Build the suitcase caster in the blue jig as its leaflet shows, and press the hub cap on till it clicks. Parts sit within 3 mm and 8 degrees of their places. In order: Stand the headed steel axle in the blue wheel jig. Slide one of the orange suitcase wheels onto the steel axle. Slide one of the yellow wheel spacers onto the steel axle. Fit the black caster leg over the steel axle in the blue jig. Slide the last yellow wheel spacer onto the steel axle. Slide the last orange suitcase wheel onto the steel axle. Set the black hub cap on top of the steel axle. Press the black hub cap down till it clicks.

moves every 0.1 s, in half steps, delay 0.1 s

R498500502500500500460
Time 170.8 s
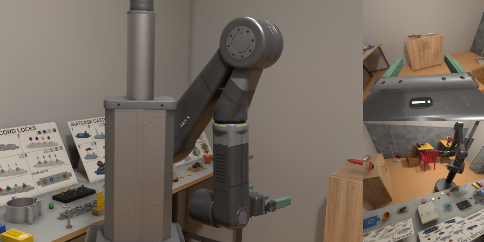C509 R560595518574507567567501426110e533499463

R496500508500500500460
R493498520500500500460
R489498542
R484500565500498500460
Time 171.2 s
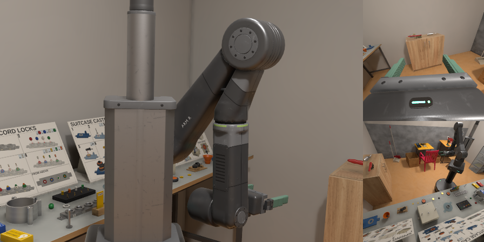C509 R559594522574507567567501426079e536500465

R479500587498494500469
R473498603498490502500
R468500611496486504500
R460502611494478506500
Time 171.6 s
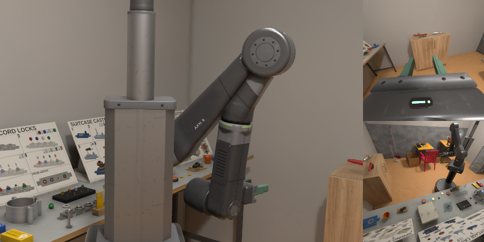C509 R555594540570509571571501429048e545503476

R451502606492472506500
R447502600490466506500
R443502594488464506500
R439502588488464506500
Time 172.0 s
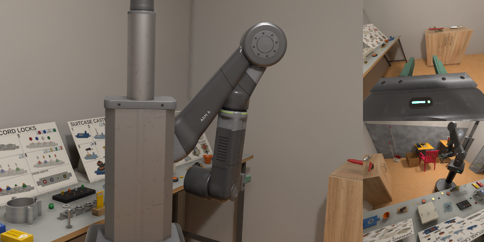C509 R546595562553517583584501446048e546498501

R433504582488464506500
R428506576486464504500
R422508571486464504500
R418508565486464502500
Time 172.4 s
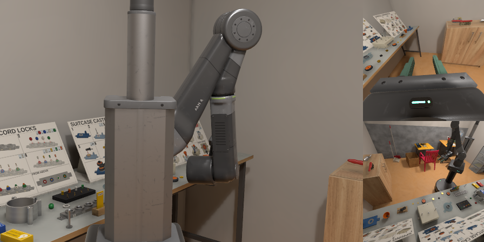C509 R531596579529527592595500470048e533489520

R414508561486464502500
R410510555486464502500
R408510549486464500500
R405510543488464500500
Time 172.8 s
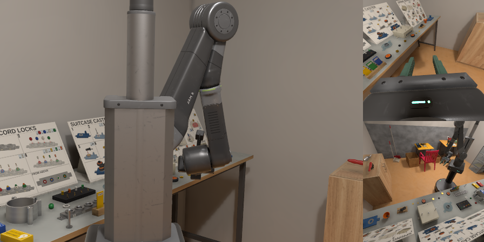C509 R513599592503537593600500496048e519483532

R403510537488464498500
R401512533486464498500
R399512527486464496500
R399514523488464496500
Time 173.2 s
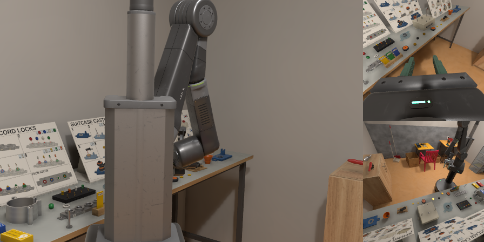C509 R492601600480546586597500523048e506480540

R399514517488464496500
R396516511488464494500
R396518503488464492500
R396520497488464492500
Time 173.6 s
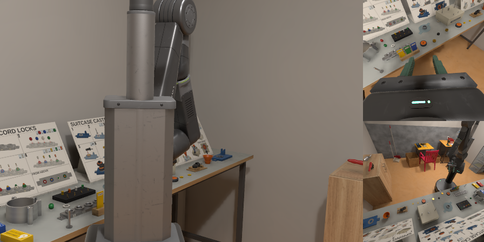C509 R470605604460555574588500548048e494479546

R396520489488464492500
R397522481490464492500
R397524473492464492500
R395528465492468492500
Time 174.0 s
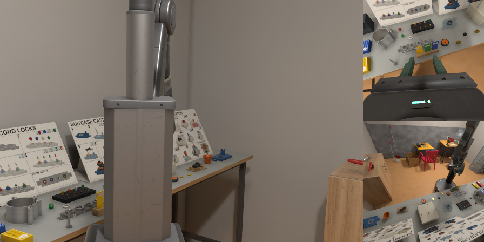C509 R448609601447563557572499569048e481479550

R397528459492472492500
R400528453494478494500
R408534449496486498500
R420544449498492498500
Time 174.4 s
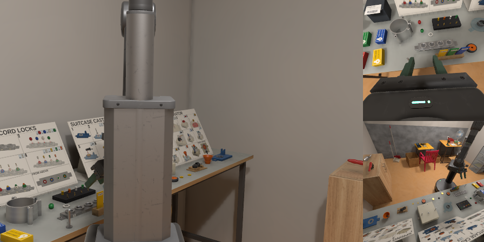C509 R426616592441568543558500581048e468481555

R439548456500496500500
R459546467
R479536481
R492522488
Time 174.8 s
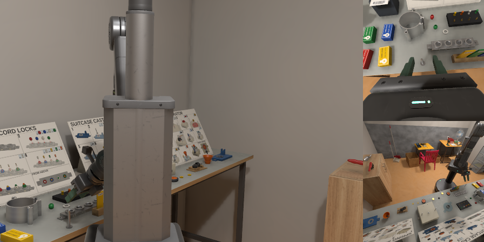C509 R413626584440569541556500583048e458491569

R498510494
R498506496
R500504496
hold
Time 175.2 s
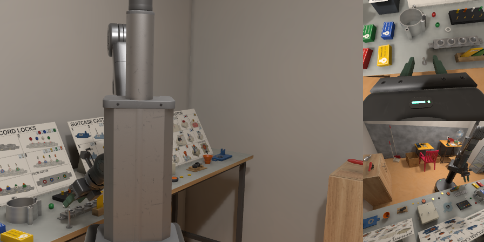C509 R412628583440569541556500583048e456495574

hold
R500498500
hold
R500502500500500500484
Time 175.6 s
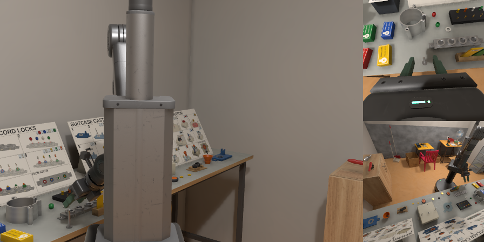C509 R412628583440569541556500583048e456496575

R496510502
R490520506
R484534511500498498500
R482542511
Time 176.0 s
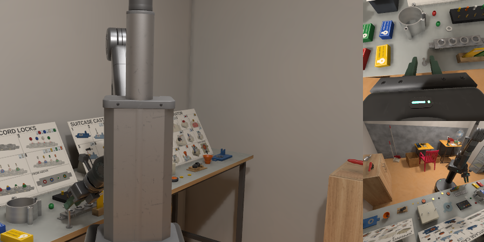C509 R410633584440569540556500583032e453501579

R484536509
R490526506
R494516502
R498508502
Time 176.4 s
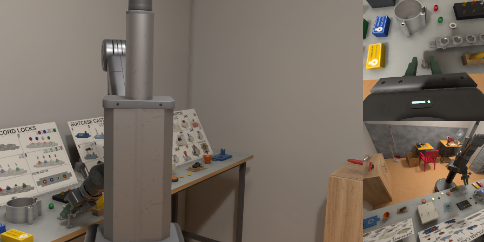C509 R408639586440569540555500583032e450507585

R500502500
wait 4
R502498496
hold
hold
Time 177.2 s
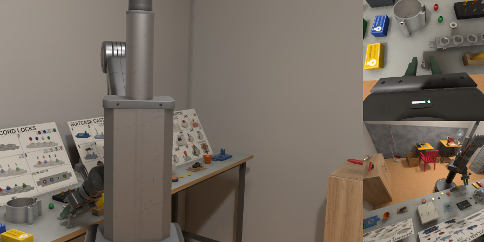C509 R408640586440569540556500583032e449508586

R500498498500500500468
hold
hold
hold
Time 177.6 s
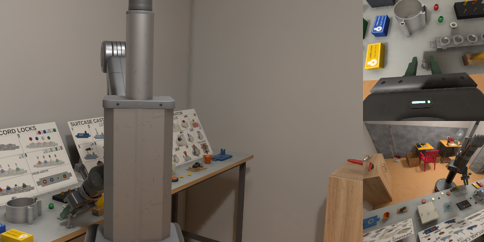C509 R408640586440569540556500583023e449508585

hold
hold
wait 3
B501497501
B503493504
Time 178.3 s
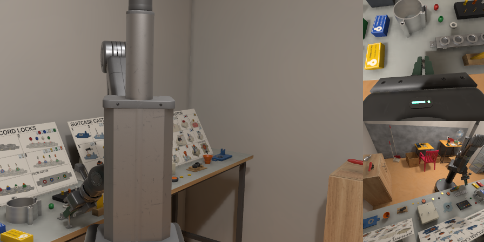C509 R408640586440569540556500583007e449508585

B505488507
B507484509
B509479511
B512475514
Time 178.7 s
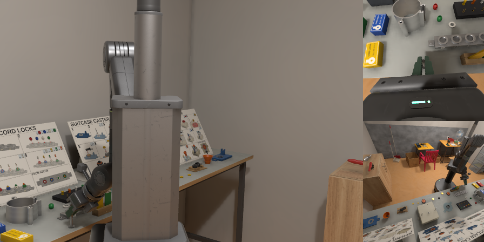C509 R410640587440569539554500584007e452508587

B514471516
B515467519
B517463521
B519459523
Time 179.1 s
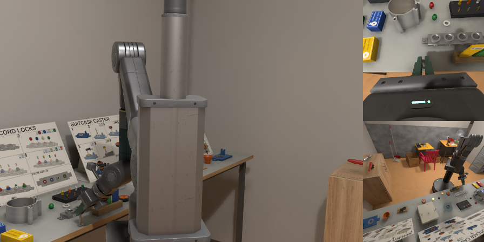C509 R417640591438569536550500587007e458508593

B521455525
B522451527
B524449528
B525446530
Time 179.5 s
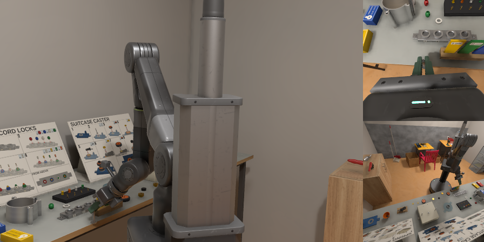C509 R427640598435569531543500590007e469508603

B527443532
B528441533
B529439534
B530437536
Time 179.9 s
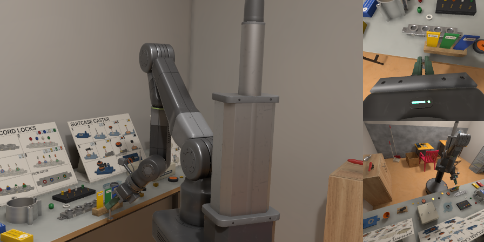C509 R440640608433569525535500594007e480508617

B531435537
B532434537
B532433537
B532432538
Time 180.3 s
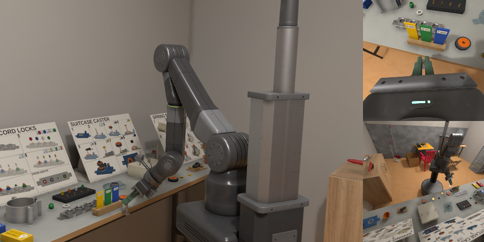C509 R453640620430569518524500597007e492508633

B532432539
B533432539
B533432538
B532432538
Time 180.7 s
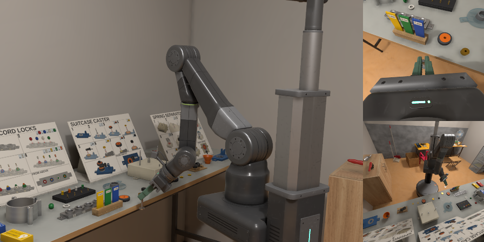C509 R466640635429569509513500599007e503508653

B531433537
B531434537
B531436536
B530438535
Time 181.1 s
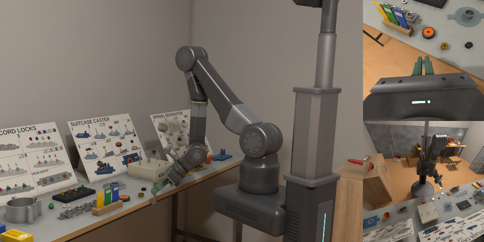C509 R476640651428569501502500600007e511508672

B529439534
B527441533
B526444531
B525447529
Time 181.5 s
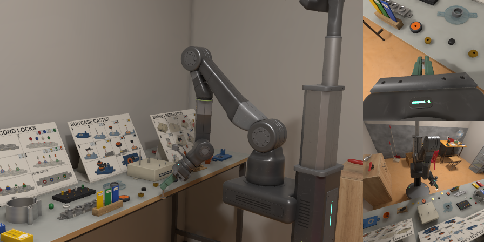C509 R484640666428569494491500600007e517508691

B524450528
B522454527
B520457524
B518460522
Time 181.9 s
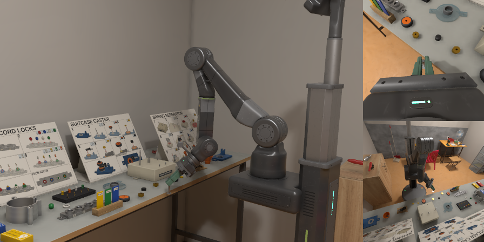C509 R490640679429569488483500599007e520508707

B516464520
B514468518
B512473515
B511477513
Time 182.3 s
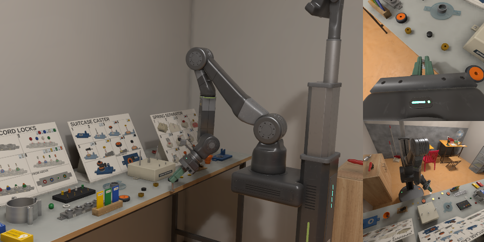C509 R493640689430569483477500597007e521508719

B509481511
B506485508
B504490505
B502495503
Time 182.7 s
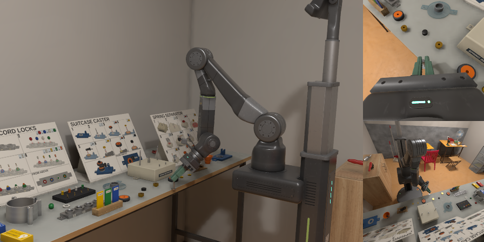C509 R494640695431569481474500596007e522508725

hold
hold
hold
hold
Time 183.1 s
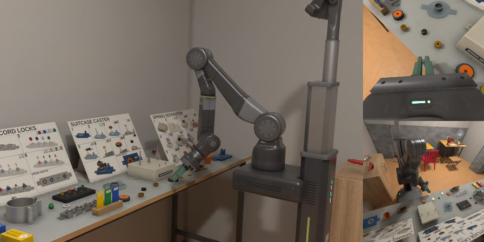C509 R494640695431569481473500596007e522508726

R503488500
R503472500
R505450506
R509434519
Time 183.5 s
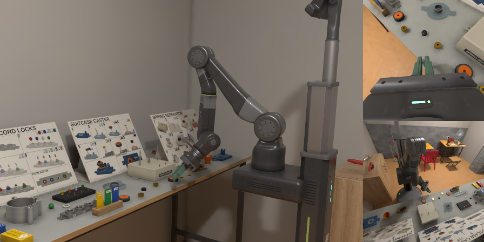C509 R494637695431569481473500596007e524505725

R521438546500502500500
R532454571500504500500
R539474589500506500500
R542488599501510499500
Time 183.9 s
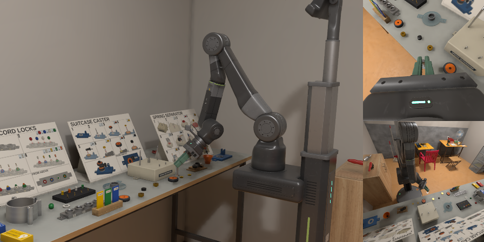C509 R498625704430569481474500597007e542491724

R545494605501514499500
R547496604500516500500
R547496604500516500500
R547496604501518499500
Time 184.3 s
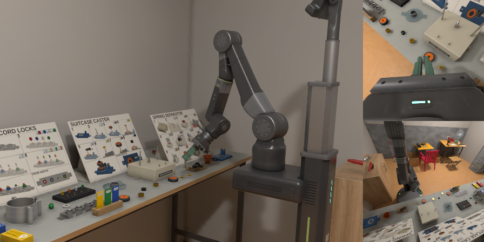C509 R508623726429569488483500599007e554488735

R545496605501518499500
R545496605500518500500
R545496605500518500500
R545496602501520499500
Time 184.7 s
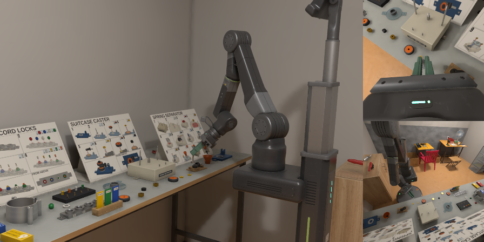C509 R517622749428569497495500600007e566487743

R545496602501520499500
R544494604500518500500
R545496605500518500500
R547496604501518499500
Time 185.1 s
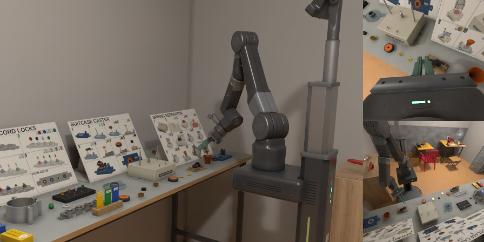C509 R527621771429570506509500600007e575488748

R545496602501518499500
R544494604500518500500
R544494604500518500500
R545494602501518499500
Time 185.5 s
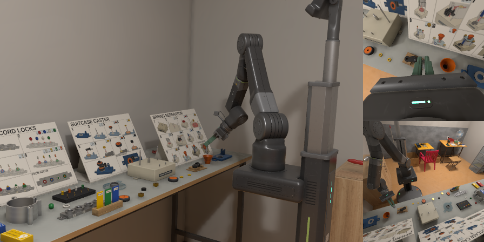C509 R537620794430570515522500598007e582490753

R544494601503518500500
R544494601501516501500
R544496601500514500500
R545500600501512499500
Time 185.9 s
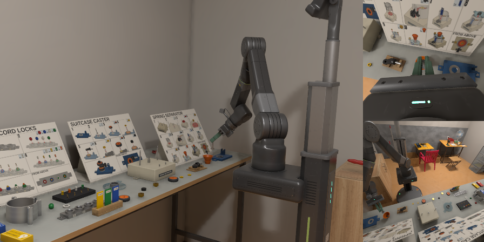C509 R547619816432570524534500594007e587494760

R541514592501508499500
R536532581
R526544558
R516544535
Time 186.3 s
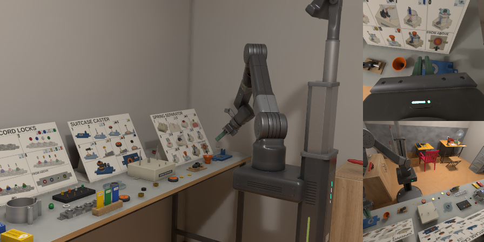C509 R555623837434570528539500592007e591502769

R509530516
R505516506
R501508501
R500504500
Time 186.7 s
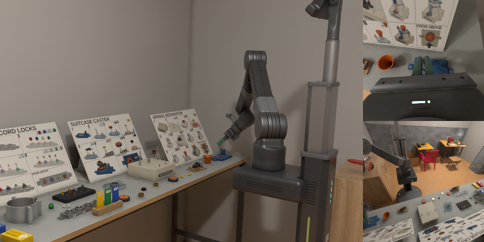C509 R558630842434570528539500592007e592509775

hold
R500498497
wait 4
R499498496
R497498494
hold
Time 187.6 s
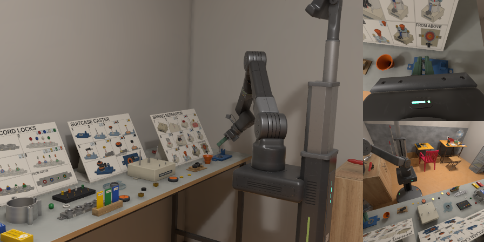C509 R558631842434570528539500592007e592509776

hold
hold
R503502497500502500500
R504508496
R504512496501502501500
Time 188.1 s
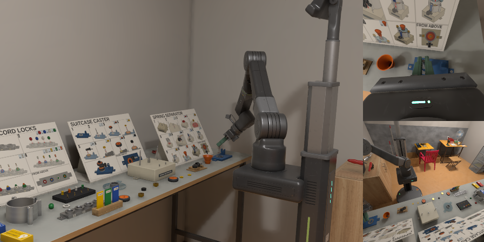C509 R558631842435570528540500592007e592509776

R503512494
R503508494
R503504497
hold
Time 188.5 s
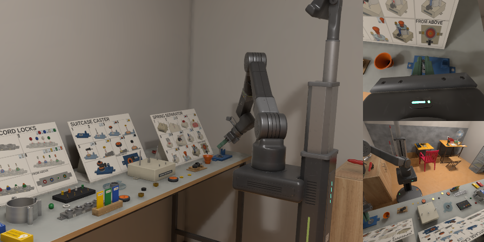C509 R558634841434570529540500591007e593511777

hold
R500498497
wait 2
R501500499499502501500
R501504499
R501506499
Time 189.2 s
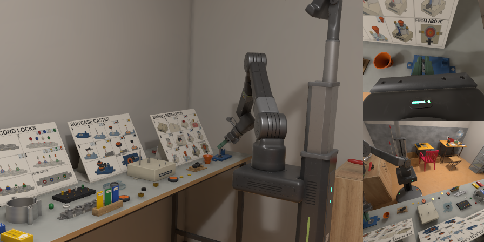C509 R559634841434570529541500591007e593511777

R501506499
R500504497
R500504497
hold
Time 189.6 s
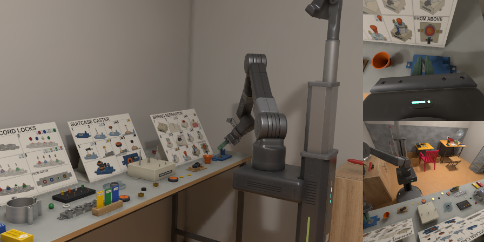C509 R559636842434569529541501591007e593512778

hold
hold
hold
R500498497500500500523
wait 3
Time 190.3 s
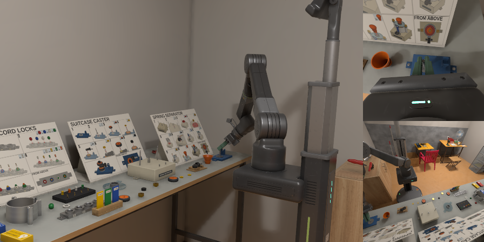C509 R559636842434569530541500591007e593513778

hold
hold
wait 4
R506488495500500500536
R513476491
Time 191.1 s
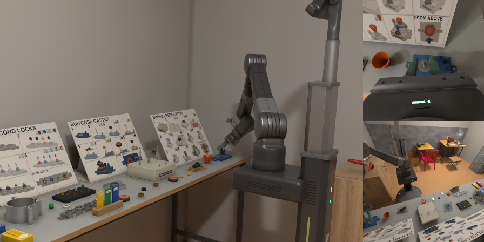C509 R559636842434569529541501591030e593513778

R518456481
R516444467
R497452446500498500500
R472470428500496500500
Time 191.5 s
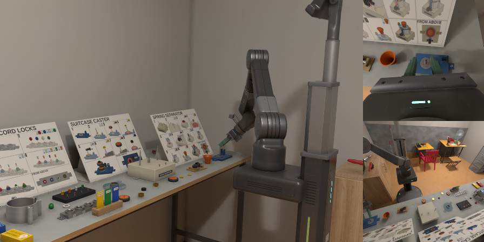C509 R562628838434569530541501591046e595506773

R450488413500492500500
R440496405501488501500
R435500402501482501500
R436500401500478500500
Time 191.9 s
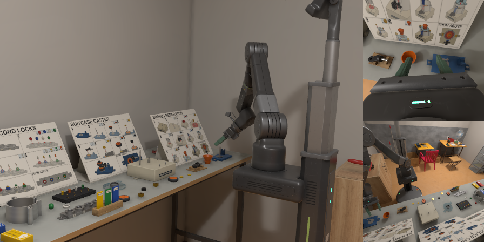C509 R553625821433569526537500593066e591498765

R435500400499472501500
R435498400500466503500
R435500400500464503500
R435500400499464501500
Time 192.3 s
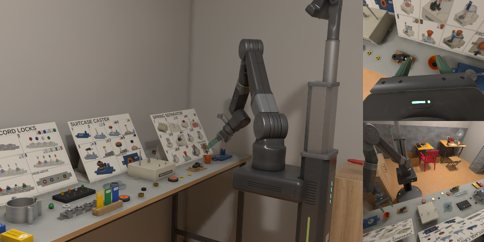C509 R539625800428569513517500598066e583495761

R435500400499464501500
R435500400500462500500
R435500400500462503500
R435500400500464503500
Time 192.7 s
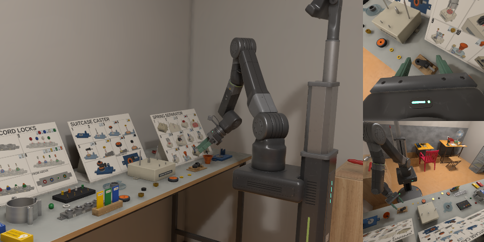C509 R525625778427568493490500600066e572494756

R438500400499464501500
R438498400499464501500
R436498401499464501500
R436500401499464501500
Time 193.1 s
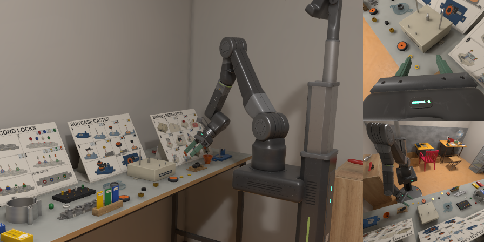C509 R511626757431567473464501593066e560494750

R438500403499464501500
R439500401500464503500
R439500401500464503500
R439500404499466501500
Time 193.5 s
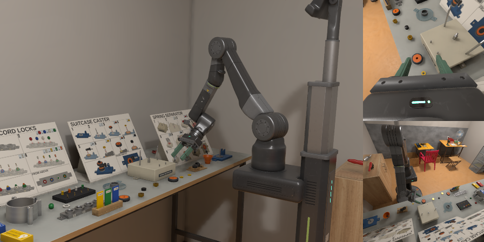C509 R497626736440567455441501580066e546496741

R439498404499466501500
R439498404499466501500
R440500405499464501500
R440500405499464501500
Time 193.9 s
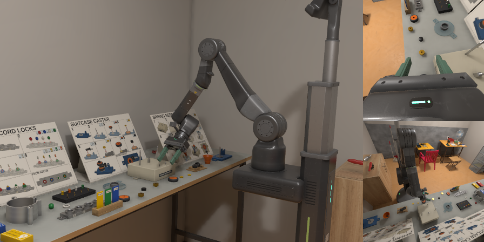C509 R483626715453566441422501562066e534498729

R440498405499466501500
R442498407499468501500
R442500407499472501500
R442500407499476501500
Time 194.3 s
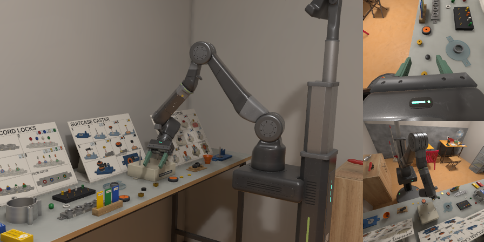C509 R470626695470565430408501540066e523502716

R442504407499480501500
R442508410499486501500
R444520413499492501500
R450532419499496501500
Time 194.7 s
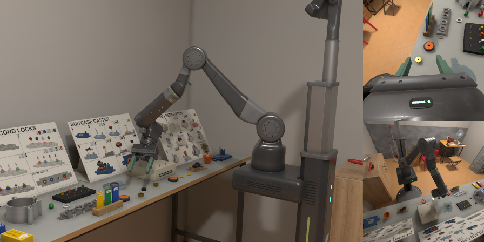C509 R457628675481565426403501526066e515508704

R460536436500498500500
R474532456
R485522475
R493512487
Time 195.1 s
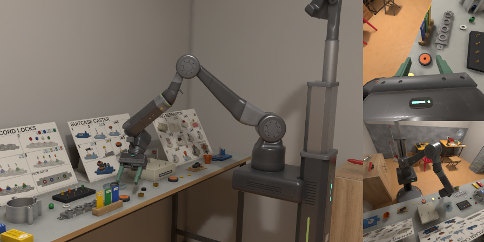C509 R447636660483565426403501523066e507518694

R496504493
R499502496
hold
hold
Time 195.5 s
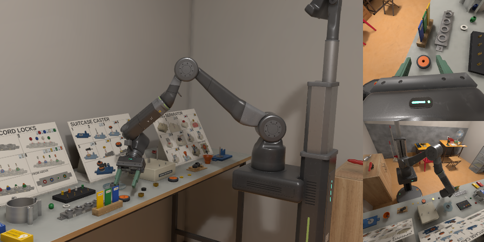C509 R446637658483565426403501523066e506519694

hold
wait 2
R504498504
hold
hold
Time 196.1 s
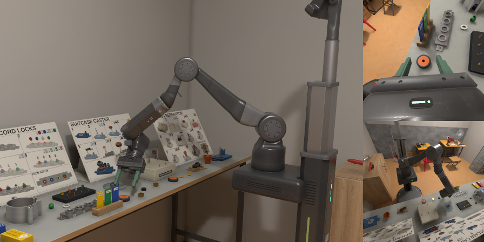C509 R447637659483565426403501523066e506519694

R503498500
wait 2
R503506497
R503516494499500501500
R502530487
R501542483500500503500
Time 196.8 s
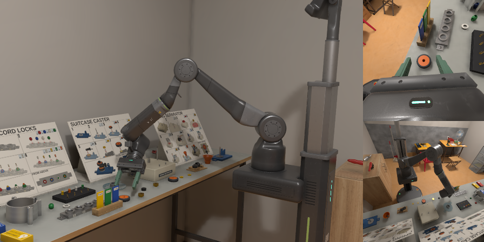C509 R447639658483564425403501523066e506520694

R501540483
R502528487
R502516493
R500508494
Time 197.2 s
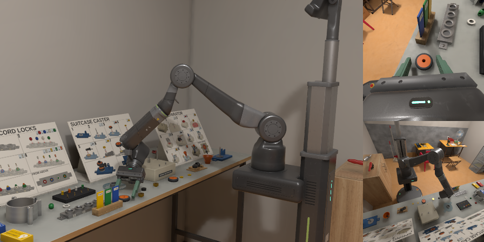C509 R447647655482564425403500523066e502526692

hold
hold
hold
R501498501500500500472
hold
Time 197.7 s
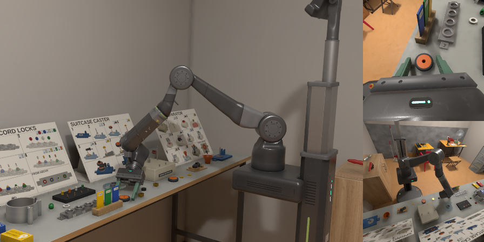C509 R446648654482564425403500523066e502527691

hold
R503498500
hold
hold
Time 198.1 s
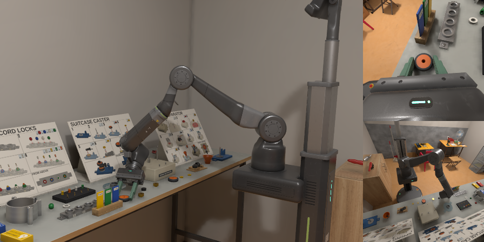C509 R446648654482564425403500523049e502527692

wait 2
R503486500
R503472500
R504448504
R508430512
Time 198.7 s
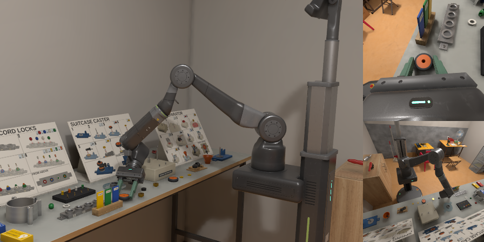C509 R446646654482564425403500523049e503525691

R521420532500502500500
R533422551500504500500
R545442573500508500500
R553466584500514500500
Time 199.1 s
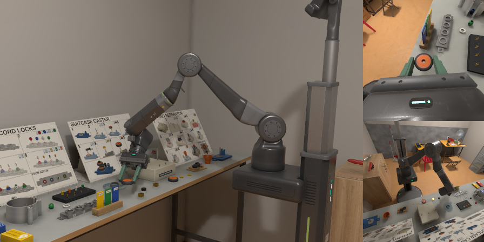C509 R450630660480564426403500525049e511512695

R556484590499518499500
R557492592500522500500
R558496593500528500500
R558496593500532500500
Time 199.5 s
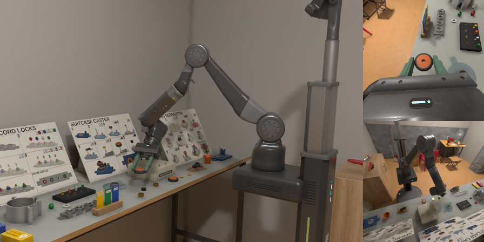C509 R461626679471564429407500538049e519504707

R557498594500532500500
R557498594500534500500
R558496593501536499500
R558496593501536499500
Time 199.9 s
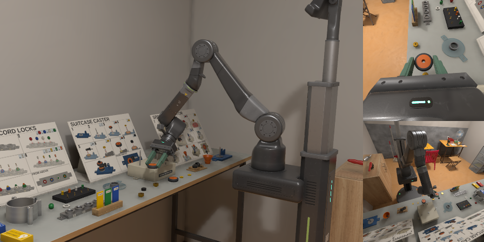C509 R475625702452564440421500562049e531498722

R558496593500534500500
R558496596500536500500
R558496596500536500500
R558498596500536500500
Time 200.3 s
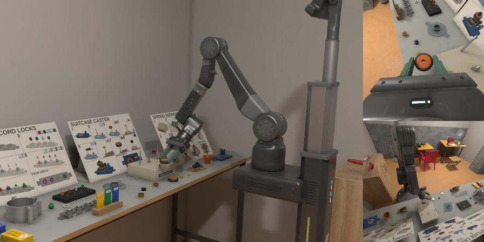C509 R486625720440564452438500578049e539496732

R558498596500536500500
R558496596501536499500
R558496596501536499500
R558496596500536500500
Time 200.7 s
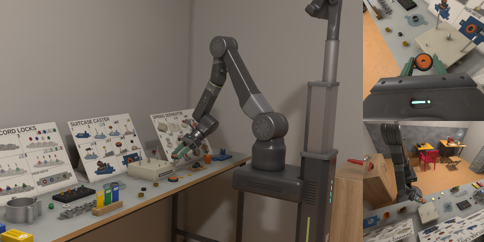C509 R498624741429564470461500592049e551494743

R560498595500536500500
R560498595501538501500
R558496596503538500500
R560496597501536499500
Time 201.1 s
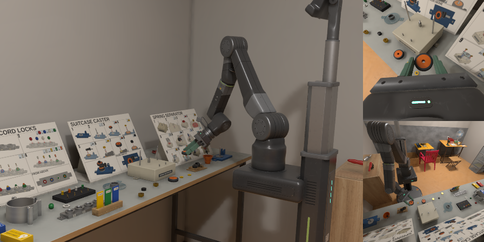C509 R511624762424564490487500599049e564493751

R560496597500536500500
R561496596500538500500
R561496596501538499500
R560496597501538499500
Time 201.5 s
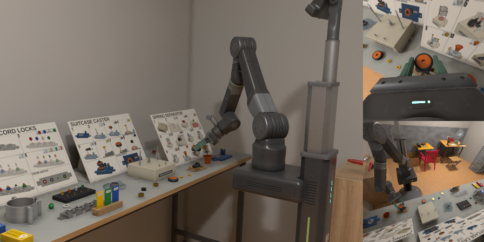C509 R524623784424564511515500599049e575493756

R560498597500536500500
R560496597501534501500
R560496595503530500500
R561494593501524499500
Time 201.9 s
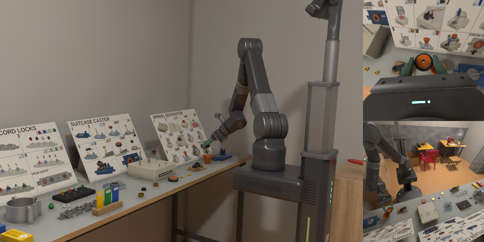C509 R537623805430564531540500591049e584495760

R558494593500520500500
R557496592500514500500
R556502587501508499500
R552508583501506499500
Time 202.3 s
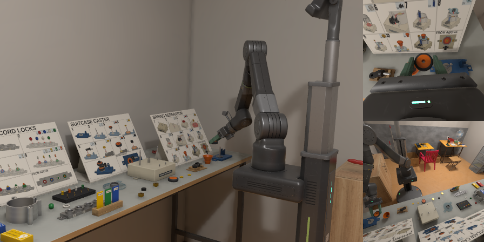C509 R549622826435564541553500585049e590498764

R540518564
R529524544
R516518523
R508510509
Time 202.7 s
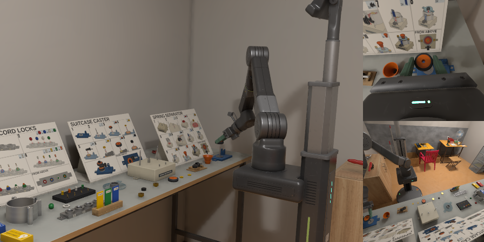C509 R558626840436564543555500583049e594504771

R503506503
R501504501
hold
R501498499
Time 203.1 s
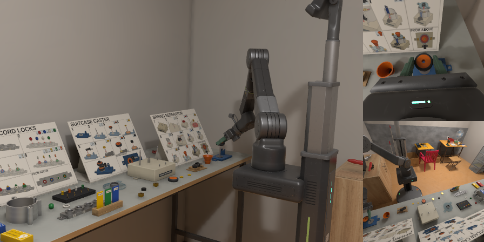C509 R559628842436564543556499583049e595506773

hold
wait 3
R499498496
R497498494
R497498494
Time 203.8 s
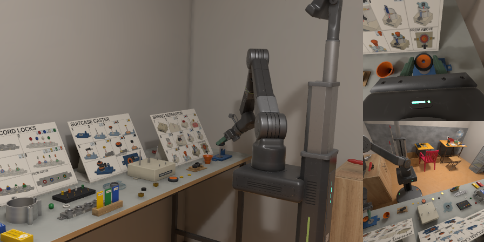C509 R559628842436564543556499583049e595506773

hold
hold
R500504497
R500510497
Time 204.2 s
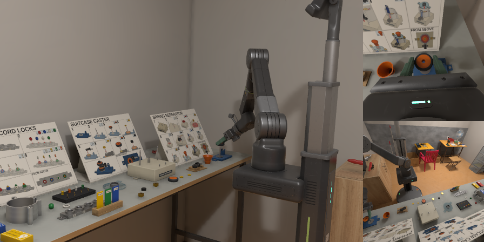C509 R559628842436564543555499583049e595506773

R501510499
R501508499
R500510497
R500512497
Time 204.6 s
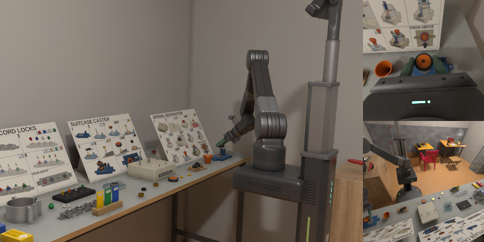C509 R559631842436564543556499583049e595508775

R500518497
R500524497
R500534497
R500542497
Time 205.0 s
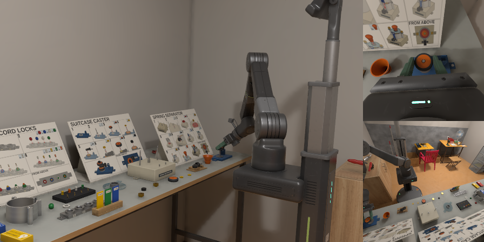C509 R559636842436564543556499583049e595511777

R501538499
R501528499
R501516499
R500510497
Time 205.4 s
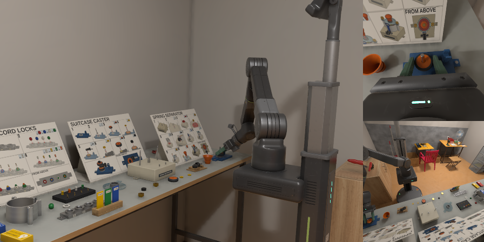C509 R559643842436564543555499583049e596517782

hold
hold
hold
R500498497500500500515
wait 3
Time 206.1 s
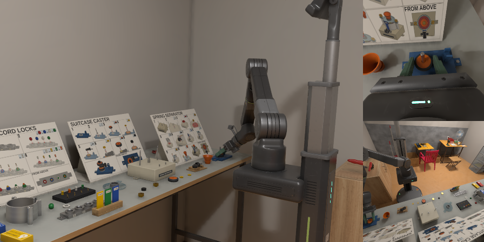C509 R559644842436564543556499583049e596518782

hold
hold
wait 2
R504488496
R510474491
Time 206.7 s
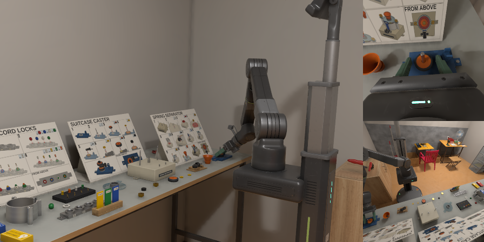C509 R559644842436564543556499583064e596518782

R516452482
R520436471
R511428447500494500500
R495430426500488500500
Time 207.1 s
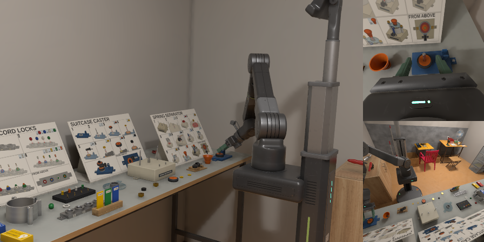C509 R562635838436564543556499583064e598510777

R470452411499478499500
R449476403499468499500
R439492401499464499500
R438498402499462499500
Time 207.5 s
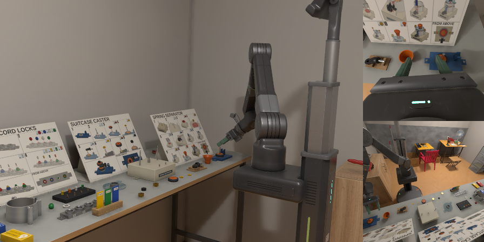C509 R557625820431565533542499591064e595499766

R438502402497462497500
R438502402497462497500
R438500402499460499500
R438502402500460497500
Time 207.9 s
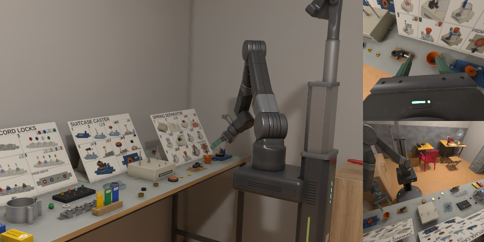C509 R544625800426566512516500599064e587496763

R439502404500462497500
R439500404499462499500
R439500404499462499500
R438502402501462499500
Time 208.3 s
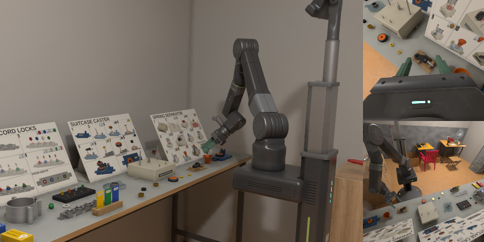C509 R530626779427568490487500599064e576495759

R439506401501464499500
R443512403499468499500
R446524409499476499500
R451534417500486500500
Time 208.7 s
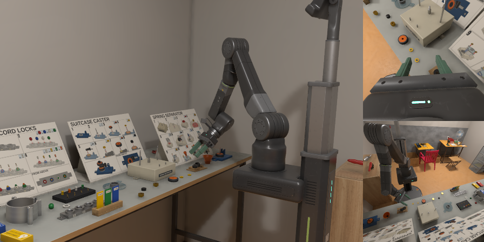C509 R517627759433569472462500592064e563495753

R463536433500494500500
R478532452
R488522473
R494512484
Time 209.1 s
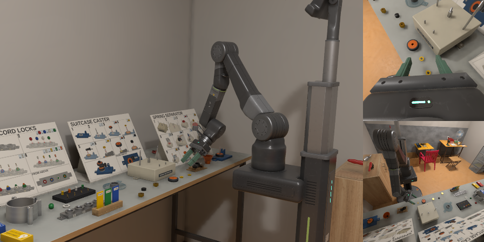C509 R509635744436569468456501590064e551500752

R498506491
R499504493
hold
hold
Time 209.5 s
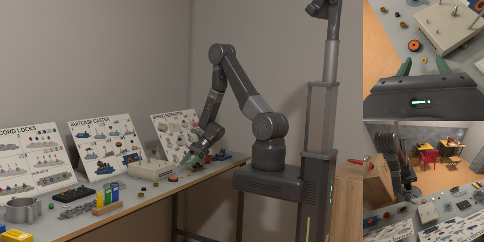C509 R508637742435569468456501590064e549502753

hold
hold
hold
R503498500
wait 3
R497510497501498501468
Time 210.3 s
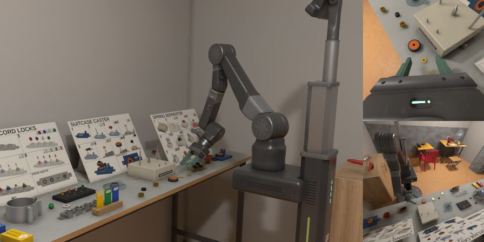C509 R508637742435569468456501590064e549502753

R493522493
R488536490
R485544489
R488540490
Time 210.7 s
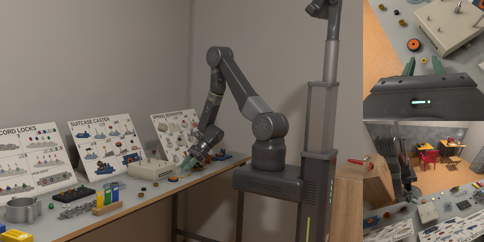C509 R506642741435569467455500589033e546507755

R492528491
R495514494
R496508496
hold
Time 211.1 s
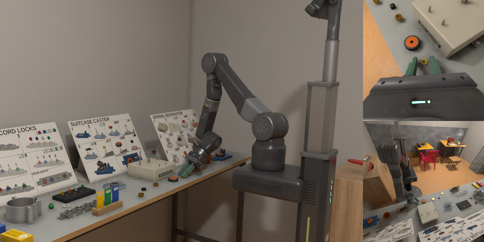C509 R504648740435569467455500589032e541513758

R500500500
hold
hold
R501500499501500501476
hold
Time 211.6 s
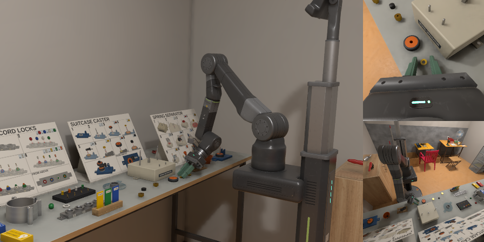C509 R504649740435569467455500589032e541514759

hold
hold
hold
hold
R499488499
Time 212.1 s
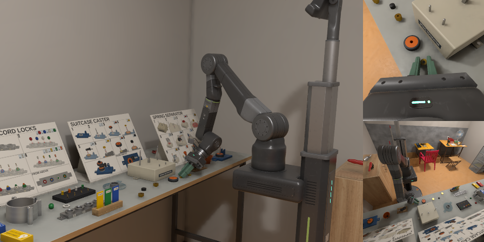C509 R504649740435568467455500589017e541514759

R500472500
R504448502500502500500
R508428509
R517418530500508500500
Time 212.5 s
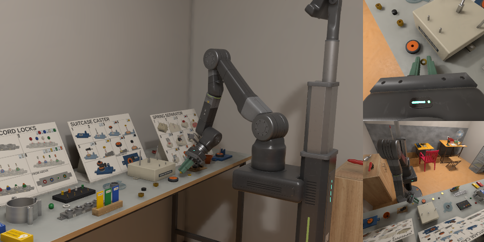C509 R504641740435569468456499590017e544508755

R529420552500516500500
R539440570500526500500
R543466580500534500500
R543484583500538500500
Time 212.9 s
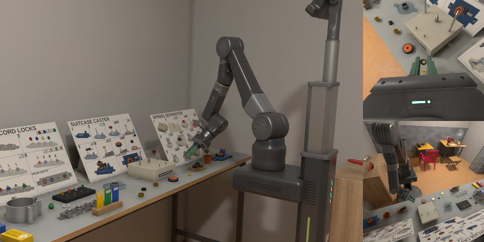C509 R511627753431569478469500595017e557494748

R543492580500538500500
R543496577500538500500
R543496577500538500500
R543496577500538500500
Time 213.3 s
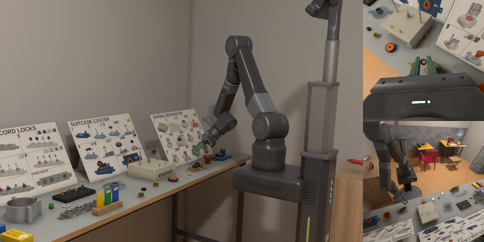C509 R520625770427568498497500600017e568492752

R543496577503540500500
R543496577503538500500
R543496577500538500500
R543496577500538500500
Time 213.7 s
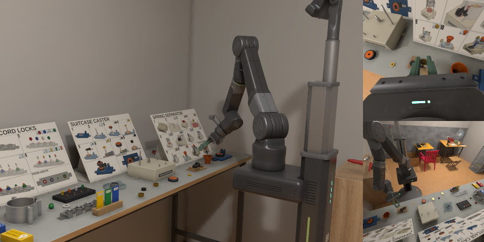C509 R529624787429568519525500597017e576492755

R542496575501538499500
R543494577501538499500
R543494577500540500500
R543496577500540500500
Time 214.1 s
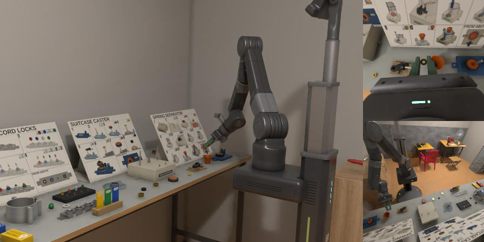C509 R539624804438568538551500586017e582492757

R545496576500538500500
R549494583503536500500
R551494589503536500500
R553500590500528500500
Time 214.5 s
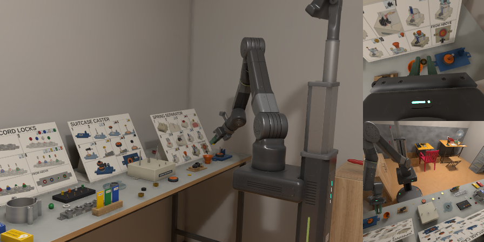C509 R549623822450568554573500568017e586494759

R549506586500518500500
R541516568
R529522547501504499500
R516518526
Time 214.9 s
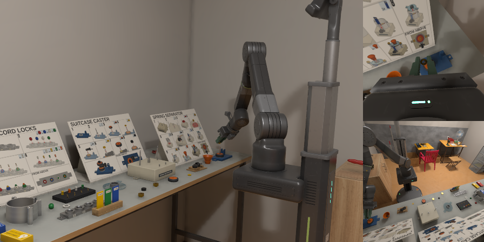C509 R558626839456568559580500559017e589498765

R507510513
R504506504
R501504501
hold
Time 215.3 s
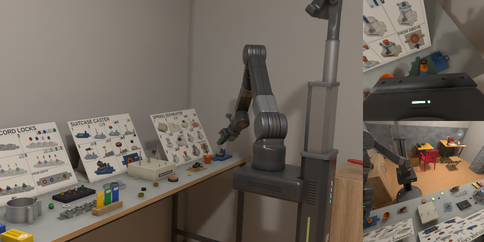C509 R560628842457568559581500559017e590502769

hold
R500498497
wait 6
R500500497
R499504496
R499508496
R500508497
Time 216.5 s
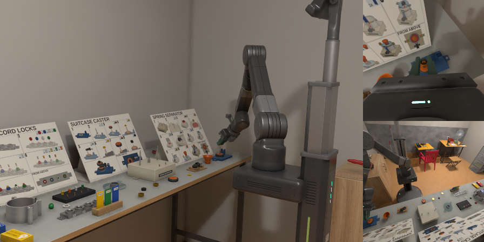C509 R560629842457568559581500559017e590502769

R500508497
R500506497
R500506497
R501508499
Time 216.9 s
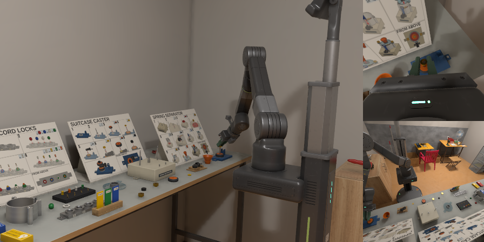C509 R560631842457568559581500559017e590504771

R501508499
R500508497
R500510497
R500510497
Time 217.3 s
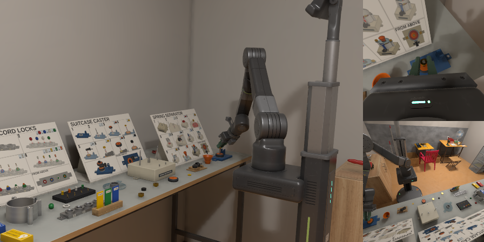C509 R560633842457568559581500559017e590505772

R500510497
R500510497
R500510497
R501508499
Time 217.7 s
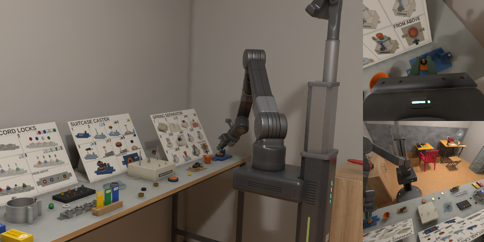C509 R560636842457568559581500559017e591507774

R501508499
R500510497
R500510497
R500510497
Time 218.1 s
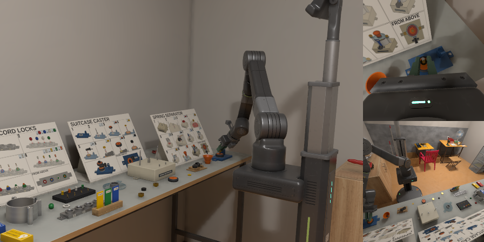C509 R560638842457568559581500559017e591509776

R500508497
R500508497
R500506497
hold
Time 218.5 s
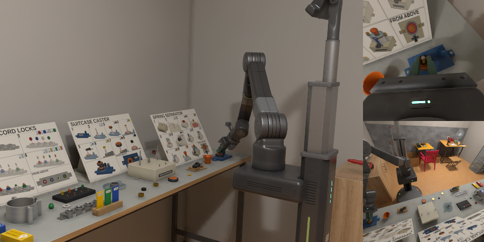C509 R560641842457568559581500559017e591511777

hold
hold
R500498497500500500515
hold
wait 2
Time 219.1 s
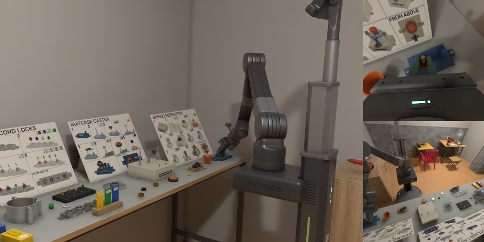C509 R560641842457568559581500559017e591511777

hold
hold
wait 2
R503488494500500500508
R508476488
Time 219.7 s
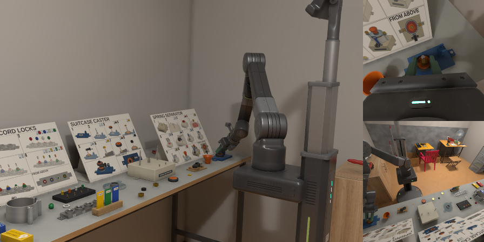C509 R560641842457568559581500559032e591511777

R513456472500502500500
R512440459499506501500
R501436442494514500500
R486444431487524498500
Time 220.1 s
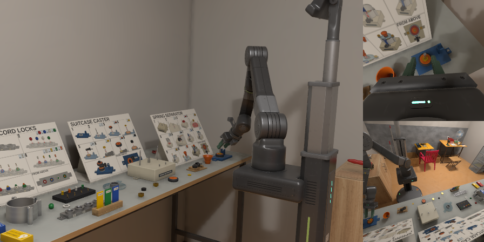C509 R562631835459569560583501556040e592503770

R475464434485530498500
R469482442485534498500
R464494446485534498500
R461496446486534497500
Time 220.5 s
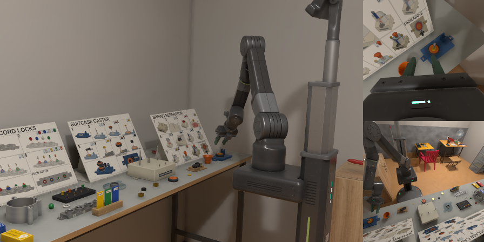C509 R557624822474576560593505535040e585492757

R460500444489536497500
R459500443490538498500
R457498442494538497500
R459496440499538496500
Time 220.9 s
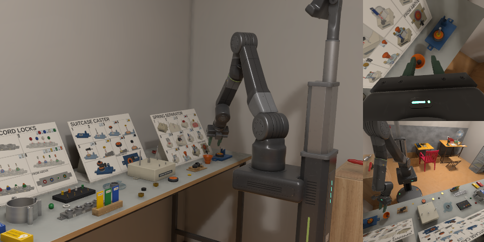C509 R548624811491581558600505509040e573489749

R457496439502538496500
R456496437504538496500
R456496437507536496500
R457496439512534495500
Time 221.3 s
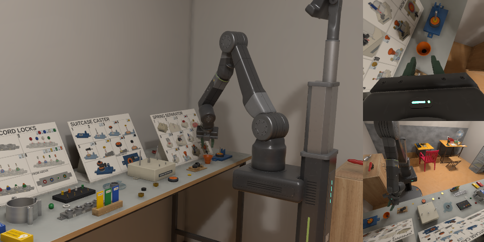C509 R538623798510580560598502481040e560488741

R459500437516534496500
R456506434519532497500
R454514429517522495500
R452524424513512493500
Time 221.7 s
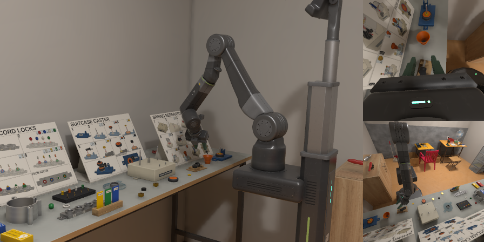C509 R529624784527572564591503458040e545492733

R460528436506500492500
R471528453500494494500
R484520471499494496500
R494512484
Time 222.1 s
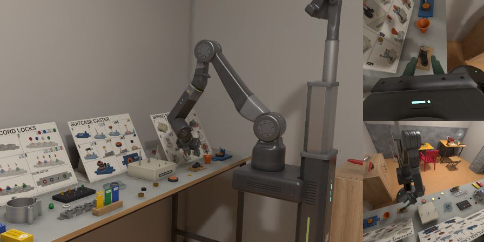C509 R521630772531568567591500458040e531499727

R498506491
R499504496499500501500
R500500497
hold
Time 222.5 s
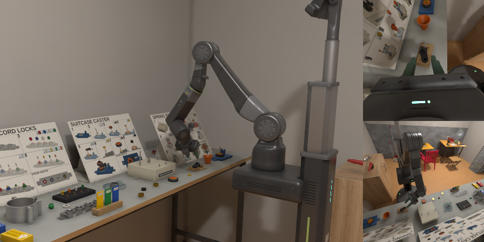C509 R520631770531568567591499459040e529501725

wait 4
R501500501
hold
R503500500
hold
hold
R504508504500498500500
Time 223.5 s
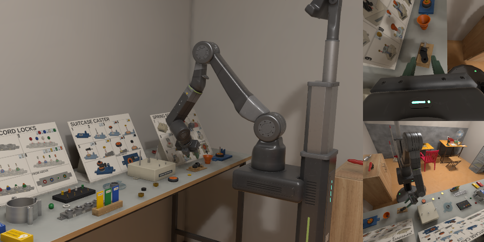C509 R520631770531568567591499459040e529501726

R508522509500496500500
R512540516501494501500
R515550522501494501500
R512544519
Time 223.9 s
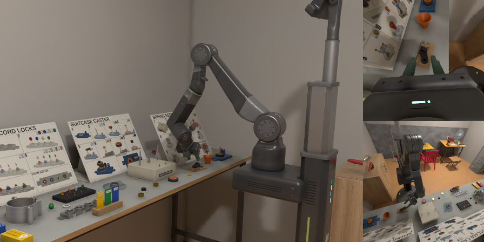C509 R521636772529568568592500461040e526505728

R509530513500498500500
R507518507
R504510504
hold
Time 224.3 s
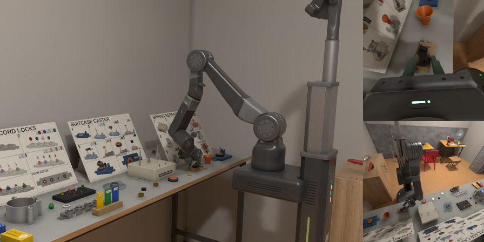C509 R523644776527568568593500463040e523511732

hold
hold
R501500499500500500474
hold
hold
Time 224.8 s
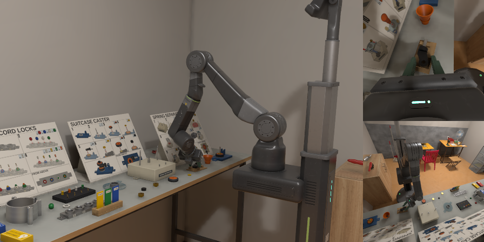C509 R523645776527568568593500463040e522511733

hold
hold
hold
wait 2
R503486500
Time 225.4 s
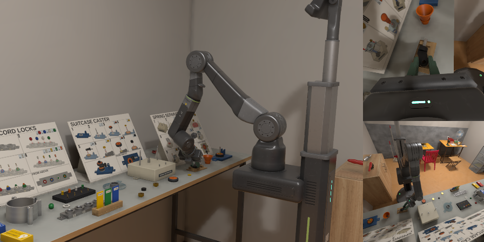C509 R523645776527568568593500463024e522511733

R503472500
R504448504
R508430514
R524426538500498500500
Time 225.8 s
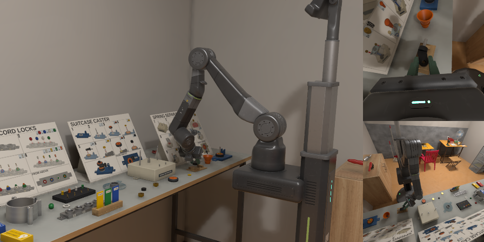C509 R523639777527568568593500463024e526506732

R538436563
R547458581500496500500
R551478591500494500500
R555488596500494500500
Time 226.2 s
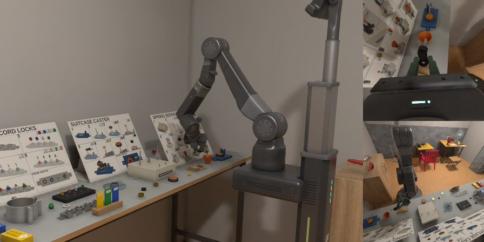C509 R530626789526568569594500465024e541496735

R555490596503494500500
R555490596503494500500
R555490593
R555490593500496500500
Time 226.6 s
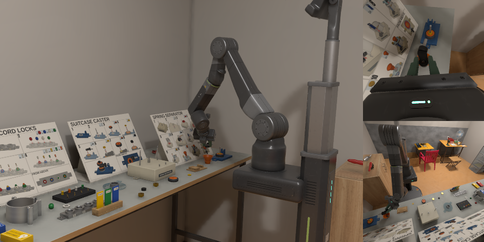C509 R542624810523568570595500469024e552495745

R554492594500494500500
R553496593501494499500
R549502586
R540514567
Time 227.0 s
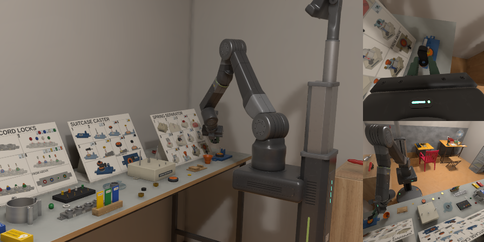C509 R553623830521568570596499473024e563497755

R529522547
R516518526
R508510512
R503504503
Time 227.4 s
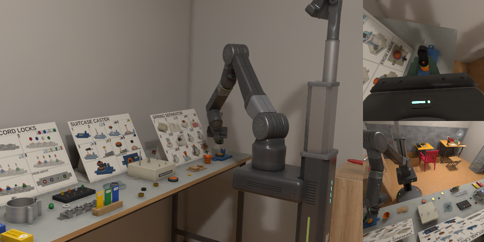C509 R560627842521568571596499473024e566502763

R503504500
hold
hold
hold
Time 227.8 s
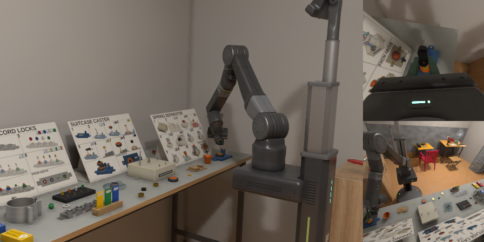C509 R560628843521567571596499473024e566503764

hold
hold
R499496496
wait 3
R504504496500498503500
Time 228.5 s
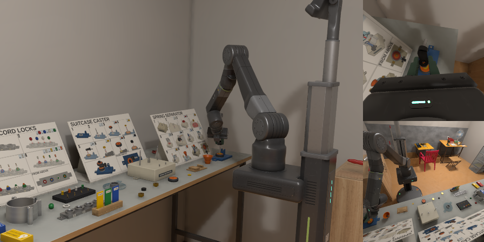C509 R560628843521567571596499473024e566503764

R507510496
R507512496501500501500
R503510497
R500510497
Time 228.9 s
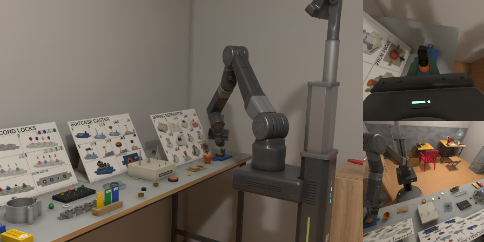C509 R561630842519568571596500474024e566504765

R500510497
R500518497
R500524497
R500526497
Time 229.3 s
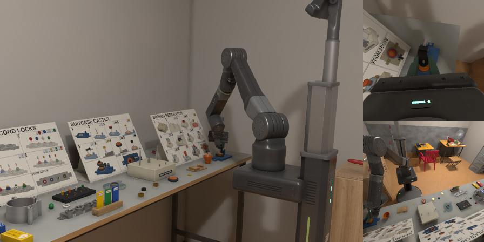C509 R561634842519568571596500474024e565506766

R500526497
R500520497
R501512499
hold
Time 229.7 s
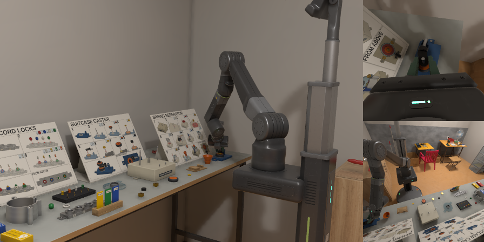C509 R561639843519568571596500474024e563510769

hold
R500498497
hold
R500498497500500500516
hold
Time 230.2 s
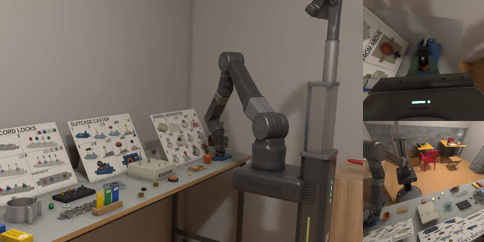C509 R561640842519568571596500474024e562511770

hold
hold
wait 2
R499488493
R496476484
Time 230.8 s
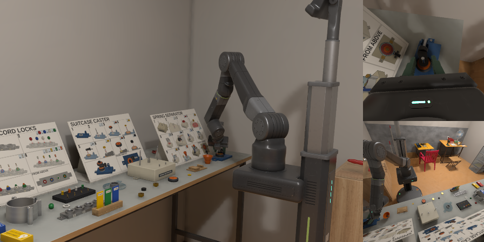C509 R561640842519568571596500474040e563511770

R493458469
R485444454
R473442432500498500500
R463452415500496500500
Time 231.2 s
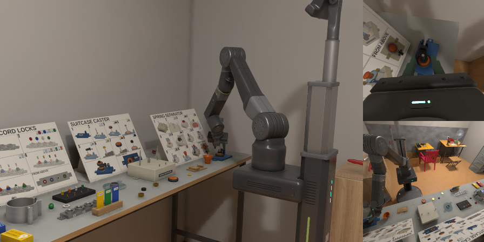C509 R560632837519568571596500473040e563504763

R456470405500494500500
R452488403500494500500
R449498400499494499500
R449500400499492499500
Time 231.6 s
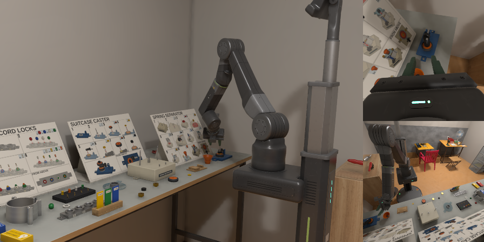C509 R550625818516567572597500477040e558495750

R449500400499492501500
R451502399499492501500
R451502399499492499500
R450502402499492499500
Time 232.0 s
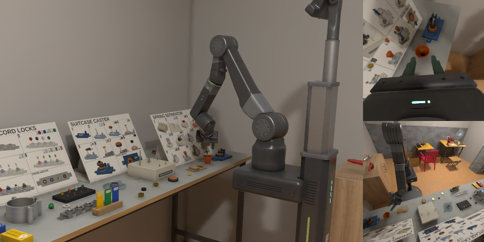C509 R539625796512568572599500483040e548493738

R450502402500492500500
R450502402499490501500
R449506400499492501500
R452512403500492500500
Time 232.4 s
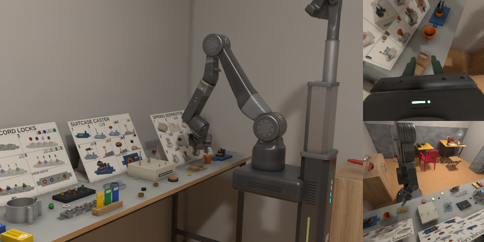C509 R528626775508568573599500490040e539493725

R453526407499494499500
R458536416
R467538435499498501500
R479534454
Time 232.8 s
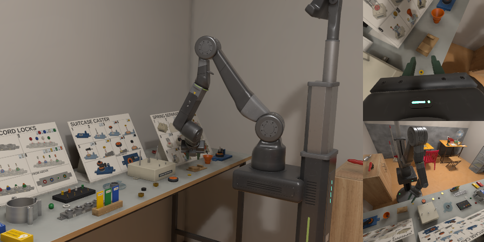C509 R518631755506568573600499493040e528497712

R488524473
R495512486
R499506493
R500504497
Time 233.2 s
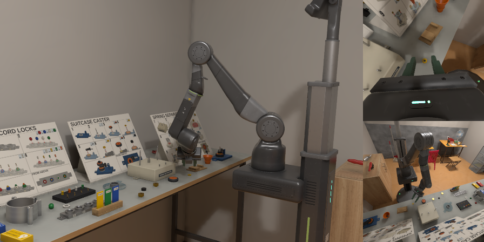C509 R514636748505569573600499494040e521502707

hold
R501500499
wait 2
R503498500
hold
R504498502
hold
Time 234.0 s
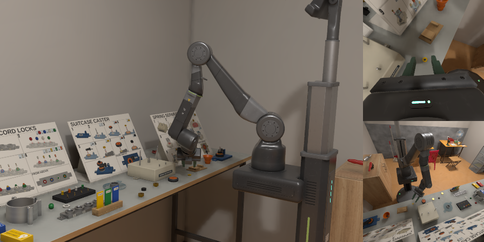C509 R514637747505569572600500494040e521503707

R503498503
hold
hold
hold
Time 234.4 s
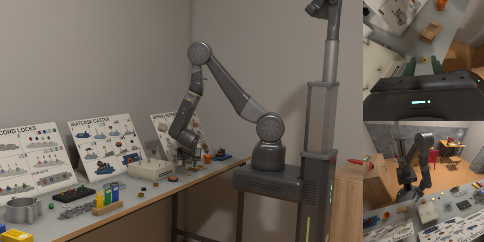C509 R514637748505569572600500494040e521502707

R504510504
R504522510
R505536517
R505544520
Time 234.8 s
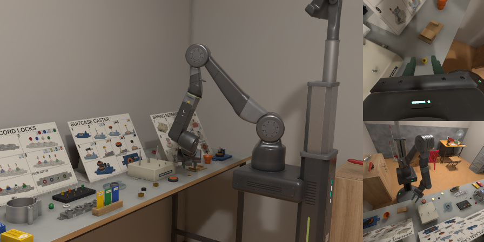C509 R514640749505569572600499494040e519505708

R505540517
R504528513
R504516507
R501508504
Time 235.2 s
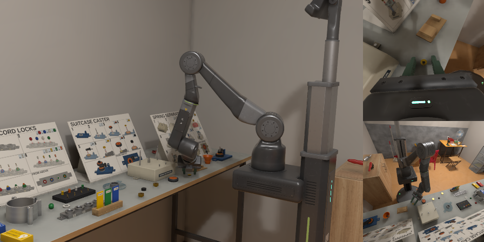C509 R515648753505569572600500494040e513512712

hold
R501500501
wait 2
R503498500500502500467
hold
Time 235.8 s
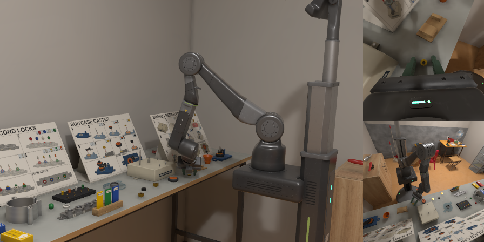C509 R515649753505569572600500494040e513514713

hold
hold
hold
hold
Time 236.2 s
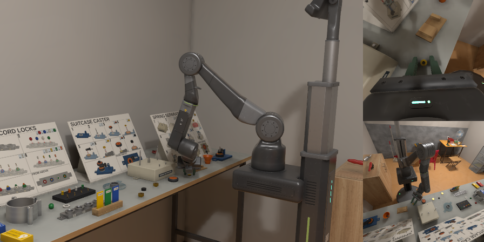C509 R515649753505569572600499493020e513514713

hold
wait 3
R501488499
R501472501
R504446504
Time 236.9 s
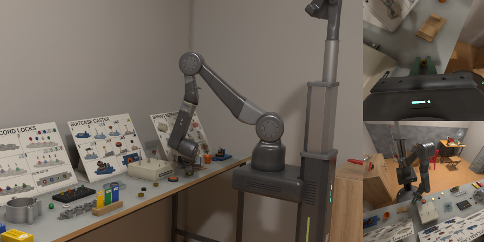C509 R515648753505569572600499493017e513513712

R509426513
R520416533
R530420556501502501500
R542442578501506501500
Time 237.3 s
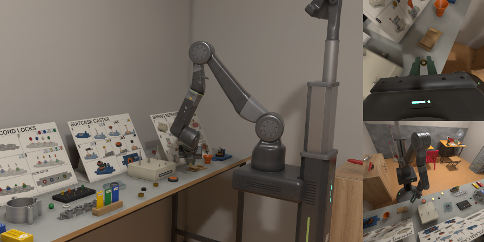C509 R517634757505569572600500493017e526499714

R548466591500508500500
R552482598500506500500
R552490601500506500500
R554494600501506499500
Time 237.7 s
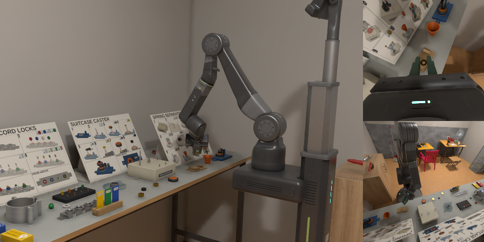C509 R526625775508569572599500489017e540492725

R554494600503508500500
R552494599501508501500
R552494599500506500500
R554494597500506500500
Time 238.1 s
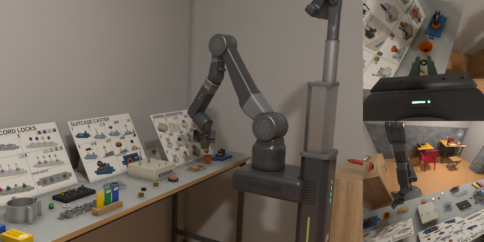C509 R538624797512569572599500484017e549492738

R554492597500508500500
R552492598
R552494598501506501500
R553498596
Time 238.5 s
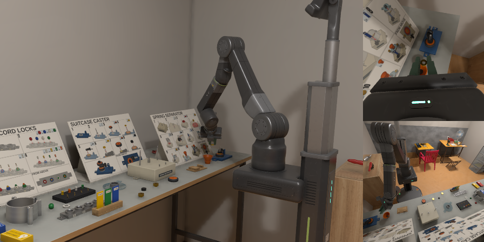C509 R549623819515569570598500479017e560494750

R549504588501504499500
R538514571
R528522551
R517520528
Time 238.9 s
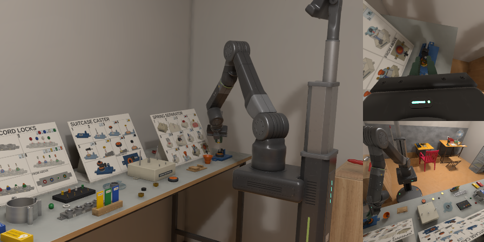C509 R559625838518569570597500476017e567499760

R508512512
R504504504
R501502501
hold
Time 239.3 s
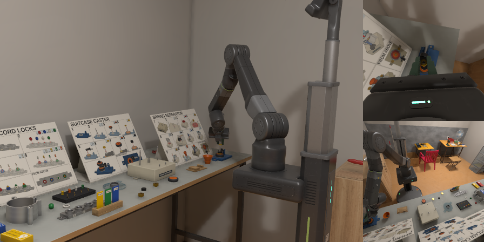C509 R561628843518569570597500476017e568502764

hold
R501498499
hold
hold
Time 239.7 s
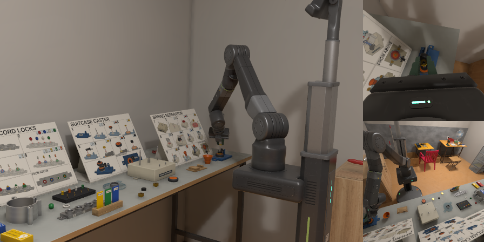C509 R562628843518569570597500476017e568503764

hold
R499498496
R497498494
hold
hold
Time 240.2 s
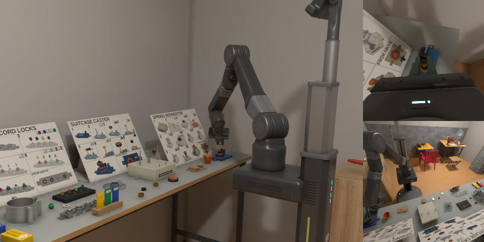C509 R561629843517569570597500476017e568503764

hold
R502500496
R502504496
R500506497
R500508497
R500508497
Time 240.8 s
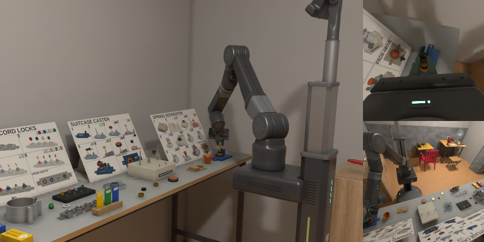C509 R561630843518569570597500476017e567504765

R500506497501500501500
R500504497
R500506497
R500508497
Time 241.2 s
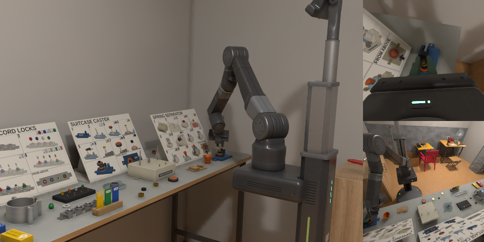C509 R561632843517569571597500476017e567505766

R500510497
R500508497
R500508497
R500508497
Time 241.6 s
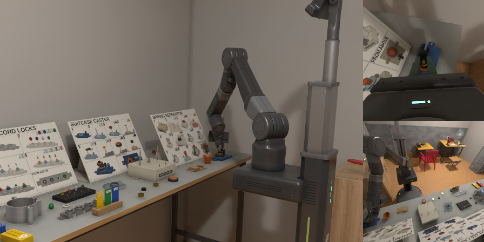C509 R561634843517569571597500476017e566506767

R500510497
R500510497
R501508499
R501506499
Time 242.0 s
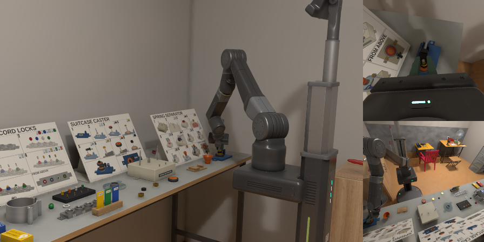C509 R561636843517569571597500476017e565508768

hold
hold
hold
hold
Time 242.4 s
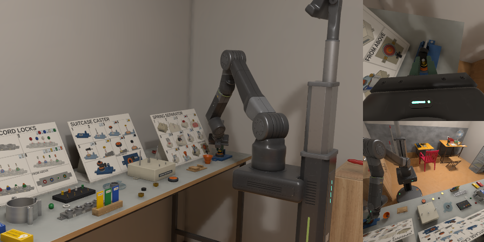C509 R561637843517569571597500476017e564509769

R500498497500500500515
hold
hold
hold
hold
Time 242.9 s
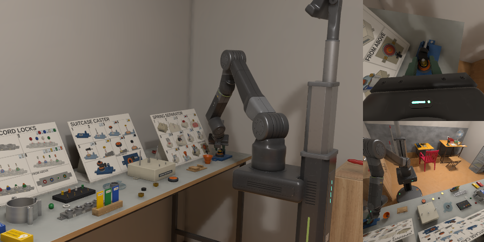C509 R561637843517569571597500476032e564509769

hold
R499488490500500500534
R497474481
R491456467
R482446451
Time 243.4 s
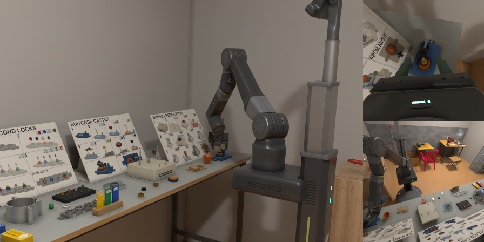C509 R561634840517569571597500476066e565507767

R469450428500498500500
R459466410500492500500
R450482402500486500500
R446494400500482500500
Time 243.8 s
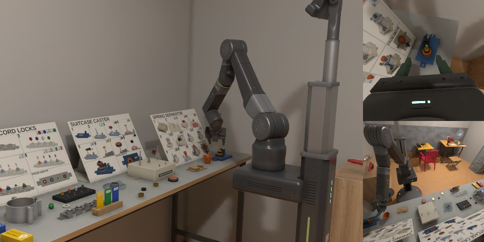C509 R553625824514569571598500480066e563497755

R443500400500480500500
R443502400500476500500
R445502399500476500500
R445500399500476500500
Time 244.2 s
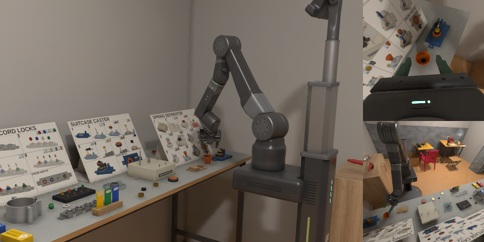C509 R541625803502569573600500496066e553493743

R443500400500474500500
R445502399500474500500
R445502399500476500500
R445500399500476500500
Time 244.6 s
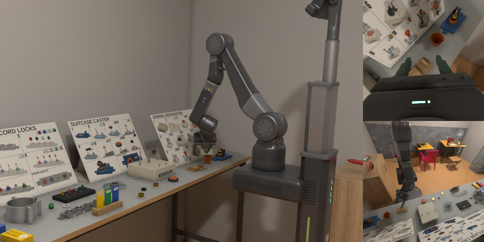C509 R529625781489568572599500515066e544492730

R445500399500474500500
R443502400500474500500
R443502400499474499500
R445502399500476500500
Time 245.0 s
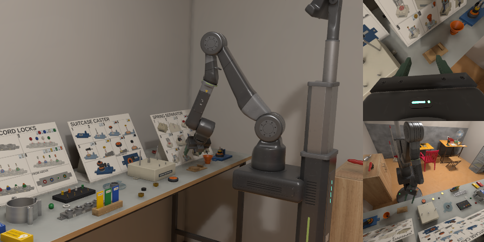C509 R516626760476568569594500533066e536491715

R446504400500478500500
R446510400500480500500
R447522407499486501500
R454534415499492501500
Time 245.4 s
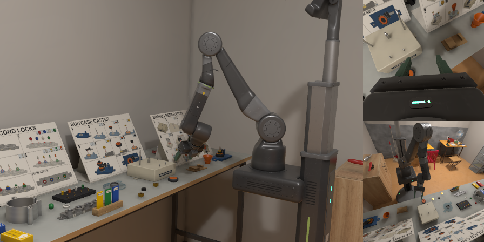C509 R504628738466568565588499547066e531493698

R465538432
R475534452500498500500
R486524472
R494514484
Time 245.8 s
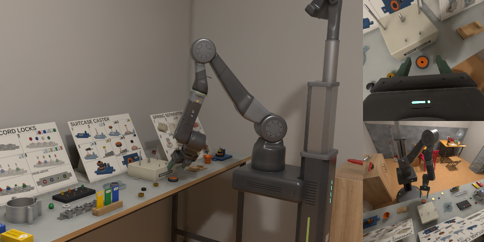C509 R497635725464568564587499549066e522500687

R497506494
R500502497
R501500499
hold
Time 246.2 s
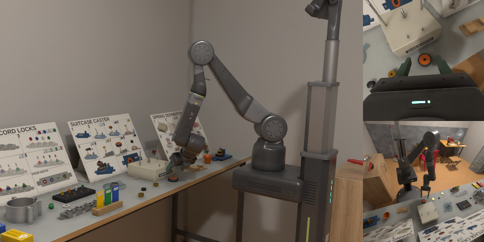C509 R496637723464568564587499549066e520502685

hold
hold
hold
R503500503
R504500504
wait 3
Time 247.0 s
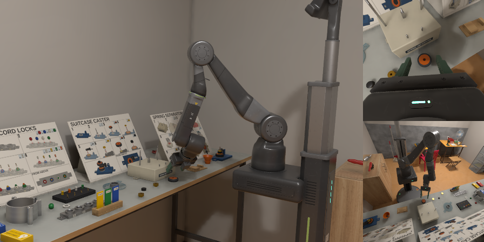C509 R496637724464568564587499549066e520502685

R501508504
R498520510
R496536517
R494544520499498501500
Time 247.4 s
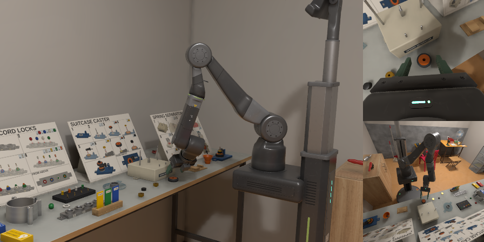C509 R496640725464568564587499549066e518504685

R494538517
R495526513
R498516507
R501508504
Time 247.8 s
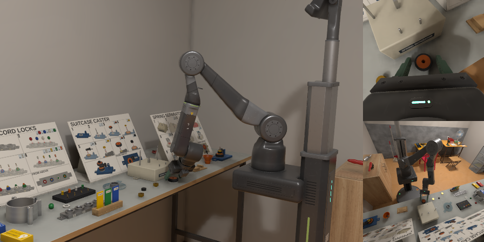C509 R494648728464569563587500550066e511512687

hold
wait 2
R501498501500500500472
hold
hold
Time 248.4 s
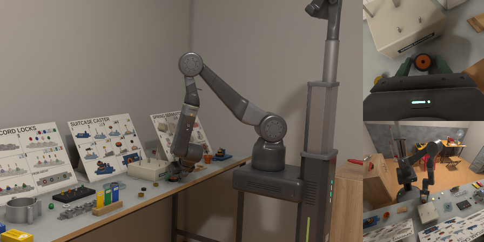C509 R494648729464569563587500550064e510514687

hold
hold
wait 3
R503488500
R503474500
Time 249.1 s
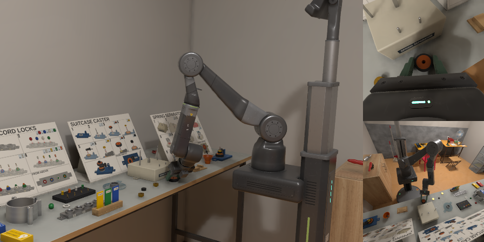C509 R494648729464569563587500550049e510514687

R504450504
R508430512500502500500
R520420531500504500500
R530420551500506500500
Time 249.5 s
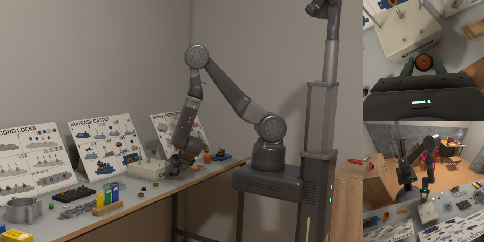C509 R495639730464569563587500550049e518504690

R544440571500512500500
R553464587501516501500
R557484594500520500500
R557490597500522500500
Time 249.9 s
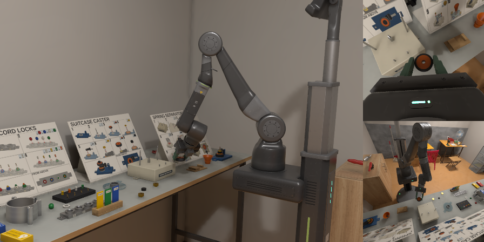C509 R503626744469569566590500543049e532492701

R558494596500524500500
R558496596501524499500
R558494596501522499500
R558494596501522501500
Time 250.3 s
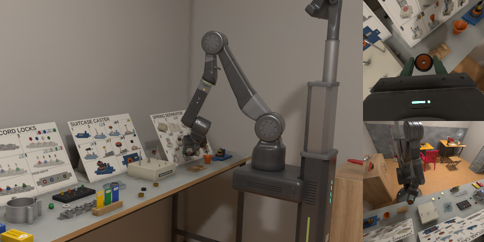C509 R515625765481569570596500527049e538491716

R558494593501524501500
R558494593500524500500
R557494594501524499500
R557494594501522499500
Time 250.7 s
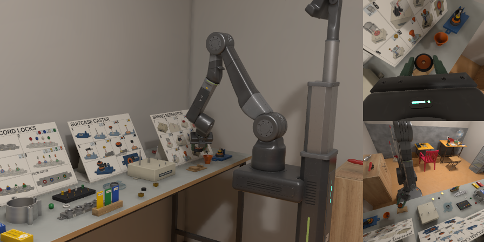C509 R527624785492569572599500510049e545491730

R557496592500522500500
R558494593500522500500
R558494593500522500500
R557494592501522501500
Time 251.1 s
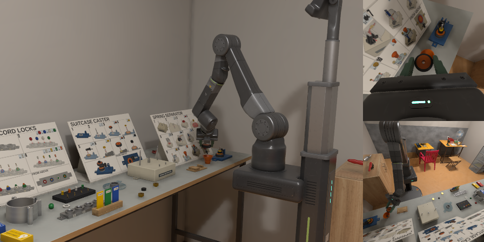C509 R540623806505569572600500493049e554492742

R557494592501520501500
R554494591501516499500
R554498589501510499500
R549506580500506500500
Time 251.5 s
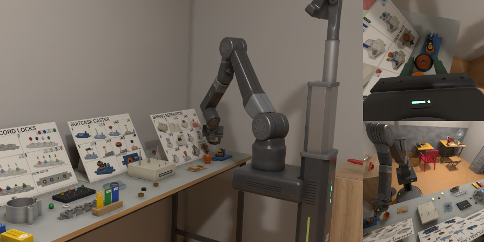C509 R552623827516569571598500479049e563495753

R538516563
R526522544
R516518523
R508510509
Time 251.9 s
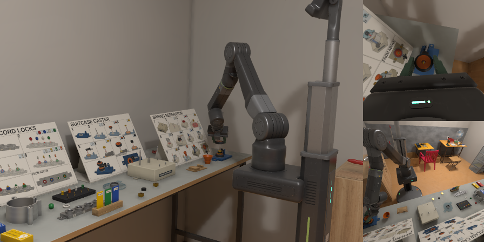C509 R560626841517569570597500476049e568500762

R503504503
R501502501
hold
hold
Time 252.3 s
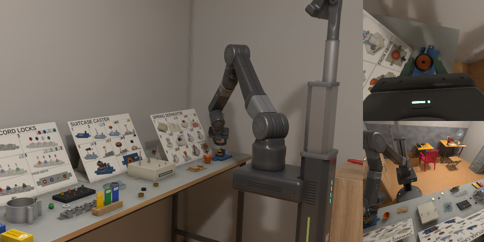C509 R561628843517569570597500476049e568502764

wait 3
R500498494
R499498493
hold
hold
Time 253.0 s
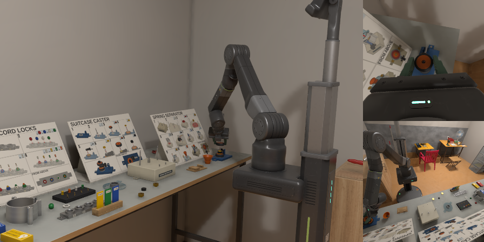C509 R561628843517569570597500476049e568502764

hold
R501502499
R501508499
R501512499501502501500
R500510497
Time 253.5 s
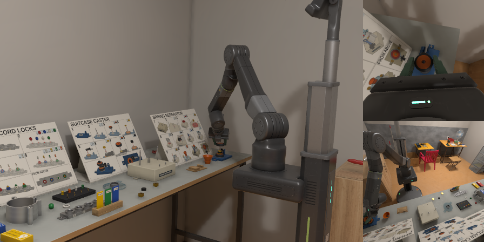C509 R561629843517569570597500476049e568503764

R500508497
R500510497
R500514497
R500518497
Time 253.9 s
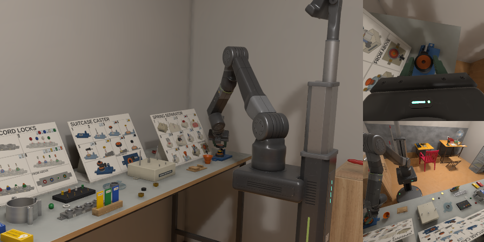C509 R561632843518569571597500476049e566505766

R500516497
R500510497
hold
hold
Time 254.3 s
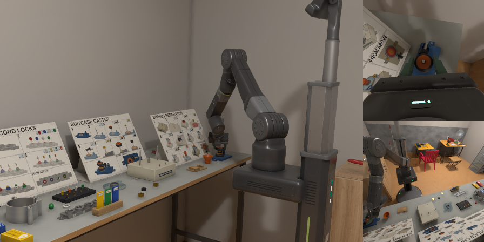C509 R561635843518569571597500476049e565508768

hold
R500498497500500500515
hold
hold
hold
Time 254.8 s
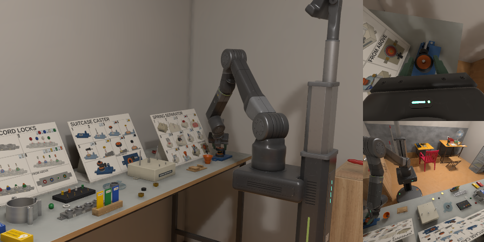C509 R561636843518569571597500476062e565508768

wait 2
R500488492
R498476483
R489458467
R479448451
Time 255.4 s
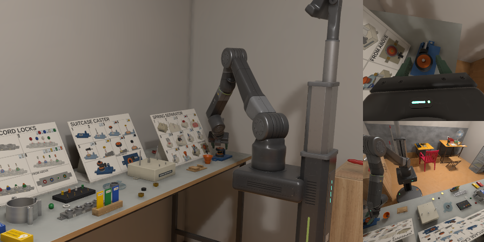C509 R561633841518569571597500476064e565506766

R466456428501498499500
R454474412500496500500
R445488404500492500500
R442496404500490500500
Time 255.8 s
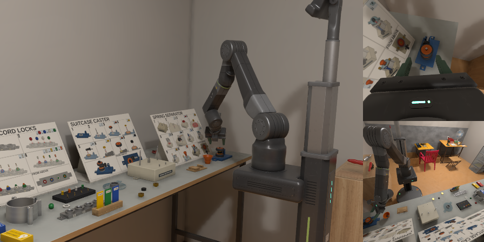C509 R554625827517568571597500477064e562497755

R440500403500486500500
R440502403501482499500
R440500403501480499500
R440500403500480500500
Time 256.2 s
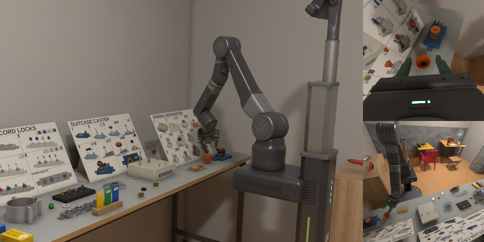C509 R541625807509568573599500487064e552494744

R440500403500480500500
R442502404500480500500
R442502404500478500500
R440500403500478500500
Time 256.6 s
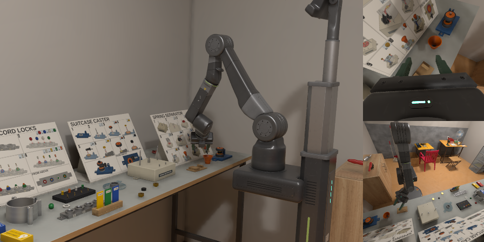C509 R528625786499568574600500502064e543493731

R440500403500478500500
R440500403500480500500
R442500404500480500500
R440500403500478500500
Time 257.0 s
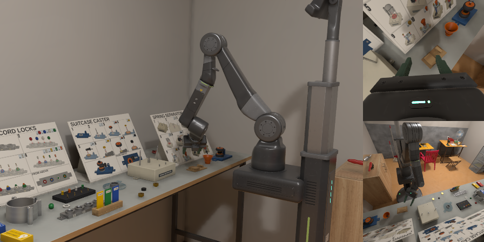C509 R515625765487567573598499518064e535492716

R440502403500478500500
R440500403501478501500
R442500404500478503500
R442500404499478501500
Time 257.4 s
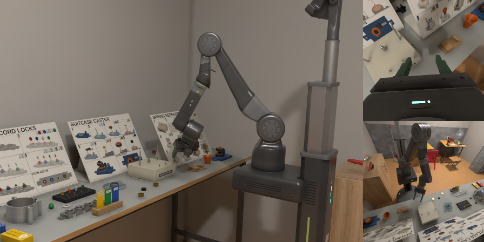C509 R501626744476567571594499533064e530493701

R442500404500478500500
R440502403500478500500
R440502403500480500500
R442500404499482501500
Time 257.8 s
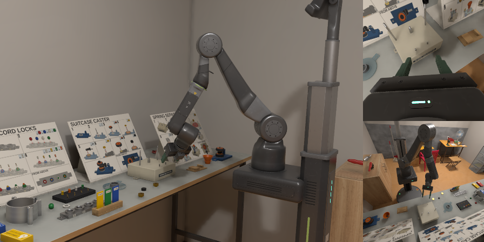C509 R488626723465566566588499548064e528494687

R442504404499484501500
R442510407500488500500
R446522411500492500500
R453532419
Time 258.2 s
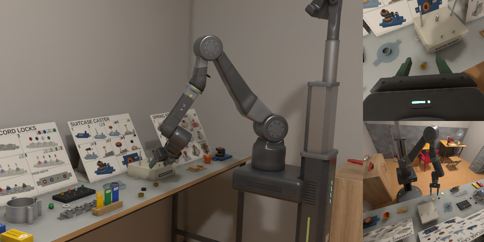C509 R475627702458566562582499558064e526498675

R463536436499498501500
R474532454
R485522475
R493512487
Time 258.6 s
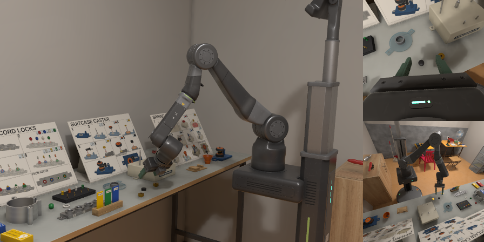C509 R466635687456566561581499559064e520507665

R497504494
R499502496
hold
hold
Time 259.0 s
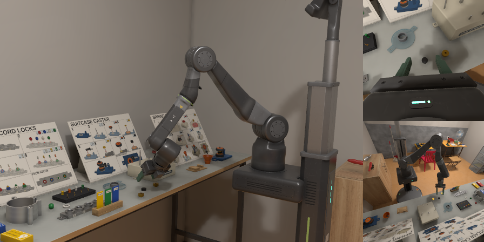C509 R465637685456566560581499559064e519508664

hold
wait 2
R504500504
hold
hold
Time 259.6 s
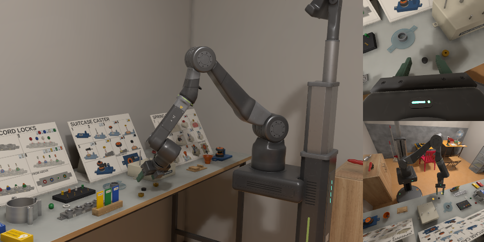C509 R466637686456566560581499559064e519508665

hold
R500508506500500500472
R498520513
R495534518
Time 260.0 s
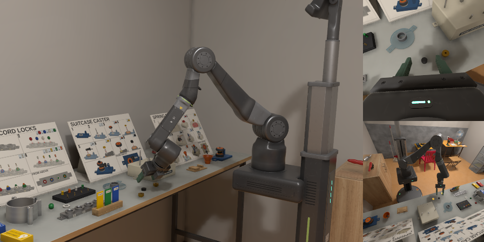C509 R465638686456566560580499559064e518509665

R491540519500500503500
R492536515
R495526510
R498514507
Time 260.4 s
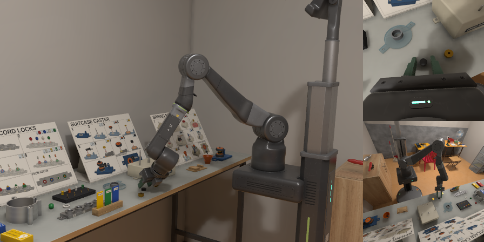C509 R463646690455566560581500559036e513515665

R500508506
hold
R501500501
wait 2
R503498500500500500474
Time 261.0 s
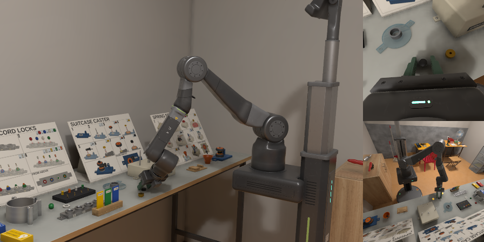C509 R463648691455566560581500559036e511518665

hold
hold
hold
hold
hold
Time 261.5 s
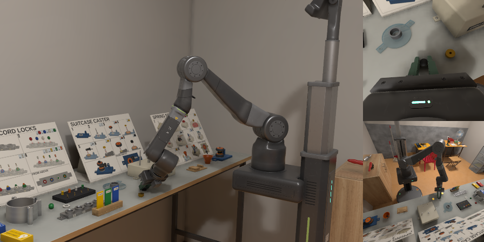C509 R463648691455566560581500559021e511518665

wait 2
R501488501
R501472501
R504448504
R509430510
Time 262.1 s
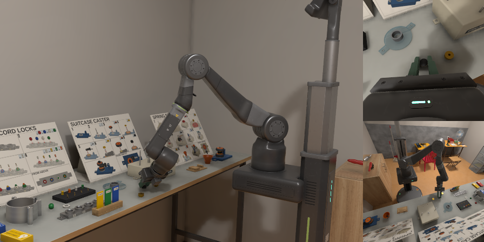C509 R463644691455566560580500559021e513515666

R521420529500502500500
R535424552
R548444573500506500500
R556468584500510500500
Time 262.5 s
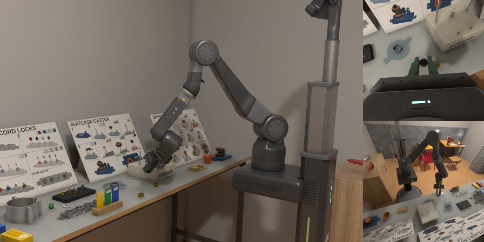C509 R468628699456566561581500558021e522502673

R560484592500514500500
R562492595503516500500
R562496595503518500500
R561496593500520500500
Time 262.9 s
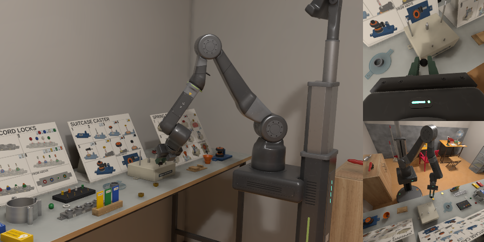C509 R481625718462566565587500550021e527496684

R562496595500522500500
R564496593500520500500
R564496593500520500500
R562494595500520500500
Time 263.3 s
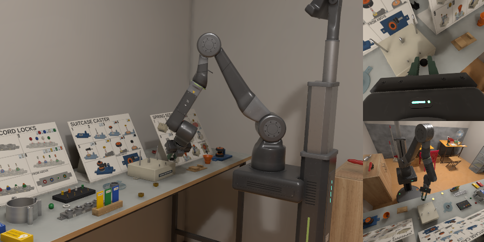C509 R494625739472566570593500537021e529494696

R562494595501520499500
R564494593501520499500
R563496592500520500500
R563496592501520501500
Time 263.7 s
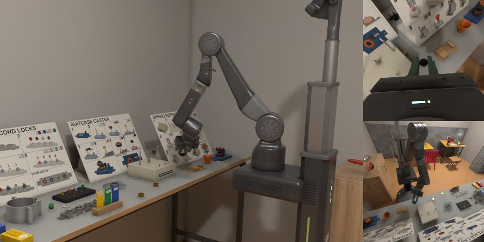C509 R507624759484566573597500522021e533492709

R563496592501520501500
R563496592500520500500
R563494592501520499500
R563494592501520499500
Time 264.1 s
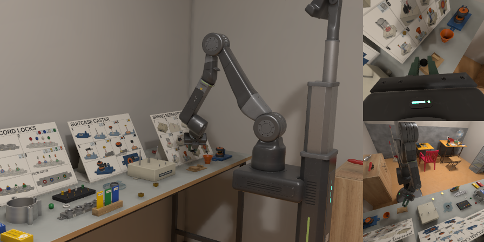C509 R520624779494566575600500508021e539492723

R561496590500520500500
R561496590500520500500
R561494590500520500500
R561494590500520500500
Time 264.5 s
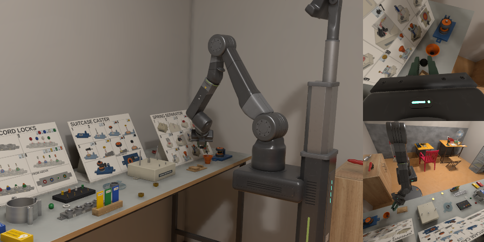C509 R533623799506566575600500493021e547493736

R561494590501518501500
R561494590503514500500
R560496589501512499500
R560496589500510500500
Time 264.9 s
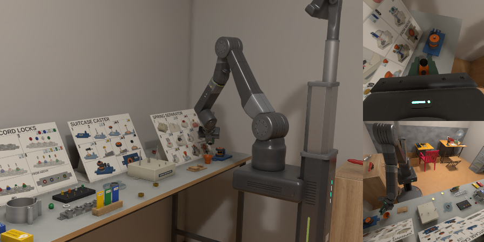C509 R546622819515566574598500481021e556494747

R557500586500506500500
R553506579
R541516560
R529522541
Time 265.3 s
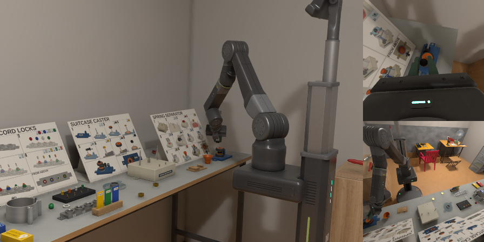C509 R558623838518566573597500477021e565498758

R516518523
R507510510501502501500
R503504503
R503504500
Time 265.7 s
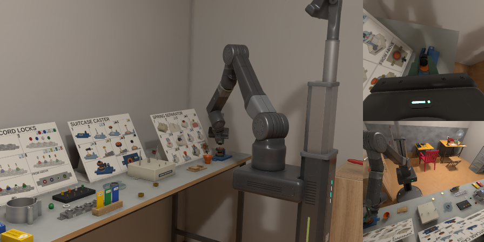C509 R561627843518566573597500476021e567502763

hold
hold
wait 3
R500498494
hold
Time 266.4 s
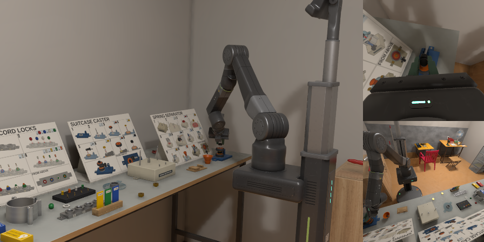C509 R561628843518566573597500476021e566503764

R499496496
hold
R500498497
hold
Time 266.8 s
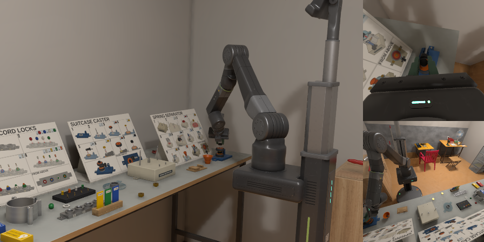C509 R561628843518566573597500476021e566503763

R500502497
R500506497
R501508499
R501508499
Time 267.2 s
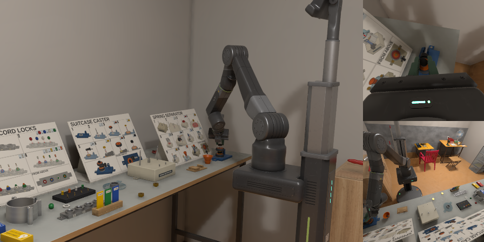C509 R561629843518566573597500476021e566503764

R500508497
R500508497
R500508497
R500510497
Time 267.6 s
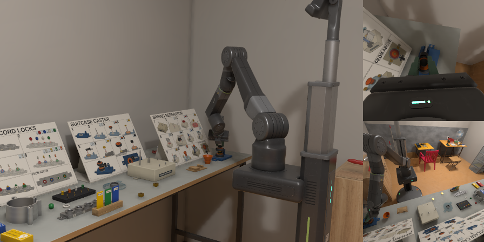C509 R561631843518566573597500476021e565505765

R500510497
R500512497
R500514497
R500514497497500500500
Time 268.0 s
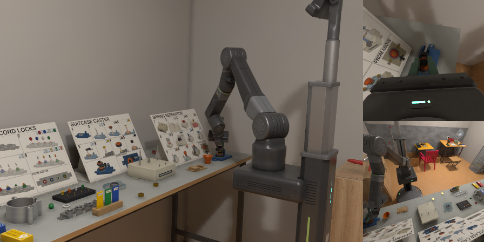C509 R561632843518565574597500476021e564506766

R502510496
R501504499
R501502499
R500500497
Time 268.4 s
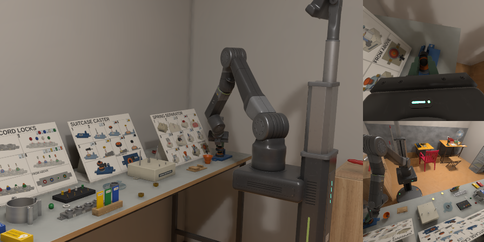C509 R561632843518566573597500476021e564506766

hold
hold
R503500497500500500515
hold
R500500497
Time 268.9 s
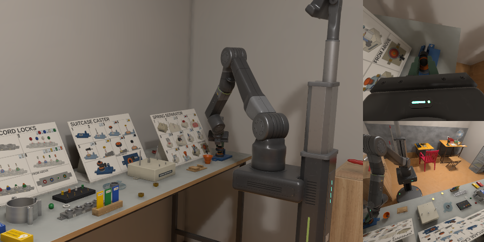C509 R561632843518566573597500476021e564506766

hold
hold
hold
hold
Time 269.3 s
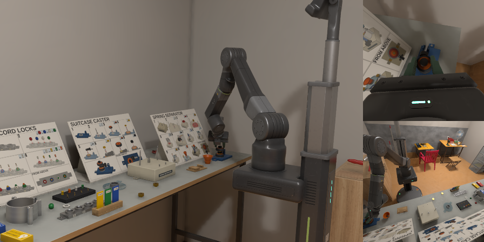C509 R561632843518566573597500476036e564506766

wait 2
R502490496
R500482494
R500478494
R500480494
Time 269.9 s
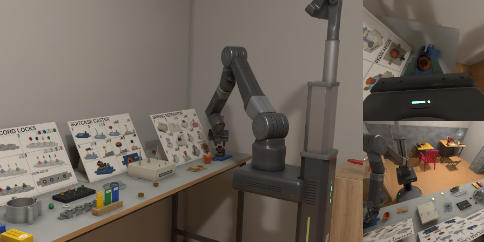C509 R561630842518566573597500476036e565505765

hold
hold
hold
hold
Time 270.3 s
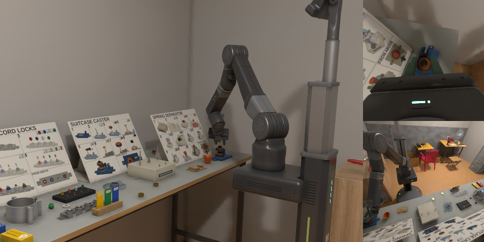C509 R561628842518566573597500476036e566503763

R500496497500500500464
hold
R500498497
hold
hold
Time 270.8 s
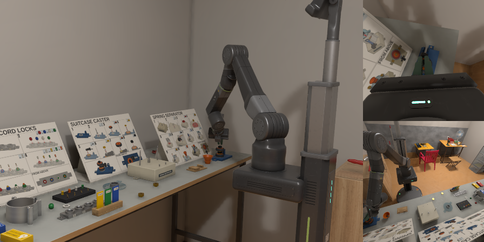C509 R561628842518566573597500476000e566503763

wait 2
R500502497
R501506499
R501510499
R500512497
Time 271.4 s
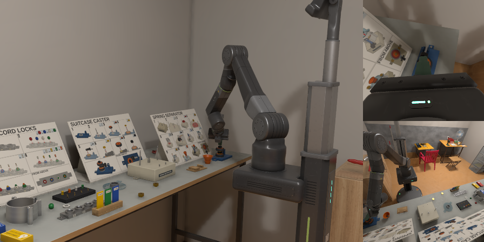C509 R561629842518566573597500476000e566503764

R499514496
R502520496
R503524497
R503528497
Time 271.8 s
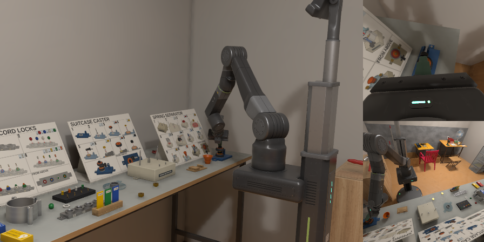C509 R561630842518565574597500476000e564505765

R502534496
R502538496
hold
R503536497
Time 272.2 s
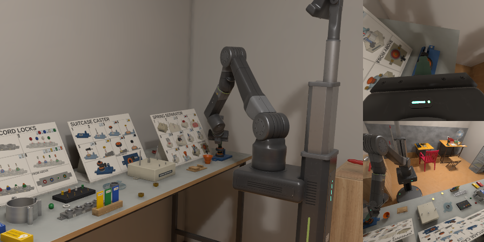C509 R561630842518563575597501476000e563505765

R503524497
R503512497
R501498499
R501488499
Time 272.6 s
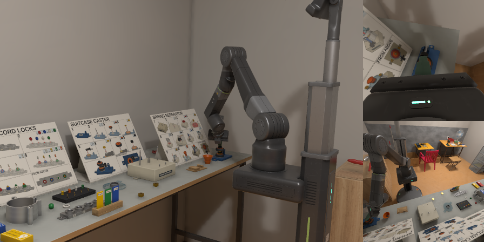C509 R561630842518564574597500476000e564505765

R501486499
hold
hold
hold
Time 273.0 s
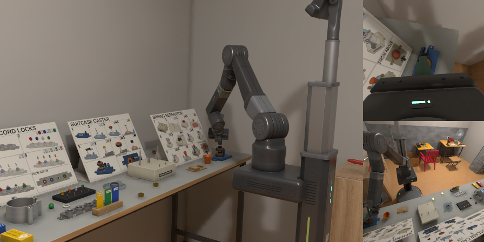C509 R561628842518566573597500476000e566503763

R500488492500500500540
R498474483500500500540
R493454471500500500540
R490436463500500500540
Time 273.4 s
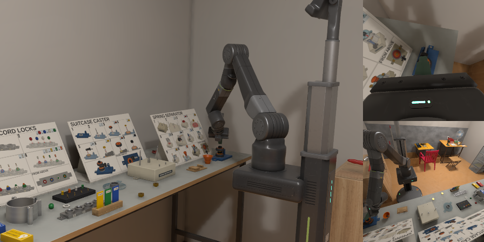C509 R561626841518566573597500476000e566501762

R489420453500500500540
R487412447500500500540
R488416449500500500526
R491428457
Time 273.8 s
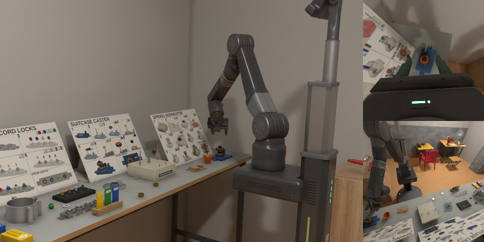C509 R558610831518566573597500476074e571489748

R494450470
R495470480
R496486490
hold
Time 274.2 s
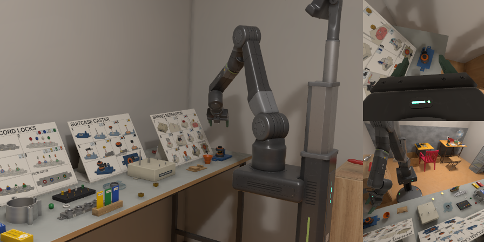C509 R556599825518566573597500476080e575482737

hold
hold
hold
hold
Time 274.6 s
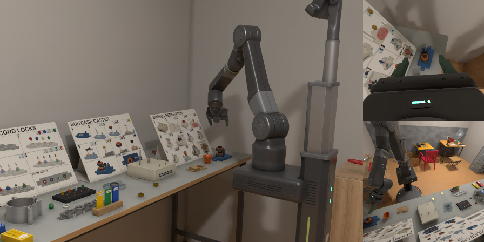C509 R556598824518566573597500476080e575481736

hold
hold
hold
hold
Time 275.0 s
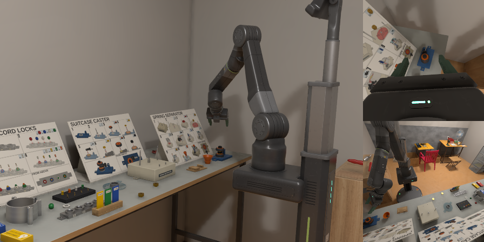C509 R556598824518566573597500476080e575481736

done
